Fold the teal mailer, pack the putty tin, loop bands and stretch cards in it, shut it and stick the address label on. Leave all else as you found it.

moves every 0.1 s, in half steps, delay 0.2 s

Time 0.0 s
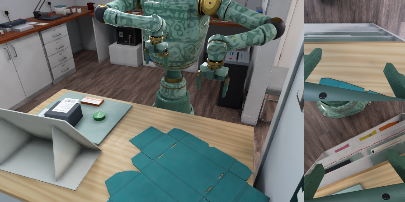C532 R499622531500600500582500442110e432558555 L561631470500600500583500444110e627566498

hold
R500500502
R503500504502502498500
R505502507505506495500
R506502511509512490500e495506505 L500498502
R511502514512518488500e491508508
R514502520518522485500e490514510
R518502523521526480500e486522513
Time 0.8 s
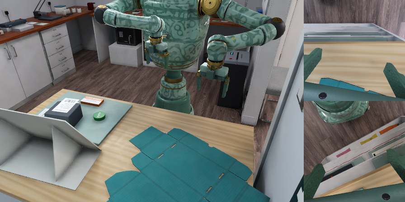C532 R501623533506600506577499436110e430560556 L561631470500600500583500444110e627566498

R522500525525532478500e481526518
R525498526530538475500e481528519
R529492526536542472500e478528524
R532486523539546469500e478532526
R535478516543552466500e477536530
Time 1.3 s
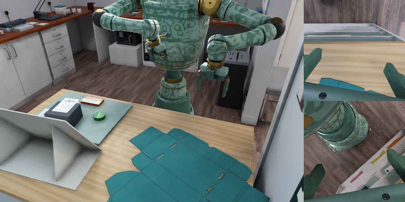C532 R506623539527594522557502418110e427565559 L561631470500600500583500444110e627566498

R534472510549558465500e477538534
R531464501557562464500e476540539
R527456489563566463500e477542543
R518452475568570460500e476544547
R507450458572570459500e476542551
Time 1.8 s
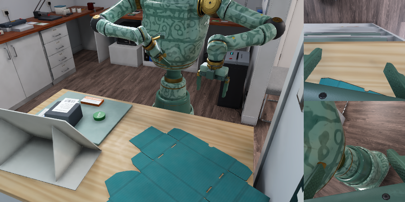C532 R515614541572562532511536407110e420576569 L561631470500600500583500444110e627566498

R492448442578574456500e479544554
R475450425581574454500e480542558
R456456412581574450500e484540558
R442462398574574447500e489538555
R432468388562574449500e494534550
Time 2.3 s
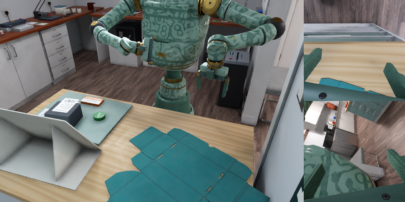C532 R513603527598518505488585449110e416584580 L561631470500600500583500444110e627566498

R427472381547576453500e499530539
R433476384528572465500e506526523
R447478393513570482500e512524508
R466478406502562500500e517520495
R483482426499554516500e520516486
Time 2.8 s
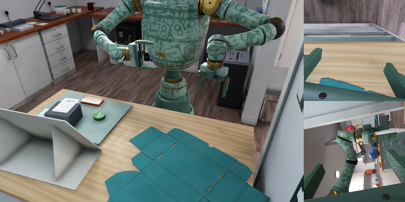C532 R494595495579488440509599492110e415593590 L561631470500600500583500444110e627566498

R494488442501546528500
R503498459504536536500e525514478
R507506472509528541500e524512476
R510518486516520544500e525510478
R506530499524514545500e523508480
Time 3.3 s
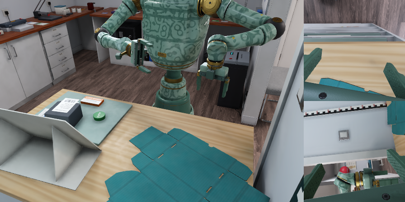C532 R492594481554504416486599495110e419595586 L561631470500600500583500444110e627566498

R502542512529508542500e519506482
R492552522535504541500e514504485
R480560528539502538500e510502488
R472562535543502535500e509500490
R463562543544502531500e505498493
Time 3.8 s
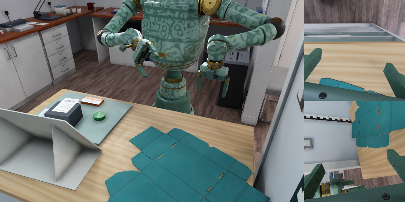C532 R491606484537546420449582524110e425597581 L561631470500600500583500444110e627566498

R455560546544504529500e501498496
R448556550543504527500e499498496
R444548550541504525500e498496498
R444542550539504526500e498496498
R444534550537504524500e498496498
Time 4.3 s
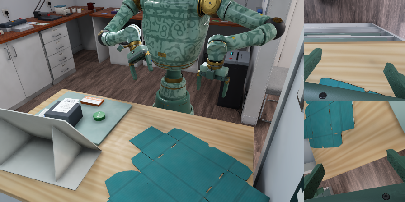C532 R480620496520580444432553551110e425597581 L561631470500600500583500444110e627566498

R447526548532502523500e498496498
R450518541528500522500e498496498
R452514539526500520500e498496498
R457510534521500519500e498496498
R462506529517498517500e498496498
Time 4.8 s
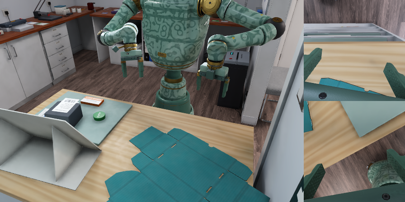C532 R467627508502595468425523562110e425597581 L561631470500600500583500444110e627566498

R468502524515496516500e500496498
R471500519514496512500e500498498
R476500516512496510500e500498498
R482500511508498509500e500498498
R487498508505498507500e500498498
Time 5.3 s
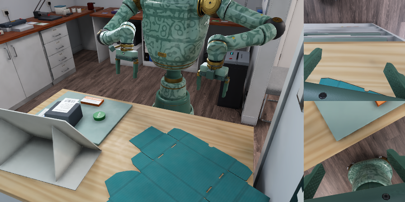C532 R459628513492598480421506561110e424596581 L561631470500600500583500444110e627566498

R491498506
hold
hold
hold
B501501502
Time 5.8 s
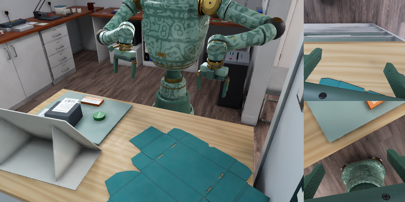C532 R457627515488598483420501560110e424596581 L561631470500600500583500444110e627566498

B505505507
B510510514
B515515521
B520519527
B523523533
B526526537
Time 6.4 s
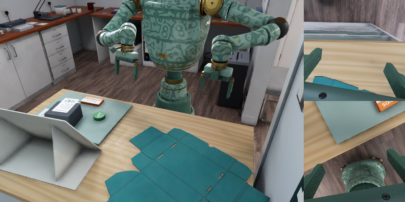C532 R462627505489598482417501556110e426596567 L568631465500600500585500447110e634566496

B527527539
B528528539
B527527538
B525526536
B522522532
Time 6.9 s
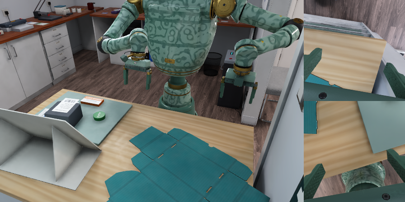C532 R477628480491598481411501546110e433596540 L587631454500600500591500458110e648566492

B519519527
B515514520
B509509513
hold
hold
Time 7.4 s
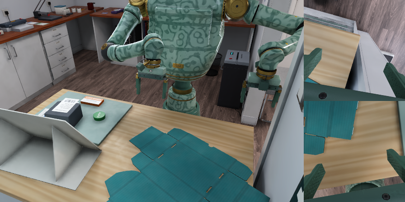C532 R493628459493598480407501536110e444596513 L606631445500600500595500469110e662566490

hold
hold
hold
hold
hold
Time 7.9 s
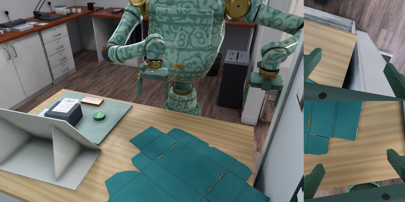C532 R494627459494598480406501535110e444596513 L607631445500600500595500469110e662566490

E498500
E481501
E452502
E422504
E404505
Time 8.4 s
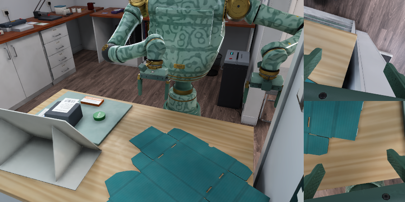C532 R494627459494598480406501535110e444596513 L607631445500600500595500469110e662566490

E407505
E432503
hold
hold
hold
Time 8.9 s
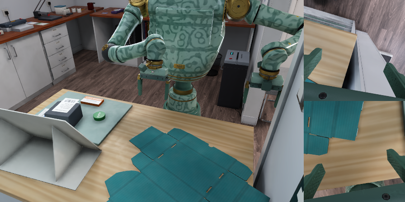C532 R494627459494598480406501535110e444596513 L607631445500600500595500469110e662566490

hold
hold
hold
R507504497502504499500 L474498515500526500500
R514510492504508499460 L445498528500556500460
R520514486506510498460 L414500538500584500460
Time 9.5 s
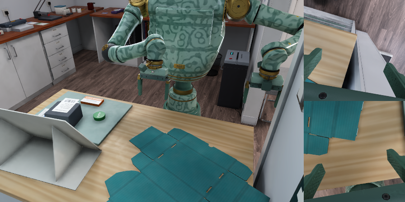C532 R495628458494598481407501536110e445596512 L605631446500600500593500463110e662567490

R524518484505512496460 L400500542500602500460
R531522481507516495460 L401502526498612501460
R533524480507518495460 L415502503498614501460
R536524477507518495461 L434506479500616500468e432558464
R536524477507518495500 L447506459500614500500e435552472
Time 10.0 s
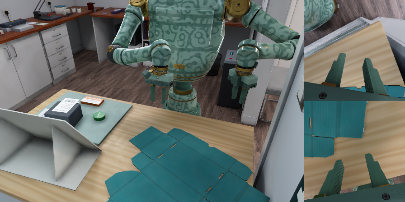C532 R501632454495599487411502546028e451596509 L584631453500600499539499408022e652581483

R538524476507520495500 L453508446500616500500e434546474
R536524477507520495500 L458508437498614501500e434538479
R536524477509518494500 L466512425498614501500e431538482
R536526477509518494500 L475516409498616501500e425538484
R531528479505516496500 L483518393497616499500e418536483
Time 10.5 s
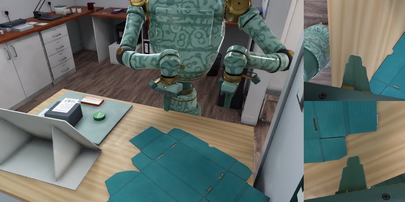C532 R510639448497600494421501561000e463597505 L571633441500600500440500420000e635593475

R526528483503512497500 L489520384496614500500
R517530489503508497500 L491520385496612500500
R510530494502506499500 L493522391497606499500
R506532498 L496534398497596499500
R504532499 L498552413496586501500
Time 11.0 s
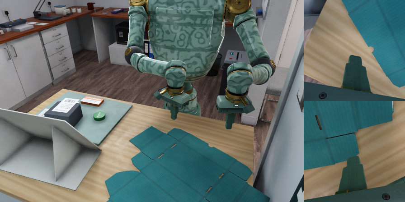C532 R517648443500600500429500570000e474596502 L566639411500600501402500520000e608600467

R500528500499500498500 L499566432496572500500
R501524502 L500570451496554500500
R501514502 L503550471496532500500
L505522485
hold
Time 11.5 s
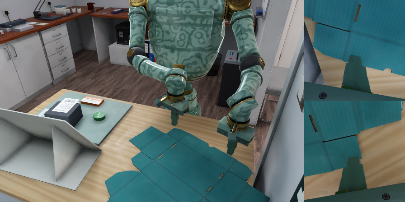C532 R517655443500600500429500570000e476598503 L565654396500600502429499570000e594593461

R501498502
L503500501
hold
R503510492 L501510504
R510532470 L500536515
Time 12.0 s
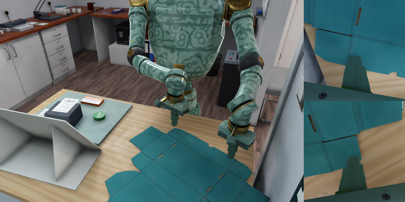C532 R517655443500600500429500570000e476598503 L566655395500600500429500571000e595593461

R514546460 L498552522
R509540475 L501546514
R503526492 L500528504
R498516501 L499518503
R497516503 L498520507
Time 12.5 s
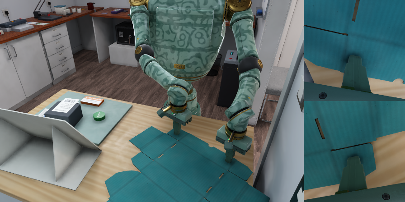C532 R519663437500600500429500570000e486593500 L566663398500600500429500570000e594596463

R494518513503498501500 L499520520503496501500
R489518526503494501500 L499520541503492501500
R480518547503488501500 L497520570503488501500
R474518564500484500500 L497520596504484500500
R468518577503480501500 L495522614504480500500
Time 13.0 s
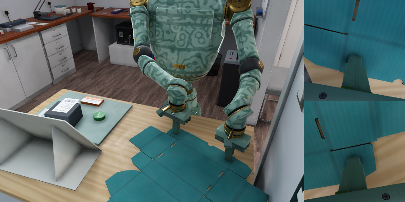C532 R518663440500600499427501568000e483595501 L566663401500600498427501568000e597598465

R463518581503478501500 L495522624504478500500
R463518586503476501500 L494522631505476502500
R463518586503476501500 L493522634507476502500
R465518585503476503500 L491522635506478500500e538536575
R466518578503478503500 L491522624506480500500e528532571
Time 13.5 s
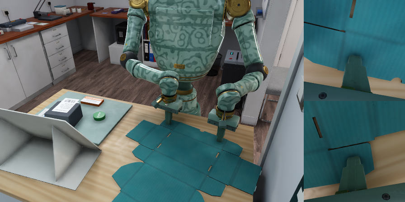C532 R510663460501600498414502552000e462608515 L564663432500600498414501551000e615613484

R470518570504480500500 L491522613507480502500e523526564
R475518557504484500500 L492522594506484500500e517520554
R503500486501504502500 L502500495499500498510
L504500494497498499505
R506502478
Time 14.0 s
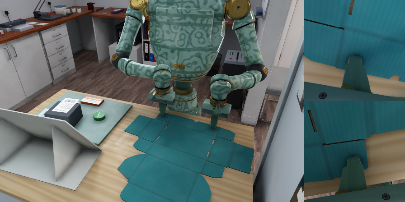C532 R505663473502600498408502539000e453610523 L563663446499600499410500544000e618616492

L503500501500500500500
L501500502
hold
hold
R500504500 L500506500
R500508500 L500510500
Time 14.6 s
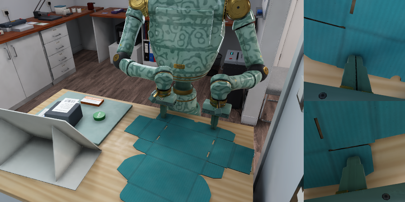C532 R506663469500600499410501543000e455609520 L563663446500600498410501544000e619616492

R498508505500498500500 L499510509500498500500
R494508511500496500500 L498510518500496500500
R490508519500494500500 L496510534502492499500
R485508527500490500500 L494510550502490499500
R482508531501488502500 L493510554503490501500
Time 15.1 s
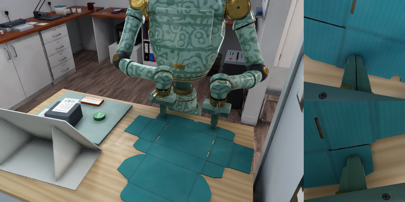C532 R506663470501600498409502541000e454610522 L563663448500600497409501541000e619616493

R483508528501490502500 L494510550503490501500e504514533
R487510522503492501500 L495510541502492499500
R490508517503494501500 L496510534502494499500
R492506512 L495508521
R495504509500498500500 L499502513
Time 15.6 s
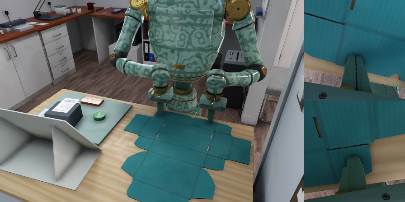C532 R503663475501600498406501533000e449610525 L561663458500600497406501534000e621619499

R498494505 L500492506
R497482499 L499480498
R490470476 L489468468
R478468451 L485468435e466488453
R463478433498502501500 L493478406498500501500e465486449
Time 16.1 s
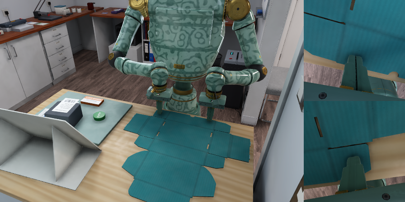C532 R501659474501600498405501533000e448609524 L560660457500600498406501534000e620618496

R452488427 L508490394e471482453
R445494425497502503500 L514496389496502501500e475480452
R445496425495502504500 L518498388494502502500e475476452
R443500426494502502500 L518500388494502502500e474474450
R442500424494502502500 L518500388494502502500e471468447
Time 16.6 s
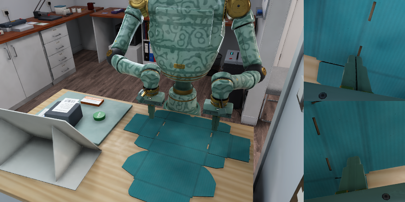C532 R491656458499600497406500534000e448604518 L561657433499600497406500534000e613614486

R443500426494502502500 L518500388494502500500e466462447
R445500427494502502500 L518498388494502500500e463456444
R450500434494502502500 L517498396494502502500e462452446
R456498444 L517498412494502502500
R474498467496502501500 L509498447
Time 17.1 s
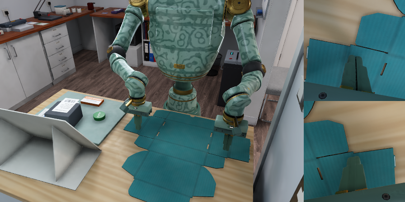C532 R476656438498600493407500536000e451598510 L566657405498600494407500536000e604605472

L505500481
hold
hold
R500520500 L494520496497502499500
R499538498500502500500 L488538492499504498500
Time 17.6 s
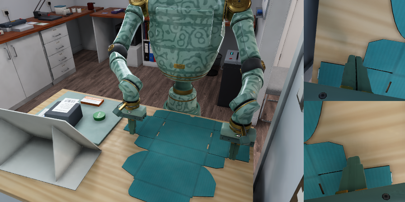C532 R472656432497600492407500537000e453594506 L567657395497600492407500537000e599598465

R500540500500504500500 L487540494
R500528500 L494528496
R501514502 L500516500
hold
L502508499500500500500
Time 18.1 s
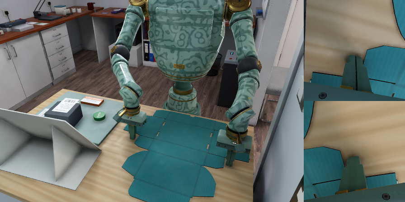C532 R471663432497600491408500538000e456595506 L565664394497600492408501538000e595597464

hold
R503506501 L500508500
R506502500 L496504501
R511500496 L493500503
R515500494 L487500505
R515500494 L487502505
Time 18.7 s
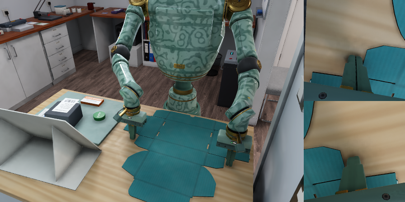C532 R472663432496600492408500538000e457595505 L565664394498600492408501539000e595597464

R511502496 L489502504
R507500497
R507498497 L493498505501500502500
R507492497 L493494505
R508484499 L493484503
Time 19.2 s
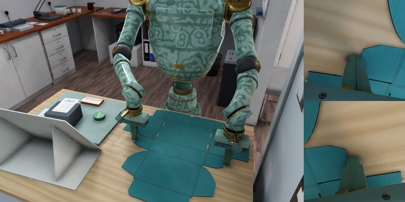C532 R473663431496600492408499538000e458595504 L563664395498600492408501538000e594598464

R510474498 L491476504
R512470497 L489470504
R515466494 L488468507
R517468493 L484470508
R516472496 L486476508
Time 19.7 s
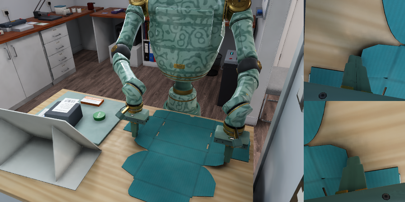C532 R474657431496600492408499538000e457594504 L563658395498600492408502538000e595598464

R501484502 L500484500
R482498509 L517498493
R476524510 L524522490
R482546509 L519546493
R493546505 L509546496
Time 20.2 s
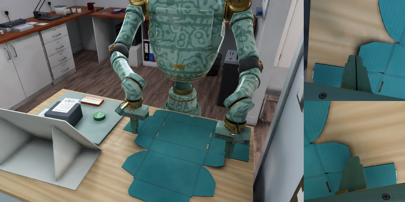C532 R473656431497600492408500538000e455594505 L564657394497600492408500538000e597597464

R500530500 L502530499
R502514499 L498512501
L499504503
hold
hold
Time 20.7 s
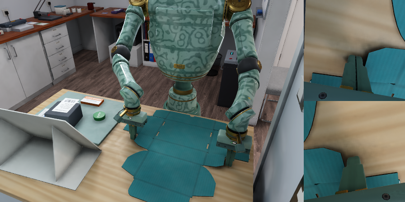C532 R472663432497600492408500538000e457595505 L565664394497600492408500538000e595597464

R506500498498500494500 L493500505502500506500
R513500495496500491500 L484500508504500509500
R514500497496500491500 L486500508504500509500
R510498498 L491498506
R508494499498500494500 L493494505502500506500
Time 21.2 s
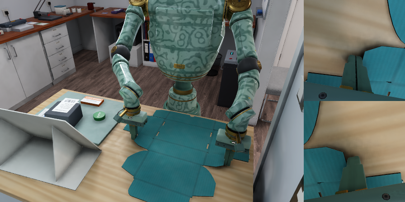C532 R473663431501600490408504538000e457595506 L563664395493600494408496538000e595598464

R510486498496500491500 L493488503504500509500
R512480497494500485500 L489482504505500513500
R515478494492500484500 L485478506507502517500
R519474493491498482500 L482474509507502519500
R524470490493500483500 L477470511507500517500
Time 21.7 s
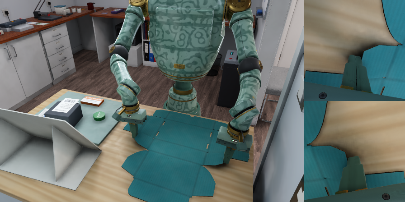C532 R475660431509599486409514538000e453596508 L562661396484599497408487538000e596597464

R530466490 L469468514504500511500
R538466487 L464468517
R543470483 L458472519500502500500
R543472483 L458472519
R545480484 L454480520
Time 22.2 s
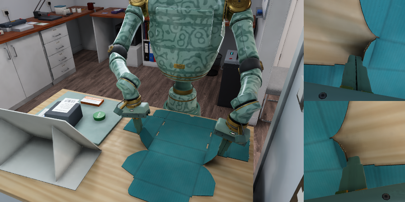C532 R481652428516597484410522537000e453596507 L556653398477597500410478537000e597598465

R543488483 L458490519503500501500
R543500483499498496500 L458500519504500505500
R541506484496500491500 L457506517504500509500
R539514485494500490500 L462514517504500511500
R536520488494500490500 L464520517504500511500
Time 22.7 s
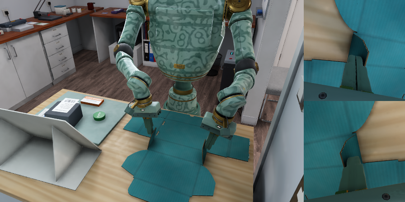C532 R492650424518597483410523537000e461592502 L544651403475597501410477537000e593599466

R534526489495500487500 L467528515505500513500
R528532489493500483500 L473532513506500515500
R522534491493500483500 L478534511507500517500
R515534494493500488500 L483534507506500515500
R512526497495500493500 L491526504
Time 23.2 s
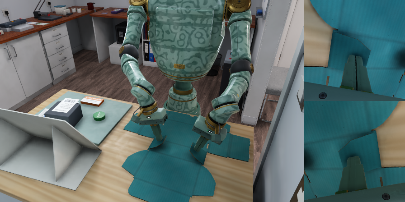C532 R501656420530593478414536535000e467594501 L536657407464593506413465536000e589601467

R506518500499500496500 L496518501
R503510501
R501502502501500502500 L500504500499500498500
R488478507504500511500 L513480495496500491500
R469452514509500518500 L530452490493500481500
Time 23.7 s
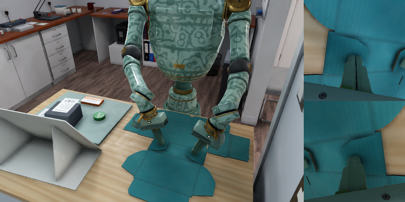C532 R502660419534591476415540534000e470595502 L534661407460591507415460535000e587601467

R448440521509500522500 L551440482489500478500
R438450529508500520500 L563450479489500478500
R433470544509500518500 L578470484493500481500
R440488565510500513500 L587488502496500484500
R469502596510500513500 L588504549499500486500e571536539
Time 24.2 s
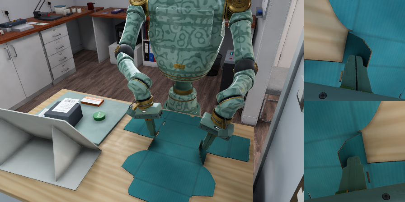C532 R490650426518597483410524537000e459594504 L547651403476597500410477537000e595600466

R502512626512500515500 L582512594500500483500e585552563
R523516641514500514500 L579516617502502482500e594548575
R527518644514498514500 L579520624502502482500e596532574
R525518641516498513500 L578520622503500481500e596516574
R521520636515500511500 L577522614503500481500e588506571
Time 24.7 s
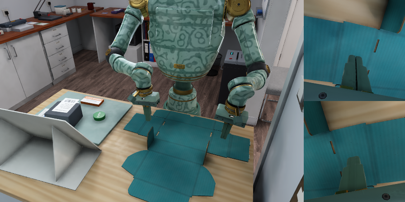C532 R490652452508599491408511538000e447602517 L567653421489599499408490538000e612609477

R504534613510500509500e471514546 L574536583503500486500
R486548579507500506500e475514546 L563550544502500493500
R483550543 L539550517
R490538519 L517538504
R495518504 L504518500
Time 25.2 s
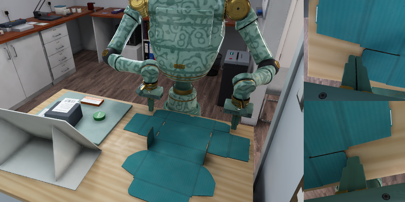C532 R491662480500600499408500538000e440608532 L585663442500600500407500538000e633612497

R498506501
hold
hold
R506504500 L493504505
R516502496 L488500509501502497500
R519502495 L483500511
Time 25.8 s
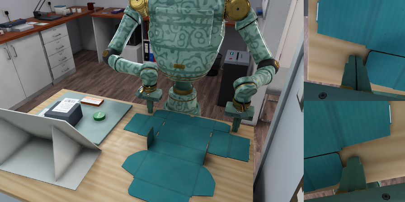C532 R490663481500600499408501538000e440609532 L586664442500600500407500538000e633612497

R519502495 L486502508
R514502497 L491502504
R509502496 L493500503501500502500
R507498497 L493498503
R507494497 L493492503
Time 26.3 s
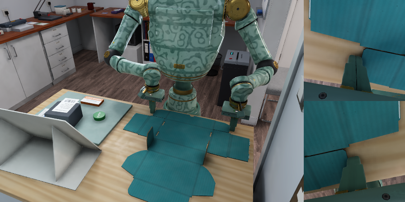C532 R493663480499600500408499538000e442609530 L583664443502600500408501539000e631612496

R507484497 L493484503
R509474496499500498500 L491476504
R511470496 L487472505
R513468495 L487470505
R516470496 L484472508
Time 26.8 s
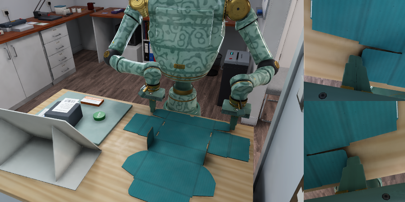C532 R494660480499600500408499538000e442607528 L583660443502600500408502538000e632611495

R516472496 L486474508e498498494
R501482502 L501484502
R484496508 L517498493
R476522510 L522524489
R481546507e501522534 L518544491
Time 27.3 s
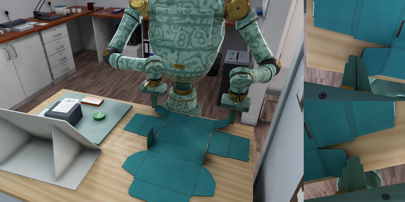C532 R495654479499600500408499538000e440605527 L582655444501600500408501539000e633610494

R491546504 L507544497
R501532502 L501530502
R502514499 L498514501
L500506500
hold
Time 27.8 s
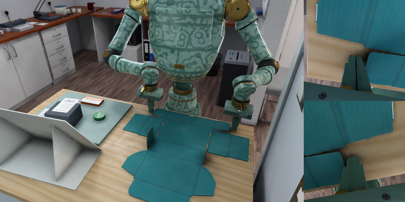C532 R492663480500600500408500538000e441609532 L585663443500600501408500539000e632612497

hold
R505500496498500494500 L490500508502498506500
R510500492496498489500 L481500512504498511500
R510500494496498491500 L483500511504498509500
R507500497498498494500 L490498506502500506500
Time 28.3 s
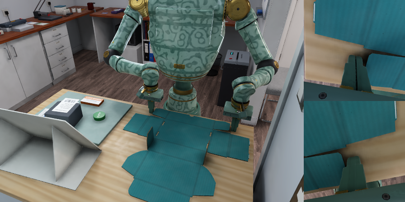C532 R492663480501600500408501538000e441609532 L584664443499600501408499538000e632612497

R507494497497500493500 L493494503503500507500
R509488496494500490500 L493488503504500511500
R512482497493500488500 L490482506505500513500e503500503
R514476497493500483500 L486476508507500517500
R519472495495500483500 L480472510507500517500
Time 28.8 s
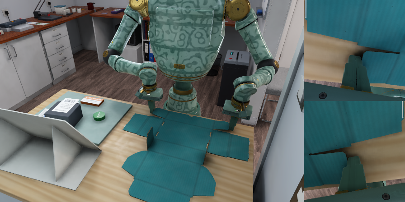C532 R493662479508600496408509537000e440609534 L582663444492600503408492537000e633612498

R525470492493500483500 L477470511506502515500
R530468490 L471468514504502511500
R538466487 L464468517
R544468485 L460470518500500500500
R545472482501500502500 L457474517e483502483
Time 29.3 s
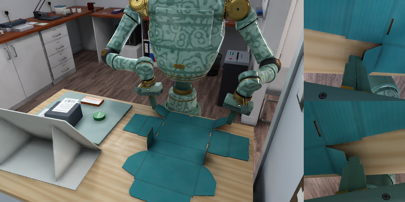C532 R498654477520598491409522536000e439608533 L577654447480598508410478537000e634610496

R543482483 L457482517e478506487
R541490484499500498500 L458490519501500502500e477508492
R542500486498502494500 L460500518502500506500e478512498
R540508486496502491500 L460508518504500509500e476516505
R540516486496500489500 L461514515504500511500e475518512
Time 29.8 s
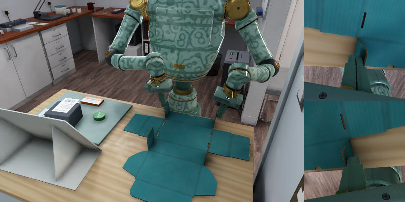C532 R509649473520598492409522536000e446608525 L566650451480598508409479537000e629612493

R535522486495500487500 L465520514504500511500e477520518
R533526487494500485500 L467526515506500515500e477522524
R528532489494500485500 L471532514507500517500
R522534491492500486500 L478534509506500515500
R517534493493500488500 L485534506505500513500
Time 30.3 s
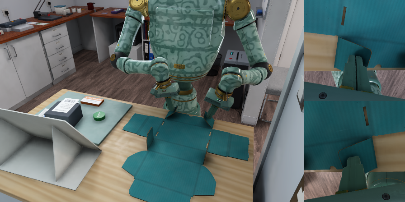C532 R518654469529595488412531536000e451612526 L557654454471595512412469536000e625616497

R509526496496500491500 L491528504
R504518499 L494518502
L498508501500500500500
R499504503501500502500 L501502502
R486478508504500511500e497494493 L516476496496500491500
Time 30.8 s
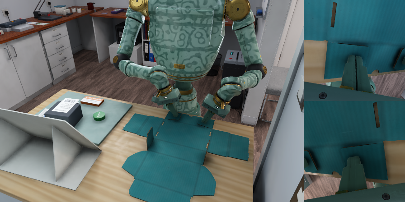C532 R522661468538591484415541534000e453615530 L554661456463592515415460534000e622619501

R467452515508500520500 L534448489492500480500
R446440521510500524500 L556438478490500474500e537464457
R435444526510500524500 L567444474490500476540e541462462
R445436519507500519500 L553432477488500485540
R467428502503500512540 L530422484481498497540
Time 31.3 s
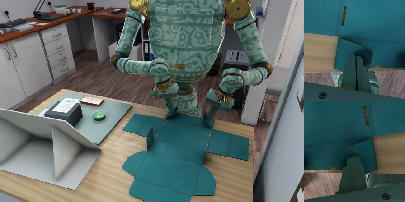C532 R514652471526596489411528536000e448610526 L562652453476596510411474536001e629613494

R493448460494502517540 L506444487456496509540
R515476419484502526540 L490476485432492518540
R528498397479502530540 L487494484419490523526e496558654
R529506389477504528540 L488494481415488525500e501538667
R525516395479504528522 L491492482414490523500e499518666
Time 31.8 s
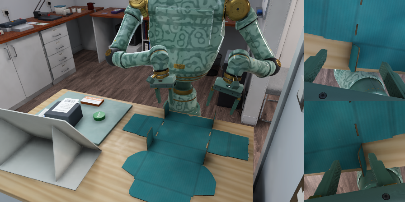C532 R510641464511598486408516536049e449602516 L566640448474594480410483539094e634612501

R519530406481502523500 L492488484416490520500e491504656
R510542416483502517500 L493486488417490520500e471498645
R501556433487500511500 L493484492422490520500e442500630
R492564452 L493486498432494518500e409506618
R490548474 L494494502457498511500e419506577
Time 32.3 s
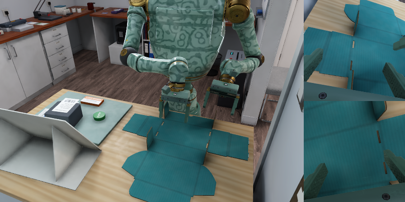C532 R515648437488595470407501538100e471597503 L564637443463544418408496539106e629618546

R494522490 L497500503480498504500
hold
hold
R500518500 L496528495
R498536501500498500500 L491554488500498500500
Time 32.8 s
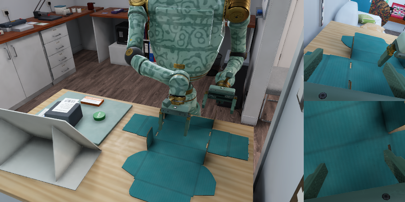C532 R514656432487594468407500537100e473597503 L563636444463519409407500538106e618618556

R498540501 L490566485
R498530501500498500500 L492560486500498500500
R501522502 L492540486
R499528503 L493516483
L494498485
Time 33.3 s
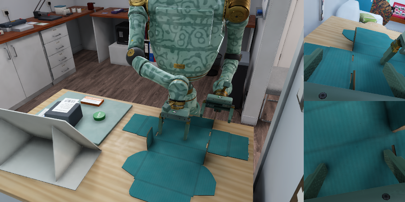C532 R514662432487594467407500536100e475598504 L561648441464519409407500537106e609621556

L495486487502500499500
L493480483506500498500
L492482480511500496500
L490486476515500494500
L489490472519500493500
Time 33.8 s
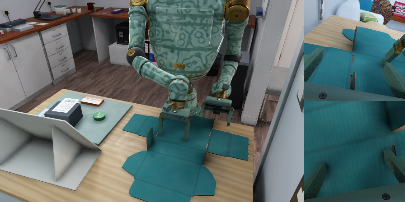C532 R514662432487593467407500536100e475598504 L559648438464521409407500536106e610622552

L486498469524500490500
L485506467530500490500
L485514467533500487500
L487518467535500486500
L487522467537500485500
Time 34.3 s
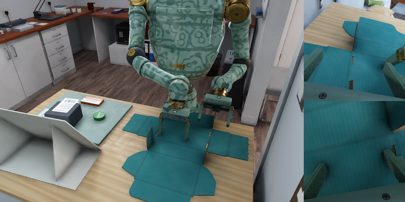C532 R514662432487593467407500536100e475598504 L557646432467540414407500536106e618624536

L487526467537502485500
L486528469537502485500
L488532470535500486500
L489534472535500486500e447502441
L490538474535500486500e443500443
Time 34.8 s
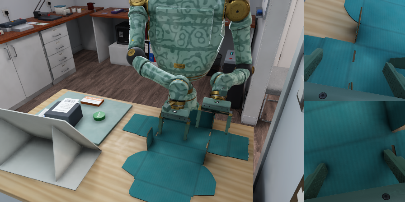C532 R514662432487593467407500536100e475598504 L554651425474568432407501536106e614625517

L490542476537500485500e444496445
L492542480535500486500
L495538487527498492500
L497530493516498496500
L499528496
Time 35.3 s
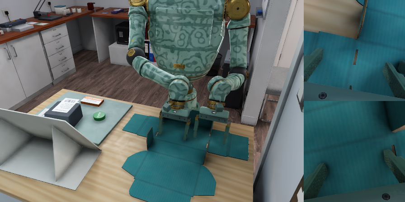C532 R514662432487593467407500536100e475599504 L552660420485590459407501537106e599624500

L499530496
hold
hold
R496488495
R493446488504500499460
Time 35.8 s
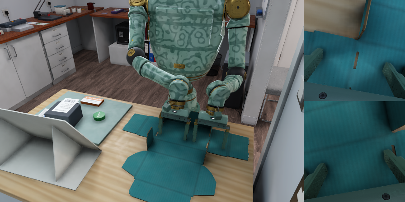C532 R514662432487593467407500536100e475599504 L551663419487593465407500536106e597623498

R480402476503500497460
R462390470506500498460 L501522502494500502500
R426422458511500496470
R399462452517500495500
R396494455519500493500
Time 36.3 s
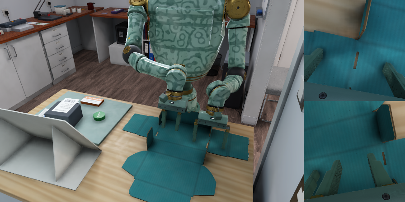C532 R508644427489595470407500536030e468591499 L551663419487593465407500536106e597623498

R414512463515500494500
R448536477509500496500
R479548491
R497536499
R502516499498500501470
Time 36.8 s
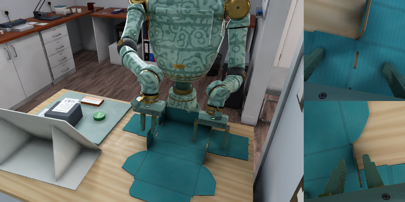C532 R487646419494598483407500536030e468585496 L551663419487593465407500536106e597623498

R505504496
R509502494
R507500495
R503500497501500502500
hold
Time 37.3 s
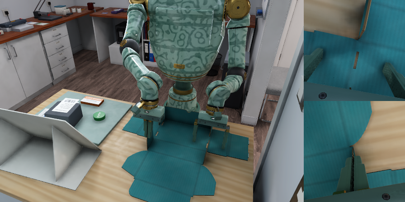C532 R489649418494598482407501536002e469586496 L551663419487593465407500536106e597623498

hold
hold
R501500497494500502505
R504496499489500504500
R506492504480500508500
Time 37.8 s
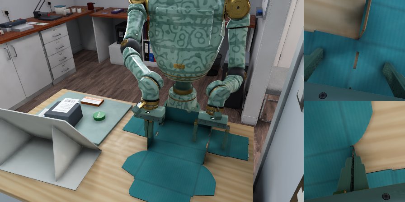C532 R489649418493598482407500536002e470585496 L551663419487593465407500536106e597623498

R506488510474500510500
R510486520476500510500
R512486525483498505500
R514488531492498501500
R519490538
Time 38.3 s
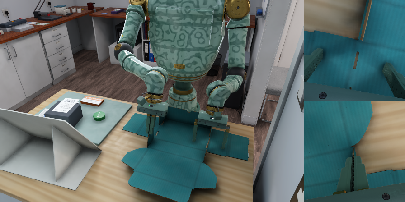C532 R490646422485591462407500536002e459593503 L551663419486593465407500537106e597623498

R522494541
R526498544507498497505
R526504544
R525506542
R523514542505496496500
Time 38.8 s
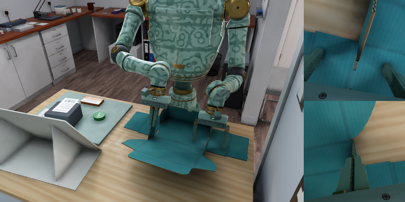C532 R493644431484591462407499537003e456597507 L551663419486593465407500537106e598623498

R522522541
R521528537
R520534533507498497500
R517536528
R513536523507496497500
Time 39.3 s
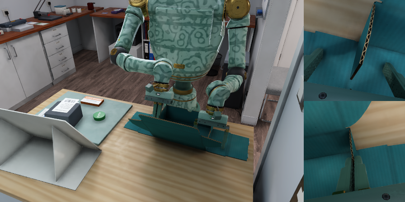C532 R497646440485591461407500537003e454600510 L551663419486592464407500537106e598623498

R510534515507496497500
R508530510
hold
hold
hold
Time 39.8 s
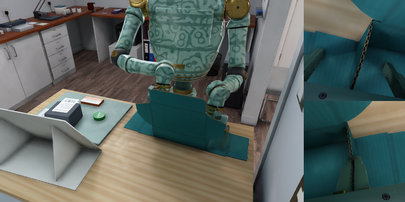C532 R499650445486592464407500537003e454603513 L551663419486592464407500537106e598623498

R500502496500500500500
hold
hold
hold
R503502497
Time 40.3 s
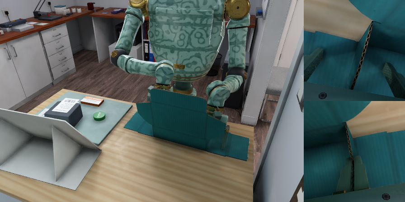C532 R499650445485592464407500538002e454603513 L551663419486592464407500537106e598623498

R501500497500500500500
hold
hold
hold
R501502497500500500528
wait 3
R502496499500498500500 L502518499
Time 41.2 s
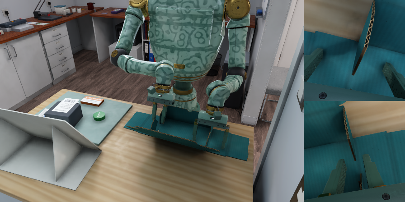C532 R499650445485592464408500538030e454603513 L551663419486592464407500537106e598623498

R504470499502496499500 L503496501494498502500
R509440494502496499540 L505468507489498504500
R536426488504500499540 L513444521467500513500
R566432482504504499540 L519432542447504523500e591514595
R581476477504506499529 L524438555434506528500e611506624
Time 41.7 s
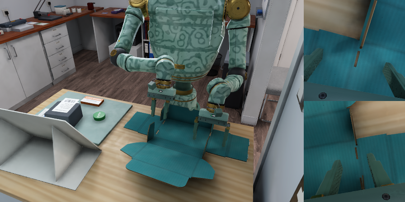C532 R502641443487593465407500536070e456600510 L552657421483588456407501537106e602624503

R574524471504506500500 L524444555429506532500e606490632
R540564469 L519460548434504530500
R509584473 L514474542441502525500
R492592480499500498500 L508488527463502515500
R489580483
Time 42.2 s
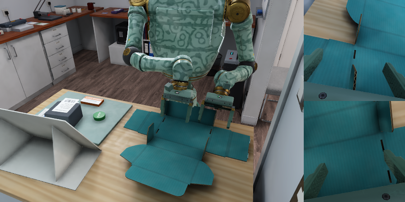C532 R516647436485594469408499540099e471598503 L558645433465546419408500540106e623623533

R493552488 L500498500496500501500
R496520495 L500500500
hold
hold
hold
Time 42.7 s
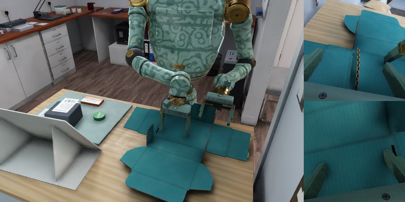C532 R514658434486594469408500540099e473599504 L558645434463540416409501540106e623622537

hold
R501512502 L497500493502502499500
R501524502500502500500 L493500483504502499500
R500530500 L495506481
R499528498 L493512483504500499500
R500524500 L492514486511500496500
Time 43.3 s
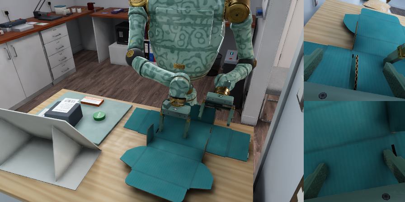C532 R514661434486594469409500541099e475600505 L557645432463541417409501541106e623623533

R500530500 L491514482519500493500
L490516476525500488500
L490520474529500486500
R498530501 L490522474531500486500e472506440
L488524475533500485500e465506443
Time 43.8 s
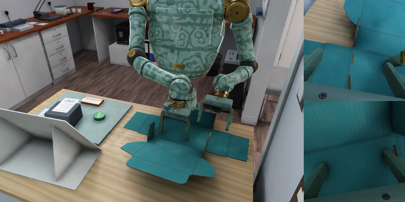C532 R514662434485593468409500541099e475600505 L555648429465552422409500541106e622623525

L489526477533502485500e460504443
L490528476531500486500
L491530478531500486500
L492532480531500486500
L493534481531500486500
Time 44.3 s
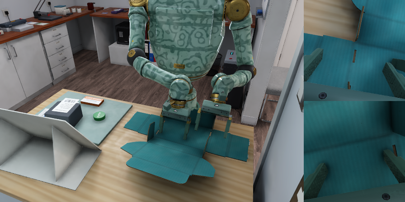C532 R514662434485593468409500541099e475600504 L553654423474577442409501541106e611624507

L493534483529500486500
L495530487522500491500
L497526493513500495500
L500526494506500498500
L500528496
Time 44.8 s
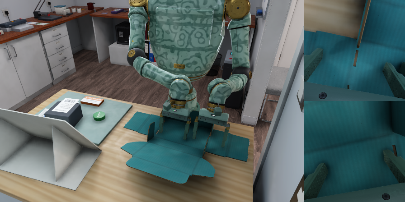C532 R514662434485594468409500541099e475600504 L551661420483591461409500541106e603623498

L501524497
L501524497498498501500
hold
hold
R498490494
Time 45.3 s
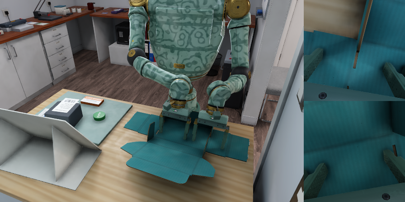C532 R514662434485593467409500541099e475600504 L551663419484592465409500542106e601622496

R495448487504500499460
R486400475501500497460
R471386475502500499460
R433414466504500499463
R400458460506500498500
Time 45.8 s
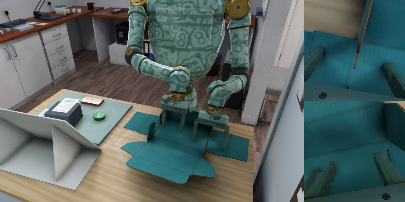C532 R511645431486594469409500541058e471595501 L551663419484592465409500542106e601622496

R390492462507500497500
R411512471
R448536482
R477550490
R496538495502500499500
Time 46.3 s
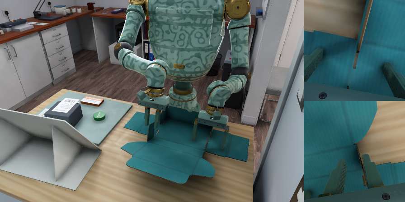C532 R489643423488595472409500541030e461591501 L551663419484592465409500542106e601622496

R501514497500500500470
R505502496500500500500
R507504495
R509504494
hold
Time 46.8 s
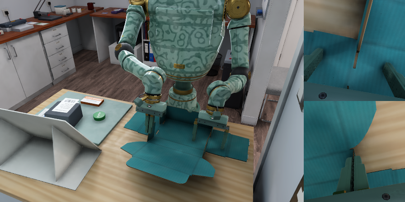C532 R489648423488595473409500541002e462592501 L551663419484592465409500542106e601622496

R507502495
hold
hold
R508500499494498500505
R510496503488498503500
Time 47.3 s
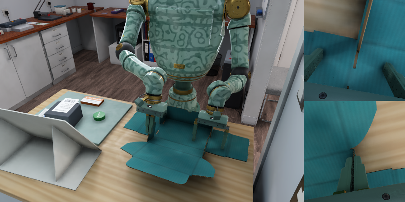C532 R489648423487595473409499541002e463592501 L551663419484592465409500542106e601622496

R513492512484498504500
R517490521486500503500
R520490529492500501500
R522492534
R523496536503498497505
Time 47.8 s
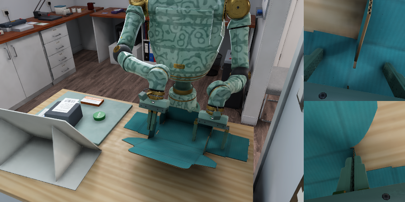C532 R491645427482591462409499542003e458596505 L551663419484592465409500542106e601622496

R526500539505498496500
R526506539
R526510539505498496500
R524514538
R523518536505498496500
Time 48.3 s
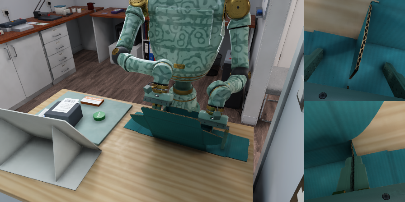C532 R495645436482591463409499542003e457599508 L551663419484592465409500542106e602622496

R524520534
R523524532
R521524526505498496500
R517524521
R517528521
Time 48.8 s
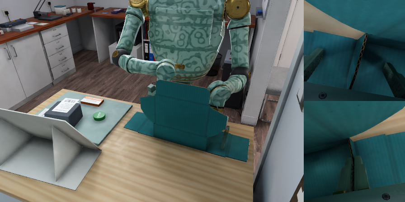C532 R499648444483591463409500542003e456603513 L551663419484592465409500542106e602622496

R516528519
R515524516
hold
hold
R513518510507496497500
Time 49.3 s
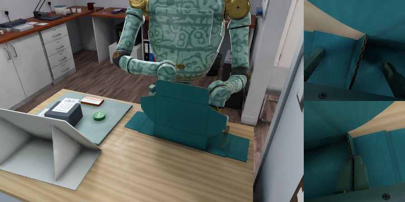C532 R500650446483591463410500543003e456604514 L551663419484592465409500542106e602622496

hold
R512516508506496498490 L502522499
L502512499496498501500
L502504499496500501500
L502502499
L502502499496500501460
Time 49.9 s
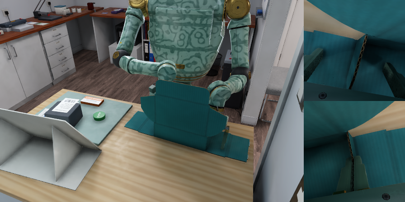C532 R500651446483592464409500542002e456605514 L551663419484592465409500542106e602622496

L502504499498500501460
L501504497498500501460e497502508
L501504497498500501460
L501504497498500501460
L501504497498500501471
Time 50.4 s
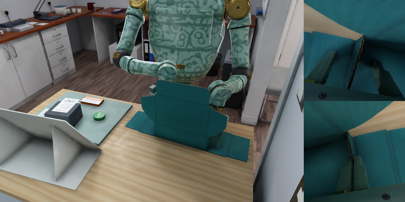C532 R501651447483592464409500542002e456605514 L551662419484592465410500543044e601622497

hold
L498504501
hold
hold
R506514504505496496512
hold
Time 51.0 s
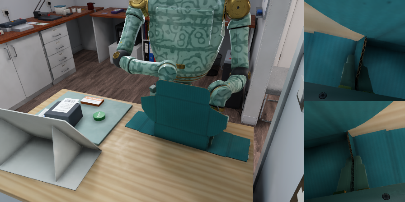C532 R501651447483592464409500542002e456605514 L551662419484592465409501542002e601622497

R506514504504498499500
hold
R501494502
R500468504
R495444509
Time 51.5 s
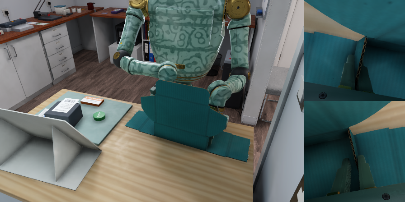C532 R502652447484592465409500541014e457605514 L551662419484593466410500543002e601622496

R465444516496500495500
R430460523493500492486
R396480530489502489500 L500504500498498505500
R381494532487502488500 L500504500499498509500
R378502533486502486500 L500504500500500511500
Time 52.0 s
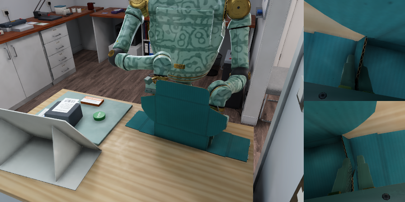C532 R492641451488592462409505541000e442603521 L551662419484593466410500543002e601622496

R384512533487502488500 L500504500500500511500
R408534528491502493500 L500504500500500511500
R435556519494502496500 L500504500500500511500
R460568514
R474566510
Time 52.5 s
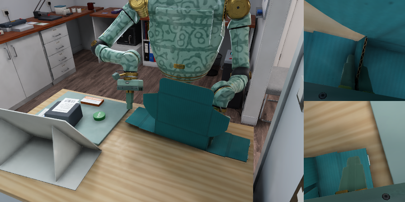C532 R466644459495588452411518541000e423598541 L551662419478592468410494543002e602622496

R488542507
hold
hold
hold
R500500500
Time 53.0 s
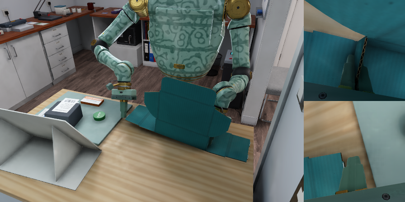C532 R459656461496587451411519542000e422600548 L551662419477592469410491543002e603622496

R503500501
R515500505500502500500
R526498507500504500500
R524486506499502496500
R515470500497502493500
R517460493497500493500 L499506498494498500500
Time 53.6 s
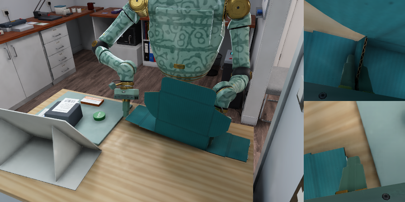C532 R462655462496587451412520543000e423601547 L551662419477592469410491543002e603622496

R522456489498498494500 L499506498492498497500
R531450486499498496500 L499506498492498497500
R538444481 L497504499492500497500
R547442477 L499506498492500497500
R554440474500500500520 L499504498492500497500
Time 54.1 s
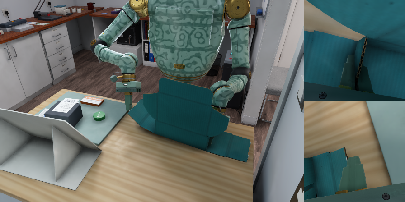C532 R467645460499586450413524543000e423599545 L551662419481592467410497542002e602622496

R554446474501500504500
R552456473504500509540
R550474474507498512524
R549488476507498512524
R543500479507500512500
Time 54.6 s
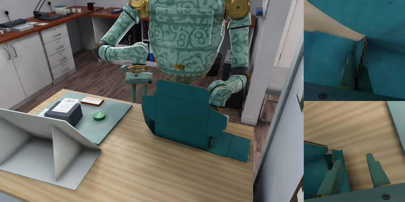C532 R481632453494588452412518543044e432599527 L551662419484593466409500543002e601622496

R540508482505500513518e552508458
R536514482505500513500e551510465
R535518484507500512500
R538522481506500510500
R543530479504500509500
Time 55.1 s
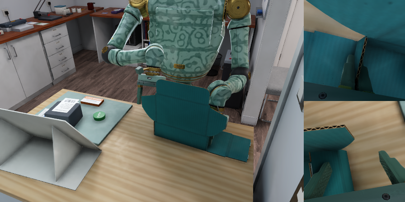C532 R491634448484589457410505544084e445600516 L551662419484593466409500543002e601622496

R541538479503500507500
R538542483
R529546486
R522550491499498498497
R517546493
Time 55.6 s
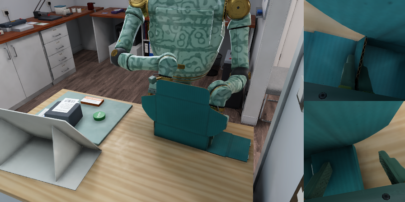C532 R499642444479589459411499545083e455601511 L551662419484593466409500542002e601622496

R513542495499500498486
R507536495500500500500
R500534500500500500486
R496530501
R491524504500500500487
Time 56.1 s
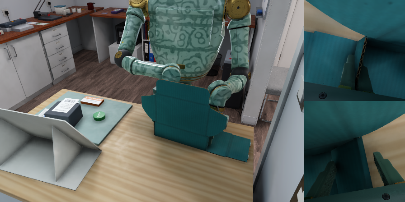C532 R503654442480589459410500544052e459604512 L551662419484593466410500543002e601622496

R487520505
R487518505
R491512504
hold
R498502501500500500489
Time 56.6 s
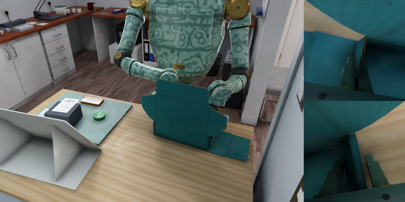C532 R501658444480589459410500544040e458605513 L551662419484593466410500543002e601622496

R498502501
R496502501500498500471
R494500502
R500500500
R498498501
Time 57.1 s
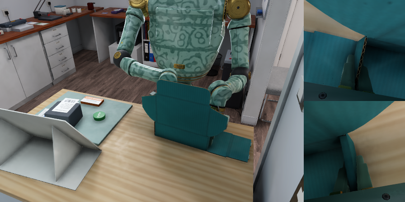C532 R500658444480589459410500544009e457605514 L551662419484593466409500542002e601622496

R496498501
R496498501
hold
hold
R500504500500498500508
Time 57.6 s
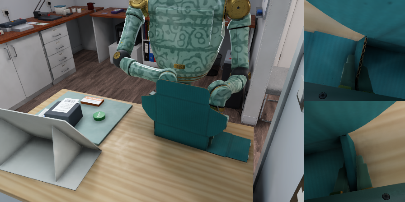C532 R499658444480589459410500545009e456605514 L551662419484593465410500543002e601622496

R500510500
R498514501
R498520501
R498524501
R498526501
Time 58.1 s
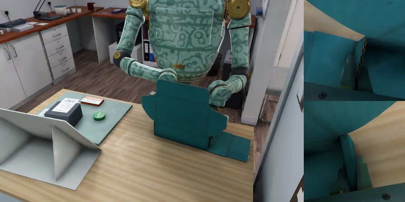C532 R499659444479589460410499544009e457605514 L551662419484592465410500543002e601622496

hold
R497524499
hold
hold
hold
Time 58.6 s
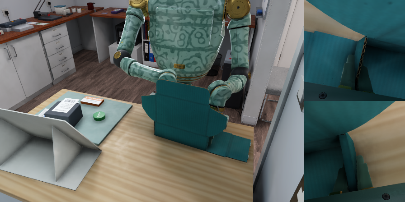C532 R499660445480590461410500544009e457605514 L551662419484592465409500542002e601622496

R497524499
R497528499
R497530497494500502500
R497530497
hold
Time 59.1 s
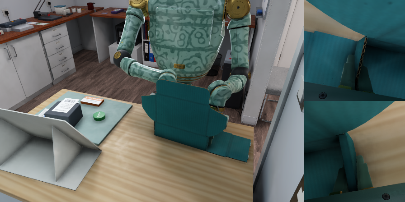C532 R499660445481590461410500544009e457605514 L551662419484592465409500542002e601622496

hold
R497528497
hold
hold
hold
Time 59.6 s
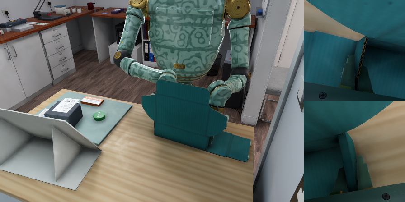C532 R499660445481590462410500545009e457605514 L551662419484592465409500542002e601622496

hold
hold
hold
hold
R497530497
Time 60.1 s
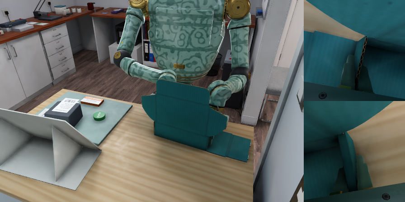C532 R500660445481590462410500545009e457605514 L551662419484592465409500542002e601622496

R497532497
hold
hold
hold
hold
hold
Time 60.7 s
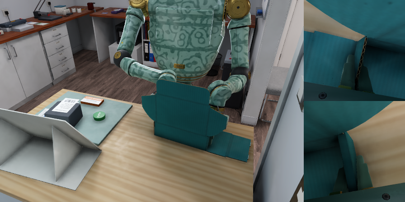C532 R500660445481591462410500544009e457605514 L551662419484592465409500542002e601622496

hold
hold
R497520497493500503490
R497510497
R497500497
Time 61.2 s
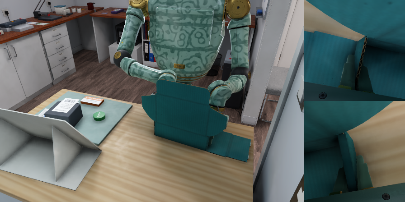C532 R500660445481591462410500544009e457605514 L551662419484592465409500542002e601622496

R497492497493500505517
R497488497 L499506498496500501500
R499492498494498502500
hold
hold
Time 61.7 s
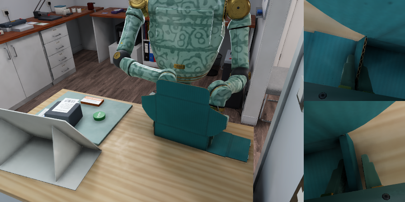C532 R499659444480589460410500544026e456605514 L551662419484592465410500543002e601622496

hold
L500500500500500500500
hold
hold
hold
L500500500498500501532
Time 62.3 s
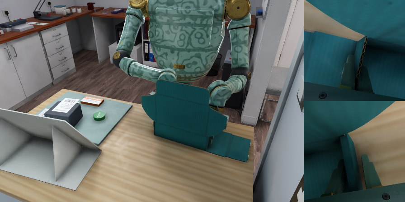C532 R499659444480589459410500544026e456605514 L551662419484593466410500543002e601622496

R501504502500502500474 L501498502
L503486507496500501500
R501504502 L506470515
L511448522
L514430529
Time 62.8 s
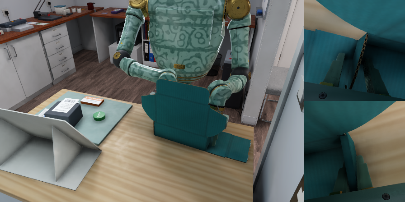C532 R499659444480589459411500545009e456605514 L551661420484592465410500543034e602622497

L516422530e493506514
R496504501 L515426526e485506510
R473504502499496498500 L510452505500496504500
R444504500499494496500 L505476481502494510466
R426504497498492494500 L503488464503492514500
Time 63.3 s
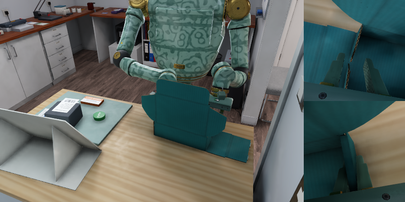C532 R499659444480589459411500545009e456605514 L554644426483592464410500543034e602623500

R419504496498492494500 L504488460501492514500
R419504497498492494500 L505488459500490515500
R419504497499494496500 L505486459500490515500
R419504497499494496500 L504488462501492514500e495492481
R421504497498492494500 L503494469501494513500e494494485
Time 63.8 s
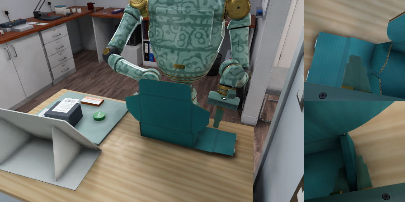C532 R482659444486589456408505538009e441601520 L556640418475590463407489536000e602622495

R422504499498492494500 L503518481
R428504498499494496500 L503542492
R454504499 L504560499
R480504499 L504562499e507508519
R496504500500500500500 L506562498e503508518
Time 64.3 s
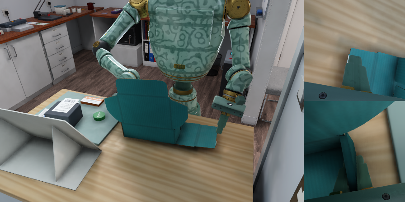C532 R463659443493589454406509532009e429596528 L557643412470588462407481532000e602621493

L504554499
L502532499
hold
hold
hold
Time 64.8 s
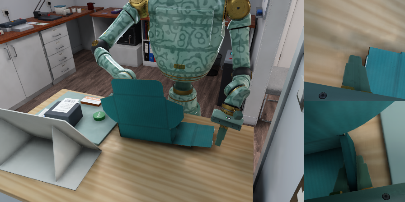C532 R461659443494589454406510532009e428595528 L558657411470587462407481532000e604622497

L488500507
L478496511
L480484508501500504500
L485470506503500507500
R500504500501500504500 L485462506503500507500
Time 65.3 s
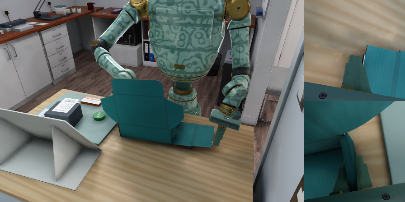C532 R461659443494589454406510532009e428595528 L555656413470587462407481532000e602622497

R502504499502500506500 L480458508502500506500
R502504499503500507500 L469452510501500504500e473498491
R504504499503500507500 L462444513e464498491
R504504500503500507500 L453440517
R503504501502500506500 L445440519500500500520
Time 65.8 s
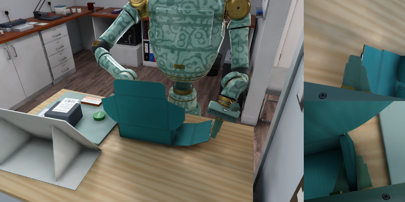C532 R461659443490589455405505532009e429595527 L551647414466587463408477531000e600622496

R502504499501500504500 L443448518499500496500
L445458518498502490529
R502504499 L448474516497502486500e450492494
L452488515495500487522
L456502515495500487500
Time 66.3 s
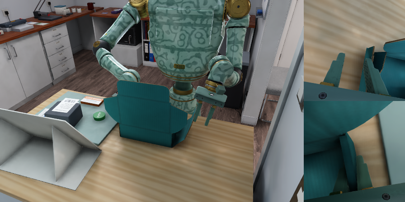C532 R461659443485589457405500532009e430596526 L537632419470588462407481531044e586620492

L460510514495500487518
L462516513497500486500
L464518512497500486500
L460522514496500489500
L455530516496500491500
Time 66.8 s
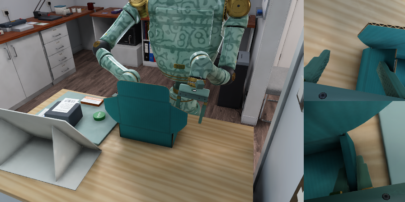C532 R461659443485589456405500532009e430596526 L526634422481589459405494532084e579619492

L456538515
L460544514
L470548512
L480548508500502500497
L485544506
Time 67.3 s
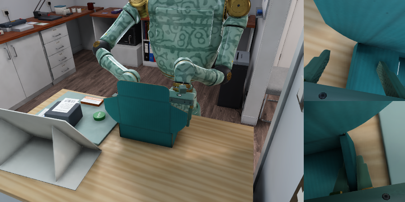C532 R461659443485589456405500532009e430596526 L517642425486589456405501531083e576618492

L488540503500500500485
L493536503
L498534501502500499486
L506530498
L511524496500500500487
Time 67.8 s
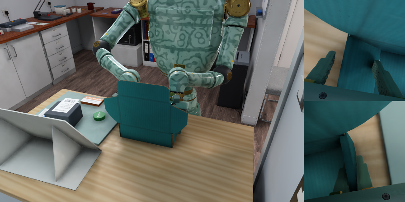C532 R461659443485589456405500532009e430596526 L513652427486589456405500532066e577618492

L514522497
L514518497
L509512496
hold
hold
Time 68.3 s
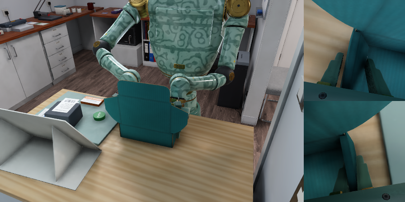C532 R461659443485589456405500532009e430596526 L515659426486589457405500532039e580619492

L499500498500500500490
hold
hold
hold
L504498499499500498470
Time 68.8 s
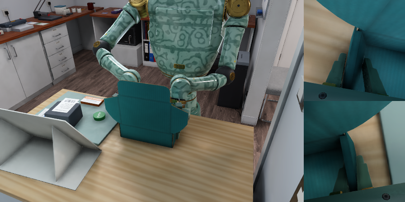C532 R462659443485589456405500532009e430596525 L515659426485589457405500532030e581619492

L506498498
L507500497
L504500499
L500498500
hold
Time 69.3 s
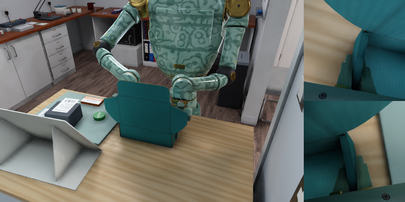C532 R461659443485589456405500532009e430596526 L516659426486589457405500531009e581619492

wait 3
L500498500
hold
hold
L501504502501500502508
L501510502
L500514500
L500520500
L500524500
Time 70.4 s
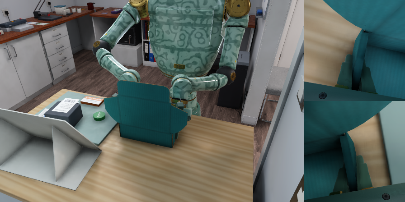C532 R461659443485589456405500532009e430596525 L517659426486589457405501531009e581619492

L500524500
L500522500500500500508
L500522500
hold
L499520498
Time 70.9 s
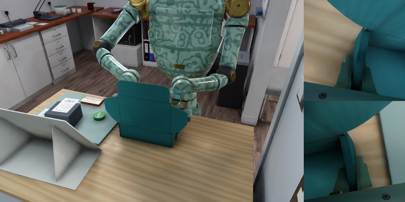C532 R461659443485589456405500532009e430596525 L517660426486590458405500531010e581619492

L499520498
L499522498
hold
hold
hold
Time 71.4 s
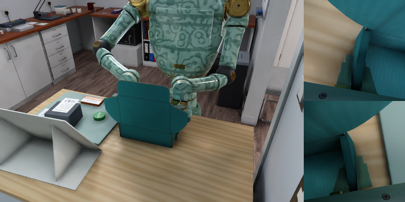C532 R461659443485589456405500532009e430596525 L517661426487590459405500531010e581619492

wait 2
R498506501 L499508496494502502490
R499506503502500499517 L499496496494502502516e503504507
L497494497
hold
R498504501
R499500503 L503494501
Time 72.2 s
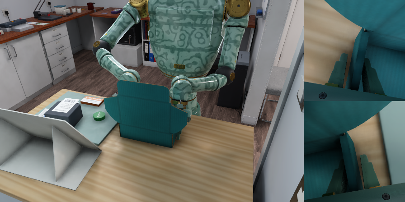C532 R461659443486589457405500532026e430596525 L516660426486590458405500532026e581619492

R501476514 L506470515
R507448528 L511442528
R512426536 L517422538500500500500
R512422542498500501514 L526418539500500500504
R514422552 L554432533502500499500
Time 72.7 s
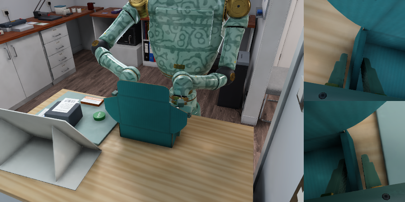C532 R462652447486589457405500532026e426593528 L518652429485589457405500532026e581621496

R513426561 L583450525505500496500e515518537
R513436566 L604464517505500496500e524518538
R511448560 L613470514506498498500e528514534
R506470536 L616474510507498497500e531512529
R503488514 L616476510507500495500e524508527
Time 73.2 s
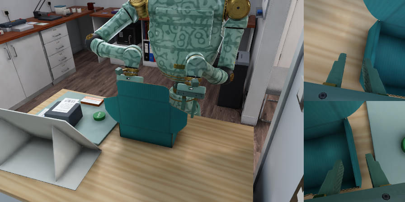C532 R466634461485589456405500532040e419587533 L536638436486590459405500533030e586625505

L616478510507500495500e514508525
L611478510505500496500e504506522
L601480510505500496500e493504516
L590480510505498496500e493500505
L583482508e575496483
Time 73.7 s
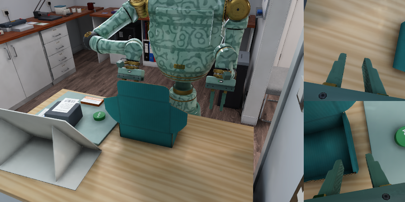C532 R466632464485589457405500532040e418587534 L562632438487592463405500532030e590627510

L583484508506500498500e654484469
L575488509506502498500e657472472
L543492507e589478486
L512496504502500499500e530492495
Le503498497
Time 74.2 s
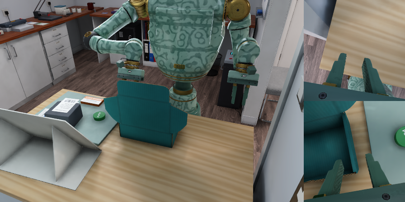C532 R466631464485589457405500532040e418587534 L584627441489594467405500532030e612624507

hold
hold
L502500499
hold
B500496500
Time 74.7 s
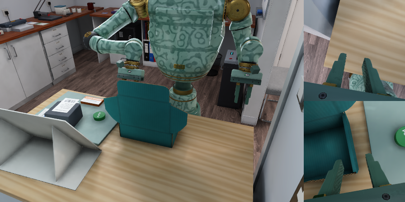C532 R466632464485589457405500532040e418587534 L585627441489594468405500532030e615623507

R500500500 B499486500
B499474501
B498463501
B498455500
B497452500
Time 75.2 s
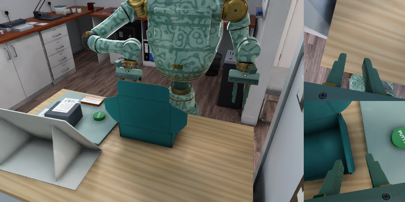C532 R462631466485589457405500532040e414587535 L581627442489594468405500532030e611623509

B497454501
B498459501
B499468500
B499478500
hold
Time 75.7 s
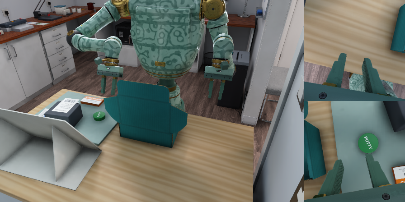C532 R438632475486589457405500532040e389587545 L557627452490594467405501532030e586623518

hold
hold
hold
hold
hold
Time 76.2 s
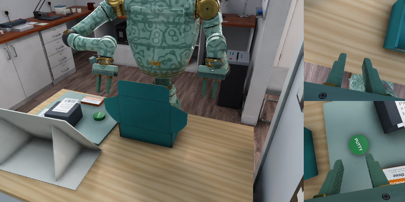C532 R435632476485589457405500532040e387587546 L555627453489594468405500532030e584623519

hold
R499500498502500499540
R489510487511502496500
R480518476521506494500
R477520468525506492500
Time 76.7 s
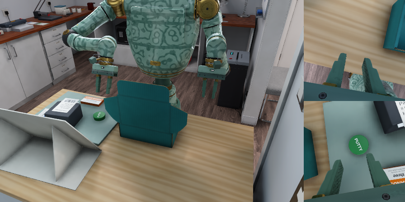C532 R435632476486590458405500532073e387586545 L554627453489594468405500532030e584623519

R478518472522506491500
R487510484513504495500
R494502496506502498500
hold
hold
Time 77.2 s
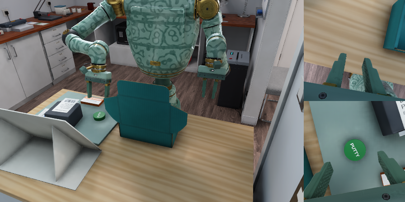C532 R430636470490596474407500536080e389585540 L554627453490594468405500532030e584623519

R500500500
hold
R502520499
R502554495
R502578493
R499580492
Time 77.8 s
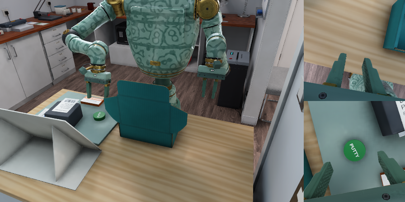C532 R430638470490596475407500537080e390586540 L554627453490594468405500532030e584623519

R498572490
R496562489
R496544491
hold
hold
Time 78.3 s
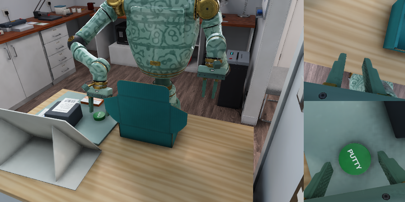C532 R429657467490596475407500536080e395594540 L554627453490594468405500532030e584623519

hold
hold
R500500500500500500474
hold
hold
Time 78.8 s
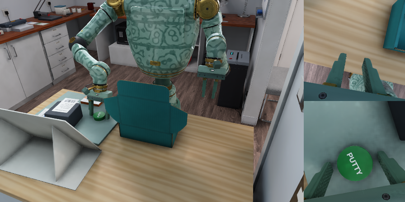C532 R429659467490596474407500536075e396595540 L554627453490594468405500532030e584623519

hold
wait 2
R501484504
R504458511
R507434517
R508422520
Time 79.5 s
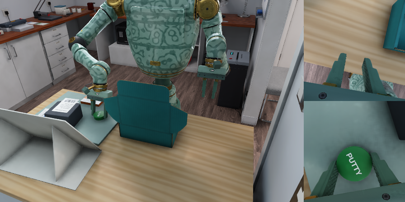C532 R429657467490596475407500536057e395594540 L554627453489594468405500532030e584623519

R508424520
R508428520
R504446516
hold
R501492502
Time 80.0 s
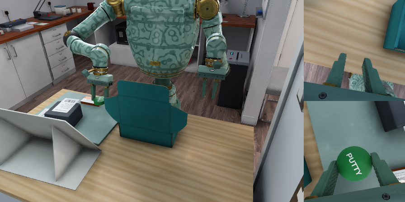C532 R431639472490596474407500536057e390587541 L554627453489594468405500532030e584623519

hold
hold
hold
R535498486
R573496472500498500500
R605496461
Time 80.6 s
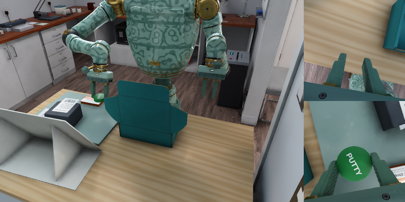C532 R432637472490596475407500537057e390586539 L554627453490594468405500532030e584623519

R620494455
R626494453500498500500
R627492452e605508427
R626494453498498501500
R627494452497498499500
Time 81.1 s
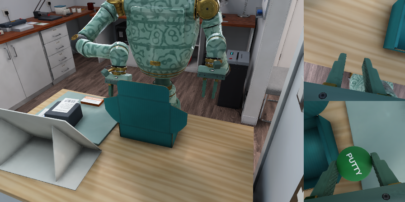C532 R460636461490596475406499535057e413588518 L554627453490594468405501532030e584623519

R627492452497496499500
R624496454
R612512458
R598536464499498498500
R561564476
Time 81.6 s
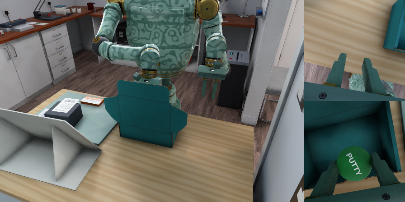C532 R493635449490596474406499533057e444585507 L554627453490594468405501532030e585623519

R529584486
R506590493
R499582498
R497562499
R497542499
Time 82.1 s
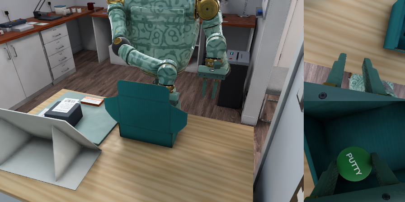C532 R504654444491596475405499533057e460588509 L554627453490594468405500532030e585623519

R498522501
hold
hold
hold
R498498501500500500516
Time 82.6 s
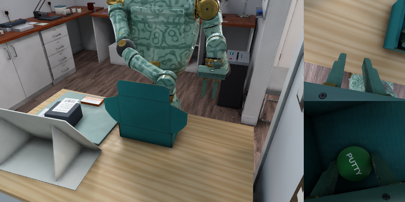C532 R504661444491596474405500532057e463590511 L554627453490594468405500532030e584623519

hold
hold
hold
R500494500
R501460502
R501420504
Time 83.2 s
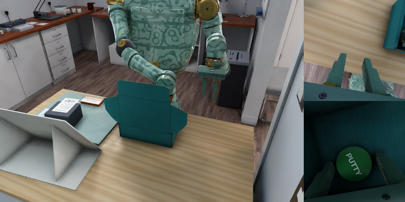C532 R504661444491596474405500532073e462590511 L554627453489594468405500532030e584623519

R495392509500502500500
R482386515500510500504e450472481
R441416536501530502500e424488493
R401454560501550502500e398508508
R375484575500562500500
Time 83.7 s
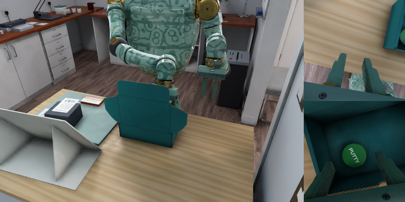C532 R502639446490596474407501537077e449586507 L554627453489594468405500532030e584623519

R370496579502564499500
R371502581503566501500
R371502583503566501500
R369502583503568501500
R369502583503568501500
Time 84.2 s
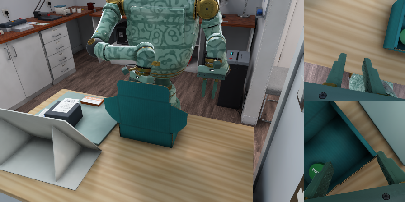C532 R470636465478596482440501580077e418588515 L554627453489594468405500532030e584623519

R369502583503568501500
R371502583504566500500e402472573
R371502583504566500500e409474585
R375502581503566501500e417472590
R391500573502558499500e433472586
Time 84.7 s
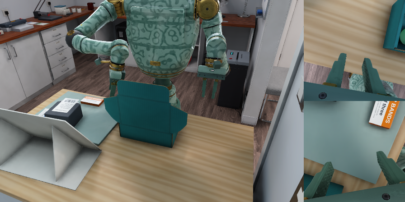C532 R437636486473596498494501600077e392581533 L554627453489594468405500532030e584623519

R414500560502548499500
R449500535501528502500
hold
hold
R500500500
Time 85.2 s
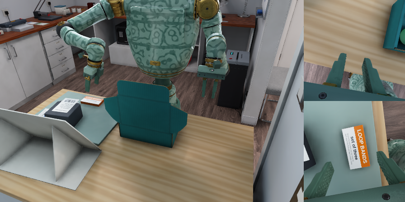C532 R416636500474596508532501595077e381576548 L554627453490594467405500532030e583623519

R498506501
R497536503502502499500
R495568504
R493582505
R491578506
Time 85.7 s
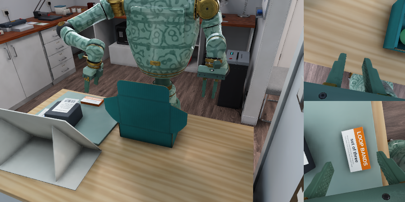C532 R415641501474596510534500594077e382580549 L554627453490594468405500532030e584623519

R490566506
R489552504
R493530503
hold
hold
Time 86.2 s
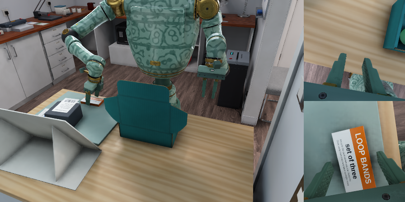C532 R413658502474596510534499594077e385587551 L554627453490594468405500532030e584623519

R500498500
R500498500498500501474
hold
hold
hold
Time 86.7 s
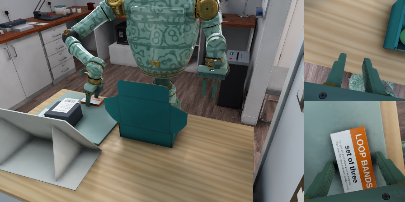C532 R413659502474596509534500594054e385588552 L554627453490594468405500532030e584623519

hold
R500500500500500500496
R504486499
R511460496
R517434493
R521422494
R521424494
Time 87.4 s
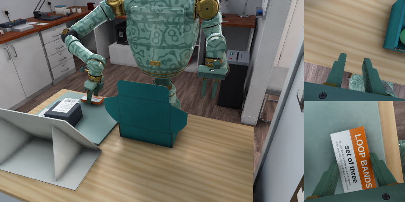C532 R414654501474596509534501594053e384586551 L554627453490594468405500532030e584623519

R519430495
R514448497
R507474497
hold
hold
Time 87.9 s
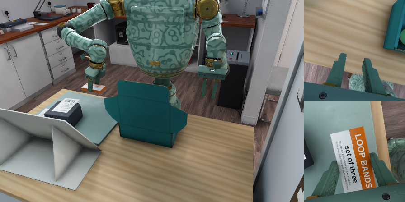C532 R419637500474596509534500594053e382577545 L554627453490594468405500532030e583623519

hold
R517496466500478500500
R535494426500456500500
R557492394500436500500e558528428
R571492386500428500500e569534428
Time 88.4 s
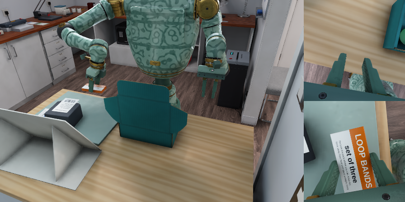C532 R421637495473596507524500597053e383577544 L554627454490594467405501532030e584623519

R591492393498420501500
R607492405497420499500
R618494417497422499500
R627496424497420499500
R629498430497420499500
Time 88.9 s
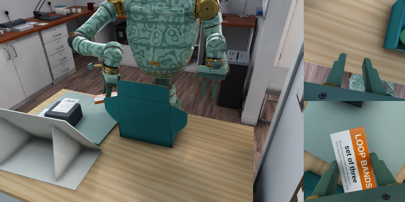C532 R445635466475596488454499589053e406585522 L554627453490594468405501532030e584623519

R629500430497422499500
R620512434497428499500
R608530441497434499500
R571560462497456499500
R535582480497478499500
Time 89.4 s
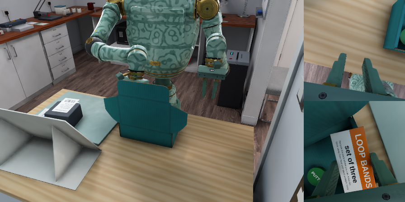C532 R476638449488596476409499542053e430588511 L554627453490594468405501532030e584623519

R510592494497492499500
R504588499
R500568500
R500542500
R498520501
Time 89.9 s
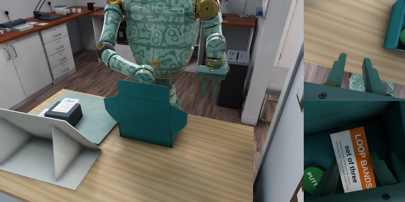C532 R481657446491596474405500533053e438594513 L554627453490594468405500532030e584623519

hold
hold
hold
R501500502500500500515
hold
hold
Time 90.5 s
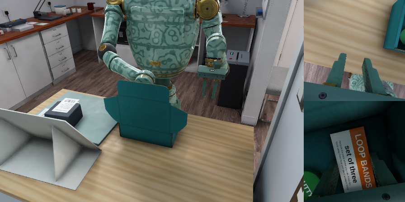C532 R481661446491596474405500533053e439596514 L554627453490594468405500532030e584623519

hold
R500492500
R501460502
R499424503
R495398504
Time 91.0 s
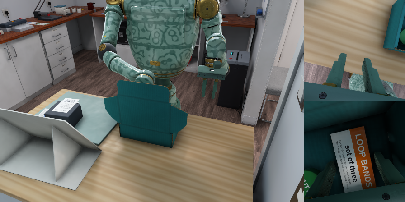C532 R481660446491596474405500533068e439596514 L554627453489594468405500532030e584623519

R487390510500500500504
R451414523501498502500
R410446539
R382476548502498499500
R370492553502496499500
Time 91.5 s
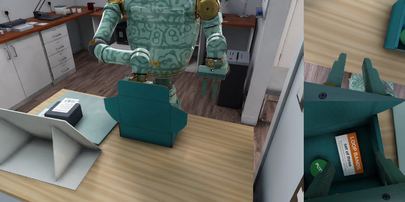C532 R475637449491596473405500532072e429590512 L554627453489594468405500532030e584623519

R368498554
R368500552
R368500547502498499500
R363502541503496501500
R362500532501496502500e434486584
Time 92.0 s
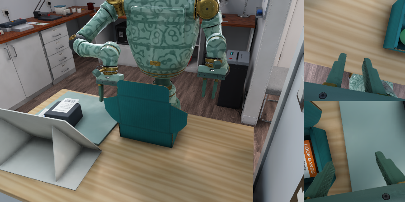C532 R442635462492596473404500530072e401589528 L554627453489594468405500532030e584623519

R365500527500496500500
R362502522
R365502516500498500500
R363500513501498502500
R363500513501496502500
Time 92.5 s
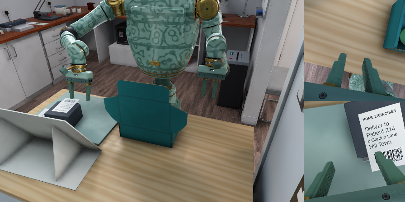C532 R406636470493596473404500526072e384584550 L554627453489594468405500532030e584623519

R362500515
R367502516500498500500
R380500512500498500500
R405500509
R446498506499498503500
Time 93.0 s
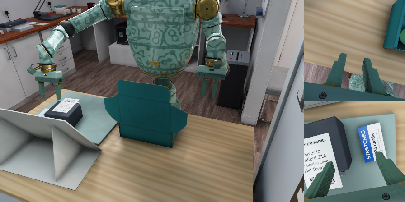C532 R368636474494596474403501524072e377578560 L554627453489594467405500532030e584623519

R482498503
hold
hold
hold
hold
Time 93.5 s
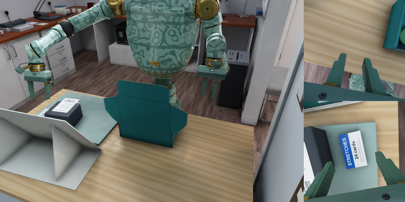C532 R361636474493596473403500523072e377577560 L554627453489594468405500532030e584623519

R503536497
R505572491
R506586489
R504580488
R502568489
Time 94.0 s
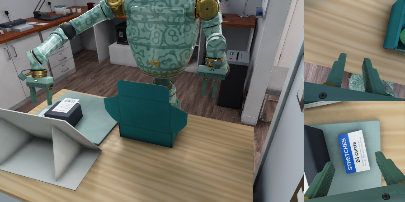C532 R362645473494596473403500523072e379581558 L554627453490594468405500532030e584623519

R500552489
R499530492
hold
hold
hold
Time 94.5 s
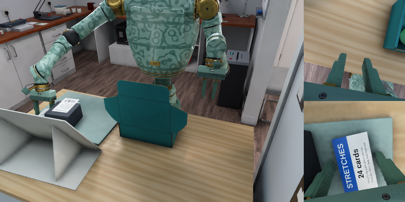C532 R362659470493596473403500523072e384588553 L554627453490594468405500532030e584623519

hold
R500500500500500500480
hold
hold
hold
hold
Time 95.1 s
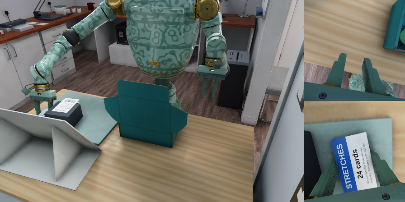C532 R362659470493596473403500523057e384588553 L554627453490594468405500532030e584623519

R501498502500500500495
R502484506
R503458512
R503434518
R504422522
R506422521
R505428519
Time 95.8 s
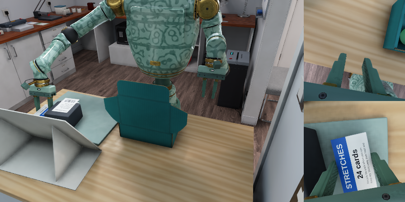C532 R362650473493596473403499523057e380583559 L554627453490594468405500532030e584623519

R504446516
hold
hold
R500498500
hold
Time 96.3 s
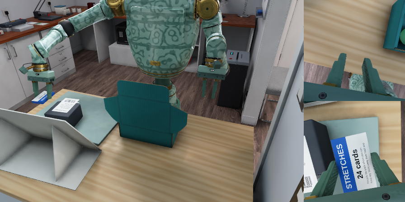C532 R364637477493596473403500523057e377578563 L554627453490594468405500532030e584623519

R520494501
R558486501500502500500
R597476501
R622470499500502500500
R635468499499502498500
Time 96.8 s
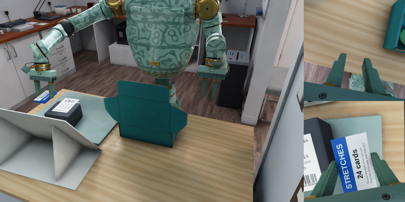C532 R371635477493596473403499524057e377577563 L554627453490594468405501532030e584623519

R639468499501504497500
R639468499
R640468497500502500500
R640472490500502500500
R639480482502504499500
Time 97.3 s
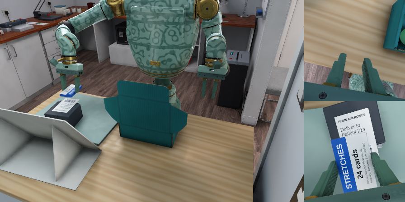C532 R402628476493596473403500526057e378578557 L554627453490594468405501532030e584623519

R638490469
R636498458500502500500
R630506447499502498500
R626514438497504499500
R625518434
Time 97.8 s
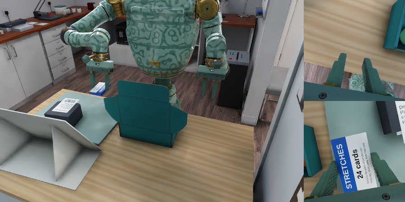C532 R438624470492596474404499529057e391581534 L554627453490594468405501532030e584623519

R624520432497502499500
R616528435499502498500
R605540440499502498500
R581560453497502499500
R547582471
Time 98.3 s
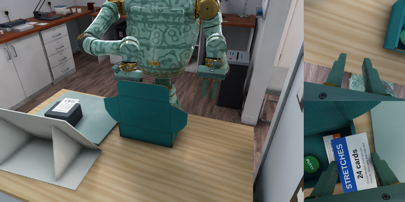C532 R472630451491596475405499531057e425584511 L554627453490594468405501532030e584623519

R518594486
R502594495
R497580499
R496558501
R496534501
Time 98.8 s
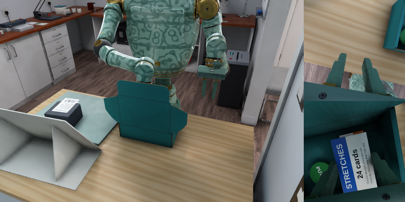C532 R481649446491596474405500532057e436591511 L554627453490594468405501532030e584623519

hold
hold
hold
hold
R501500502500500500514 L489494483514478509514e568458443
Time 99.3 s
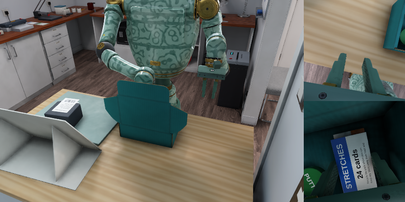C532 R481658446491596474405500532057e437594513 L554627453490594468405500532030e584623519

R501494502 L478490466532454515500e612412392
R500462500 L478488450547434522500e610376365
R498426501 L474482444555420526500e558386380
R496400506502502499500 L470476439558412529500
R488388509502510495500 L464472435558412529500
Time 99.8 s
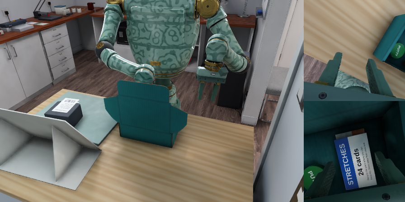C532 R481650446491596473405500532071e435592512 L549625444485598490402484487044e602603495

R459400520510532481500 L462472431557412531500
R424420532517554467473 L459470428557412529500e455466447
R401442539524572456500 L455470423554416528500e446472450
R395454539526582451500 L451470418548424524500e438470451
R405464531527584449500 L453476413530448516500
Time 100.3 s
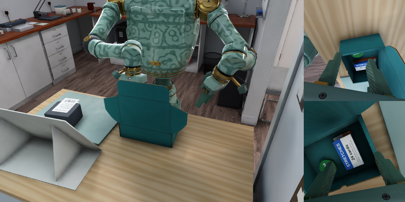C532 R471629451501598482418512556054e423585512 L540619428460590517440488421044e596592481

R422466515527584449500 L457484418512476508500
R435466500527586449500 L471492449
R447468486527584449500 L486496482500498500500
R454468475525580449500
R457470461522570457500
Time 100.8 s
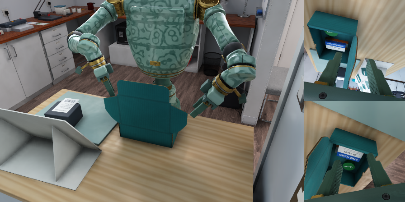C532 R449619454541591489497514599044e399583526 L530615410446582519468501405044e578582469

R463478439513546473500
R476486428506520489500
R494494451501504497500
R501498480
hold
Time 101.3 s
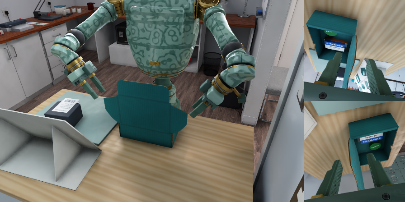C532 R441614441555582482533499594044e402580522 L530615410446582519468500405044e578582469

R499498503
hold
hold
L503500501
R501498502
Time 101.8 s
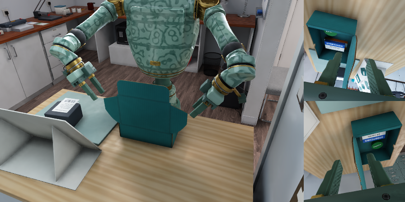C532 R441614440554582482532500595044e402580521 L530615410446582519468500405044e578582469

hold
hold
R514518497 L485520506
R528538494500500500486 L472538511500500500486
R535550491 L464548512
R533546491 L466544511
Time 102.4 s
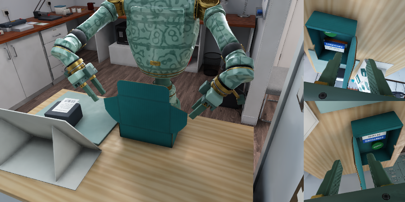C532 R444618440554582482532500595030e404581521 L528619411446582519468500405030e577585470

R519528495 L478528509
R506510500498500501470 L493508505498500501470
hold
L503498501500500500500
hold
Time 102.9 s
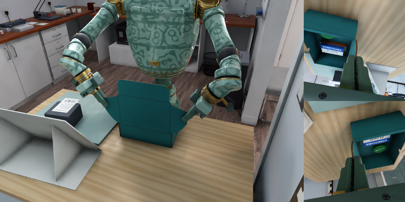C532 R448624438554582481532500595002e408585520 L523625413446582519468500405002e574588471

R500498500500502500500 L500498500500498500500
R500498506500510500500 L502498506500490500500
R504498509500520500500 L502498510500480500500
R507498517500536500500 L503498518500466500500
R511498522500548500500 L503500525500452500500
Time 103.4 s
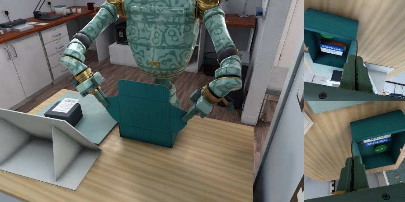C532 R448624439552582477539501592002e406586522 L524625413445582515475500403002e577590473

R517500526500560500500 L502500532498440501500e558554561
R522500528498566501500e482528541 L499500537497434503500e554554567
R527500526496572500500 L494502539497428503500e544550569
R531502524496576500500 L489502539497426503500e529546564
R533502519493576498500 L485502538496424506500e509546561
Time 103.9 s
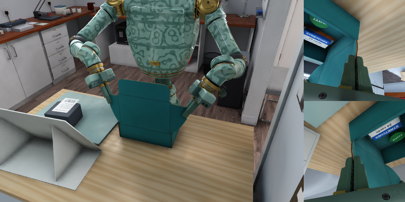C532 R452624444536582454577502564002e399591532 L524625420444581486522498402002e589601485

R536504516490576497500 L480504538494426507500e487550559
R537506511489574498500 L477506535491428510500
R538508509486572497500 L476508531490430513500
R533508508481564497500 L478508526489438515500
R529510508480554497500 L479510523487446516500
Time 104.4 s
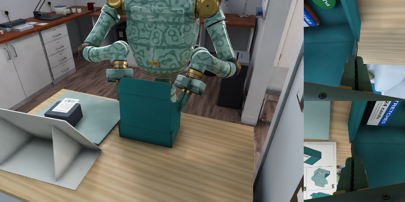C532 R461626449494575435600503494002e414604532 L519626430465575444583496444002e587616504

R523514510477538501500 L486514520482462515500
R518518512474524504500 L493518520478476515500
R512522515469512508500 L501522519472488515500
R509524518464504512500 L504524520466496513500
R505526519463498515500e478506521 L507526517464502512500
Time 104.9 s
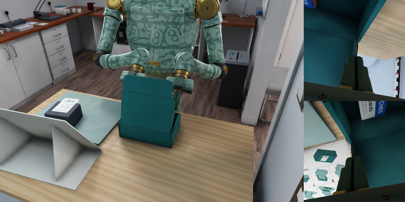C532 R467630452471559425593498463002e427613536 L517630435477558422596502473002e582624520

R505528517465496514500 L506526515466504511500
R501526513468496512500 L507526512467506509500
R500524511473496513500 L506522510471504507500e519498538
R501518508478496511500 L505518507478504504500e509498529
R500514506484496508500 L502512506484504504500e502500521
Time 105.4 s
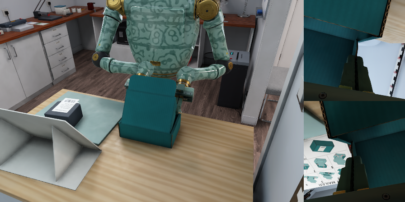C532 R468636455468533411594498466002e423614540 L518636438471532410595501470002e591623531

L501506504
hold
R500498500498500501500
hold
hold
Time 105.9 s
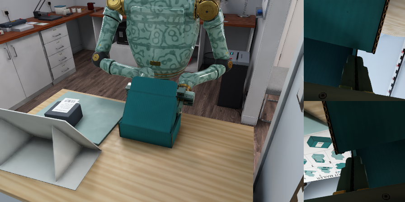C532 R468638457468523408595501468002e423615541 L519639439469522408595500468002e592623536

L500500500500500500520
hold
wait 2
L502498506
L512490536
L524482561502504495540
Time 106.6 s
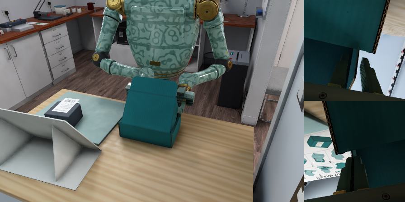C532 R468638457468523408595501468002e423615541 L519639439469522408595500468022e592623536

L536470548511522479540
L541464516519540460540e635410400
L541464495525552449513e640368348
L540466487528556444500
L542464486527556442500
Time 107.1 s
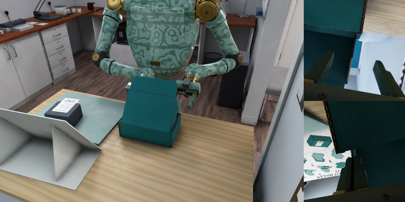C532 R468638457469523408595501468002e423615541 L526632448458537417586487450074e616607524

L533462481527554442500
L520458475528552444500
L505456470526552445500
L491450465529558442500
L476442460533566436500
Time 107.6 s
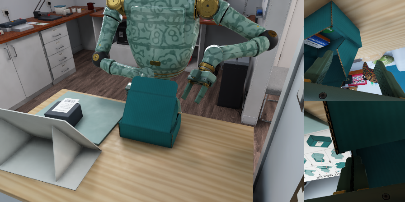C532 R468638456469523408595501468002e423615541 L534624443454573449547471416074e625579500

L458434458533570431500
L442430462532570429500
L421444484524552446500
L397470510512528470500
L386496532504510488500
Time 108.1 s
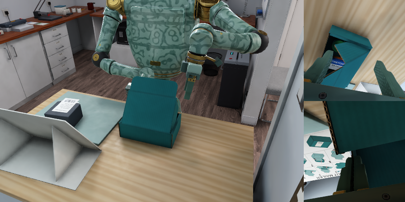C532 R468638456468523408595501468002e423615541 L524608433492600496475494403074e587567466

L390504537
L424512536
L471522535e484522504
L503528531
L511528523
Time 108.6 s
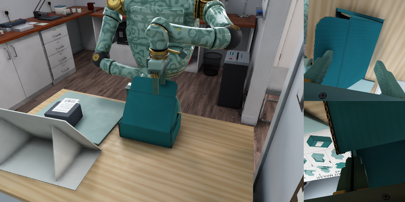C532 R468638456469523408595501468002e423615541 L500607440501600501468501405074e568564462

L510530520
L507534519
L508538520
L508540520
L506540515
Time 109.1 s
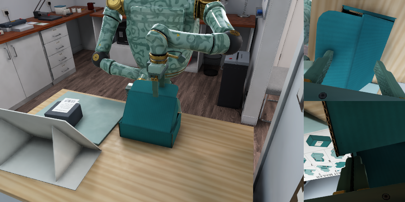C532 R468638457469521407595501468002e423615541 L501615446500600500468500405073e571571464

L504540505500502500495
L500538496
L498536490498500501490
L496530484493500503500
L495522481484500504492
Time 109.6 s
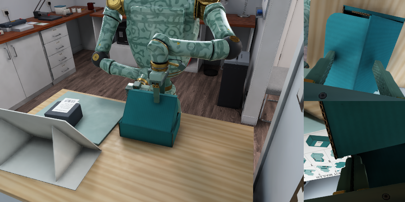C532 R468638456469522408595501468002e423615541 L502624448500600501467501405062e571577466

L495514481484500504493
L496510484493500503490
hold
hold
L502504499
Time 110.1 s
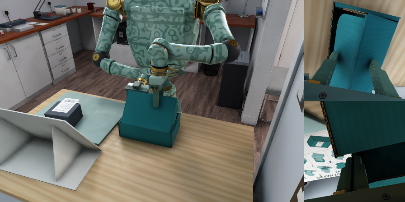C532 R468638456468523408595501468002e423615541 L500627444497600492468492406053e571580467

hold
hold
R496498501497500499511
R492498507
R503494535
R510488563501498504527
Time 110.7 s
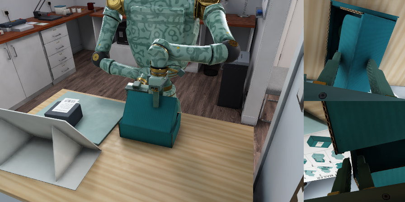C532 R467638457469523408595500468013e422615542 L500627443497600492468491406046e571580467

R480486574509492522500e454498537
R434486567517484543500e407468530 L502504499497500499500
R396486558523476560500e374434528 L501508502492500501500
R376486551527472569500e362408532 L500514506484498504500
R368488547528470573500e368388536 L503524512476498509500
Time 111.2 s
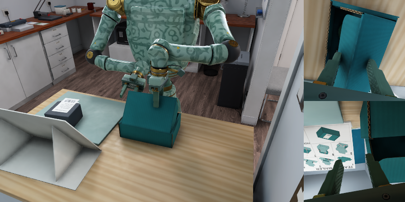C532 R457635473473525407594527480040e406610550 L500628444496599489468489406046e572581467

R367490545528470573500e383378546 L505532517468500512500
R367492544530470572500e402374558 L507536517466500511500
R365496538530472572500e422378569 L506536515466500511500
R361508529529470575500e442390572 L505534513468500512500
R364518519529470575500e463412566 L504530511474500510503
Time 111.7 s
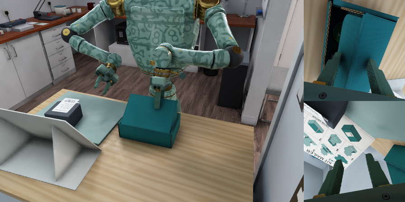C532 R423632485480534408559579516040e377579564 L501635447488592463471461413046e580590473

R384522511527474563500e479438551 L505518513496500501500
R410520505521480548500e490460534 L507508517520500492509
R447512501513490527500 L506502515535500486500
R479504502504498511500 L508502514544502485503
L505504513545502484500
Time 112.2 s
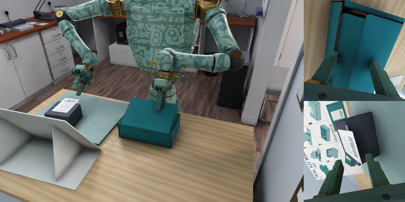C532 R397637488480542412511591540040e372565575 L502639450487592462471460413057e582593476

R502500499500500500500 L504506511542500486500
R502500499 L504514509534500489500
L503520507526500490500
L502522506515500494500
L503522503506500498500
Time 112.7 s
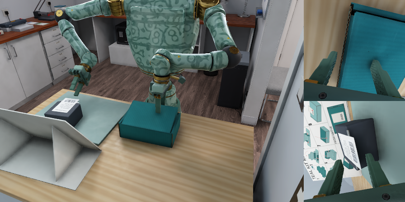C532 R396637488479542412509591541040e372565575 L503641453498600496468495405060e575588471

L503522501
L503520501e497518510
hold
hold
L500504500
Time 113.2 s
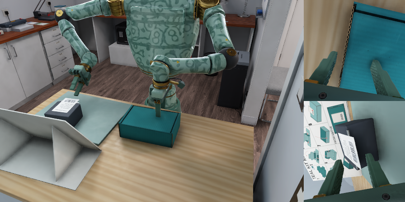C532 R397637488479542412510591541040e372565575 L503645454500600500468500405060e573590472

hold
R500500496 L504498499
R498508479 L519474484
R495518461500500500497 L542448464500500500460
R494522453 L564442434500500500460
R493522455500502500500 L579456416500500500460
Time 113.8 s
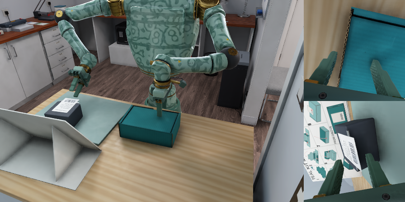C532 R396639484479542412509591541040e372566572 L507640450500600500468500405058e577587471

R495514472 L575470413500500500473
R498504490500500500463 L560478429
L536486460
hold
hold
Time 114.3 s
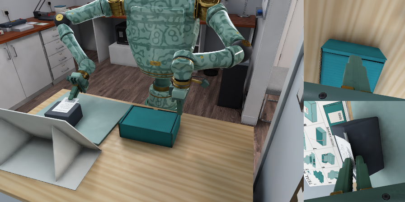C532 R395640477479540411509592539001e373568566 L524633432499600500468500405000e585580470

hold
R499506503
R499492496
R495472487e495474498
R494450479
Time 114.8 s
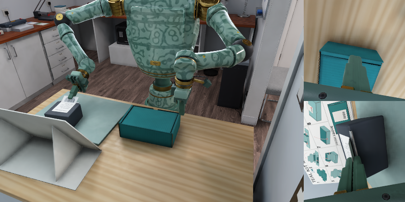C532 R395639477479541411510591540000e373568567 L524633432500600500468500405000e586581470

R492436469
R495434472
R494432474
R494440479
R497462486
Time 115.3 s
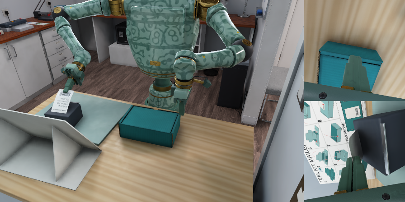C532 R393624470479542412510591541000e372560568 L524633432500600500468500405000e585580470

R498486494
L500500500
hold
R501498502
hold
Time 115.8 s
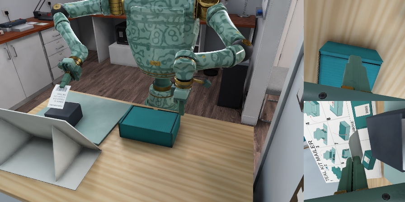C532 R393619468479542412510591541000e371558568 L524633432500600500468500405000e585580470

R520498496
R558500488502502499500e507504452
R598500481506504500500e515510419
R625498475508504499500e529520394
R640498473507502497500e546528381
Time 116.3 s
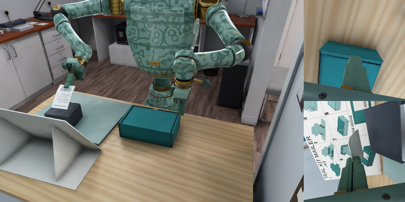C532 R400619467478543412511590542000e372558564 L524633432500600500468500405000e585581470

R646498473507502497500e561536377
R648498472508504499500e577544378
R644498474508504499500e589546388
R644498474506502498500e602546398
R646496473506502498500e614542406
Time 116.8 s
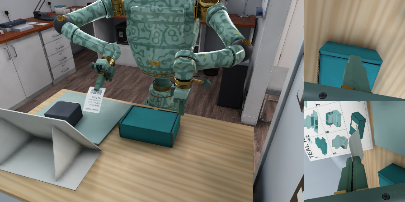C532 R437619459476550417513587548000e385566535 L524633432500600500468500405000e585580470

R644498474507504497500e622538418
R646496473507504497500e631534429
R634496475506502498500e623526447
R612496480506500498500e608516464
R574498486504500499500e572506480
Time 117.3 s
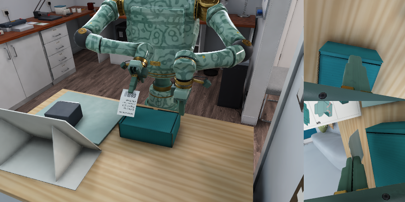C532 R478619451475556421517583553000e421578509 L524633432500600500468500405000e585581470

R535498495
hold
hold
R498500501
hold
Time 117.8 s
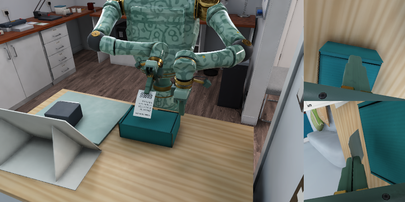C532 R487619449475558422518582555000e431579506 L524633432500600500468500405000e585581470

R500504500
R499526496
R498548494
R499548498
R501532504
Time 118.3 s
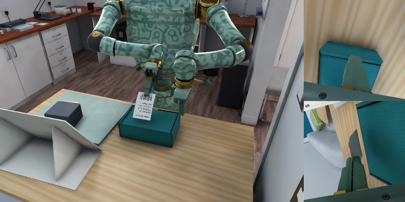C532 R487624449475557422518582555000e431581507 L524633432500600500468500405000e585581470

R503526512
R504526516
R504528516
R506530515e508512503
R505530513e508510503
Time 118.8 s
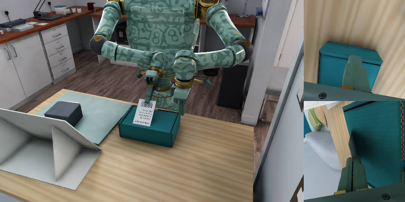C532 R488632451475557422517582555000e433585509 L524633432500600500468500405000e585581470

R503530512e508512503
R501528508
R501526504500500500513
R499510498
R498496494500500500512
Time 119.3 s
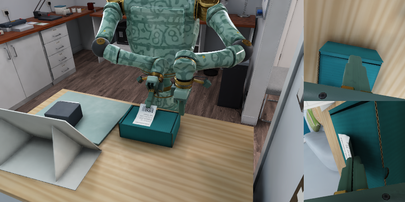C532 R488640453475557422517582555011e434588510 L524633432500600500468500405000e585581470

R498488494
R499488496
R501492502
R504496509
R508500525
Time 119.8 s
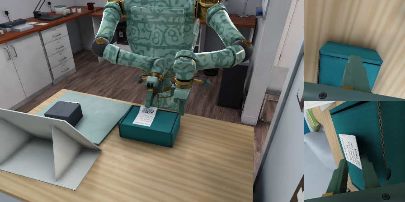C532 R488638452475557422517582555023e434587509 L524633432500600500468500405000e585581470

R512500536
R513500540e504516509
R506496538500500500540e499514509
R474490543500500500540e467510515
R438480550500500500540e432506524
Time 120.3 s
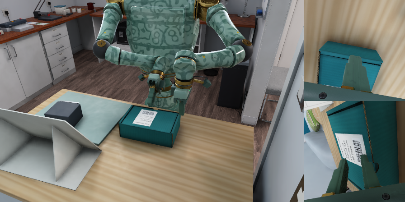C532 R490638459475557422517582555023e434590511 L524633432500600500468500405000e585581470

R405472559500502500514e404498535
R391468566e391492545
R397468562e399486548
R418474549e420484542
R451484528
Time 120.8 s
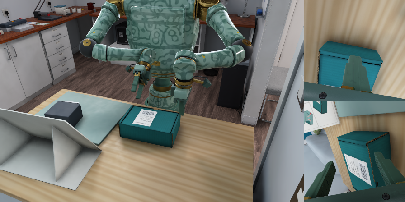C532 R471632474475558422518582555070e416591518 L524633432500600500468500405000e585581470

hold
hold
hold
hold
hold
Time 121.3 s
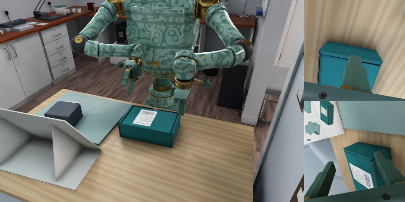C532 R463629479475558422518582555070e405588524 L524633432500600500468500405000e585581470

R498500501
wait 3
L470504512
L436510523
L404516533498498501500
L384520539
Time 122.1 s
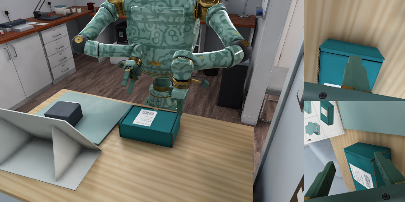C532 R463629479474557422518582555070e405588524 L518634434500600500468500405000e581581469

L377520544496498501500
L383522541e400522507
L415534531
L450546520498500501500
L480538508
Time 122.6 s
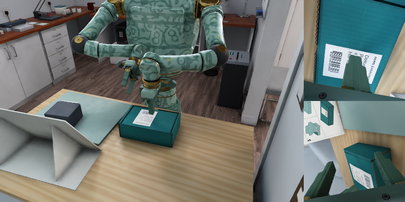C532 R462630479474558422518582555070e405588524 L489640444500600498469498405000e558586470

L494522502
L500510500
L500506500
L500498500
L500490500500500500540
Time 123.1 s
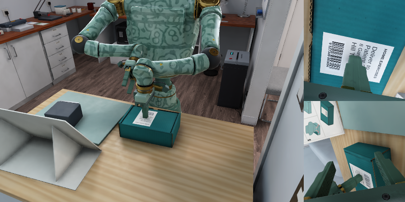C532 R463629479474557422518582555070e405588524 L487645445499600497469497405000e555589471

L500488500
hold
hold
L503500501
L501508502
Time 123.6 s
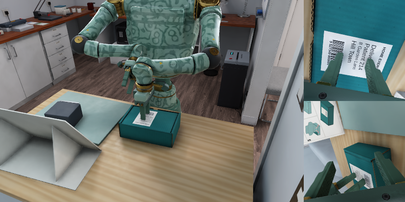C532 R463629479474557422518582555070e405588524 L487644444499600497469497405040e555588471

L501516502
L500514500
L500506500
L500498500
L500490500500500500540
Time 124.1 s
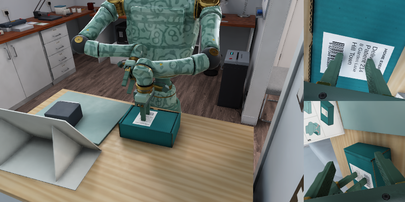C532 R463629479474557422518582555070e405588524 L487645445499600497469497405040e555589471

L500488500500500500540
L501490502500500500540
L501496502500500500511
hold
hold
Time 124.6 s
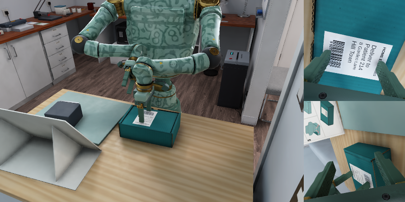C532 R463629479475557422518582555070e405588524 L487644445499600497469497405084e555588471

L500502500
L500510500
L501518502
L501514502
hold
hold
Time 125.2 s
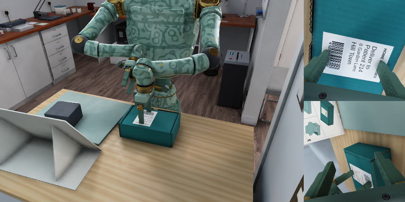C532 R463629479475557422518582555070e405588524 L487645444499600497469497405084e555589471

L507478502
L519448499
L554436494
L593448491502500499500
L619458490
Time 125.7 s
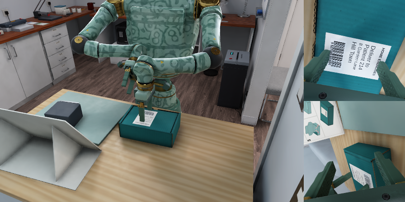C532 R462630479475558422518582555070e405588524 L488640444499600497469497405084e557587470

L625462490504500499500
L625464490504500499500
R499500503 L620464489504500499500
L604468492
L583474491e564482520
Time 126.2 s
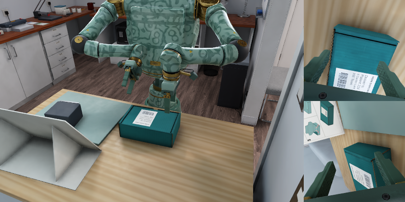C532 R463630479475558422518582555070e405588524 L516629442499600498469498405084e583580469

L548484496e533492513
L517494500502500499500
hold
hold
hold
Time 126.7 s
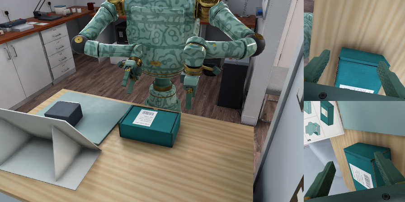C532 R463630479474557422518582555070e405588524 L533624440499600500469499405084e597576473

hold
hold
hold
hold
hold
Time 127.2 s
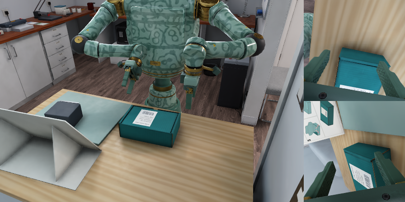C532 R463630479475558422518582555070e405588524 L533624440500600500469500405084e597576473

hold
hold
hold
hold
hold
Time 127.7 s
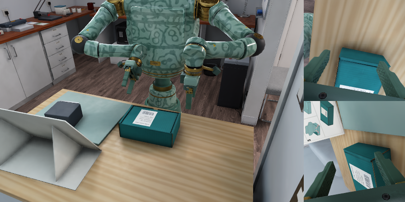C532 R463630479475558422518582555070e405588524 L533624440500600500469500405084e597576473

done
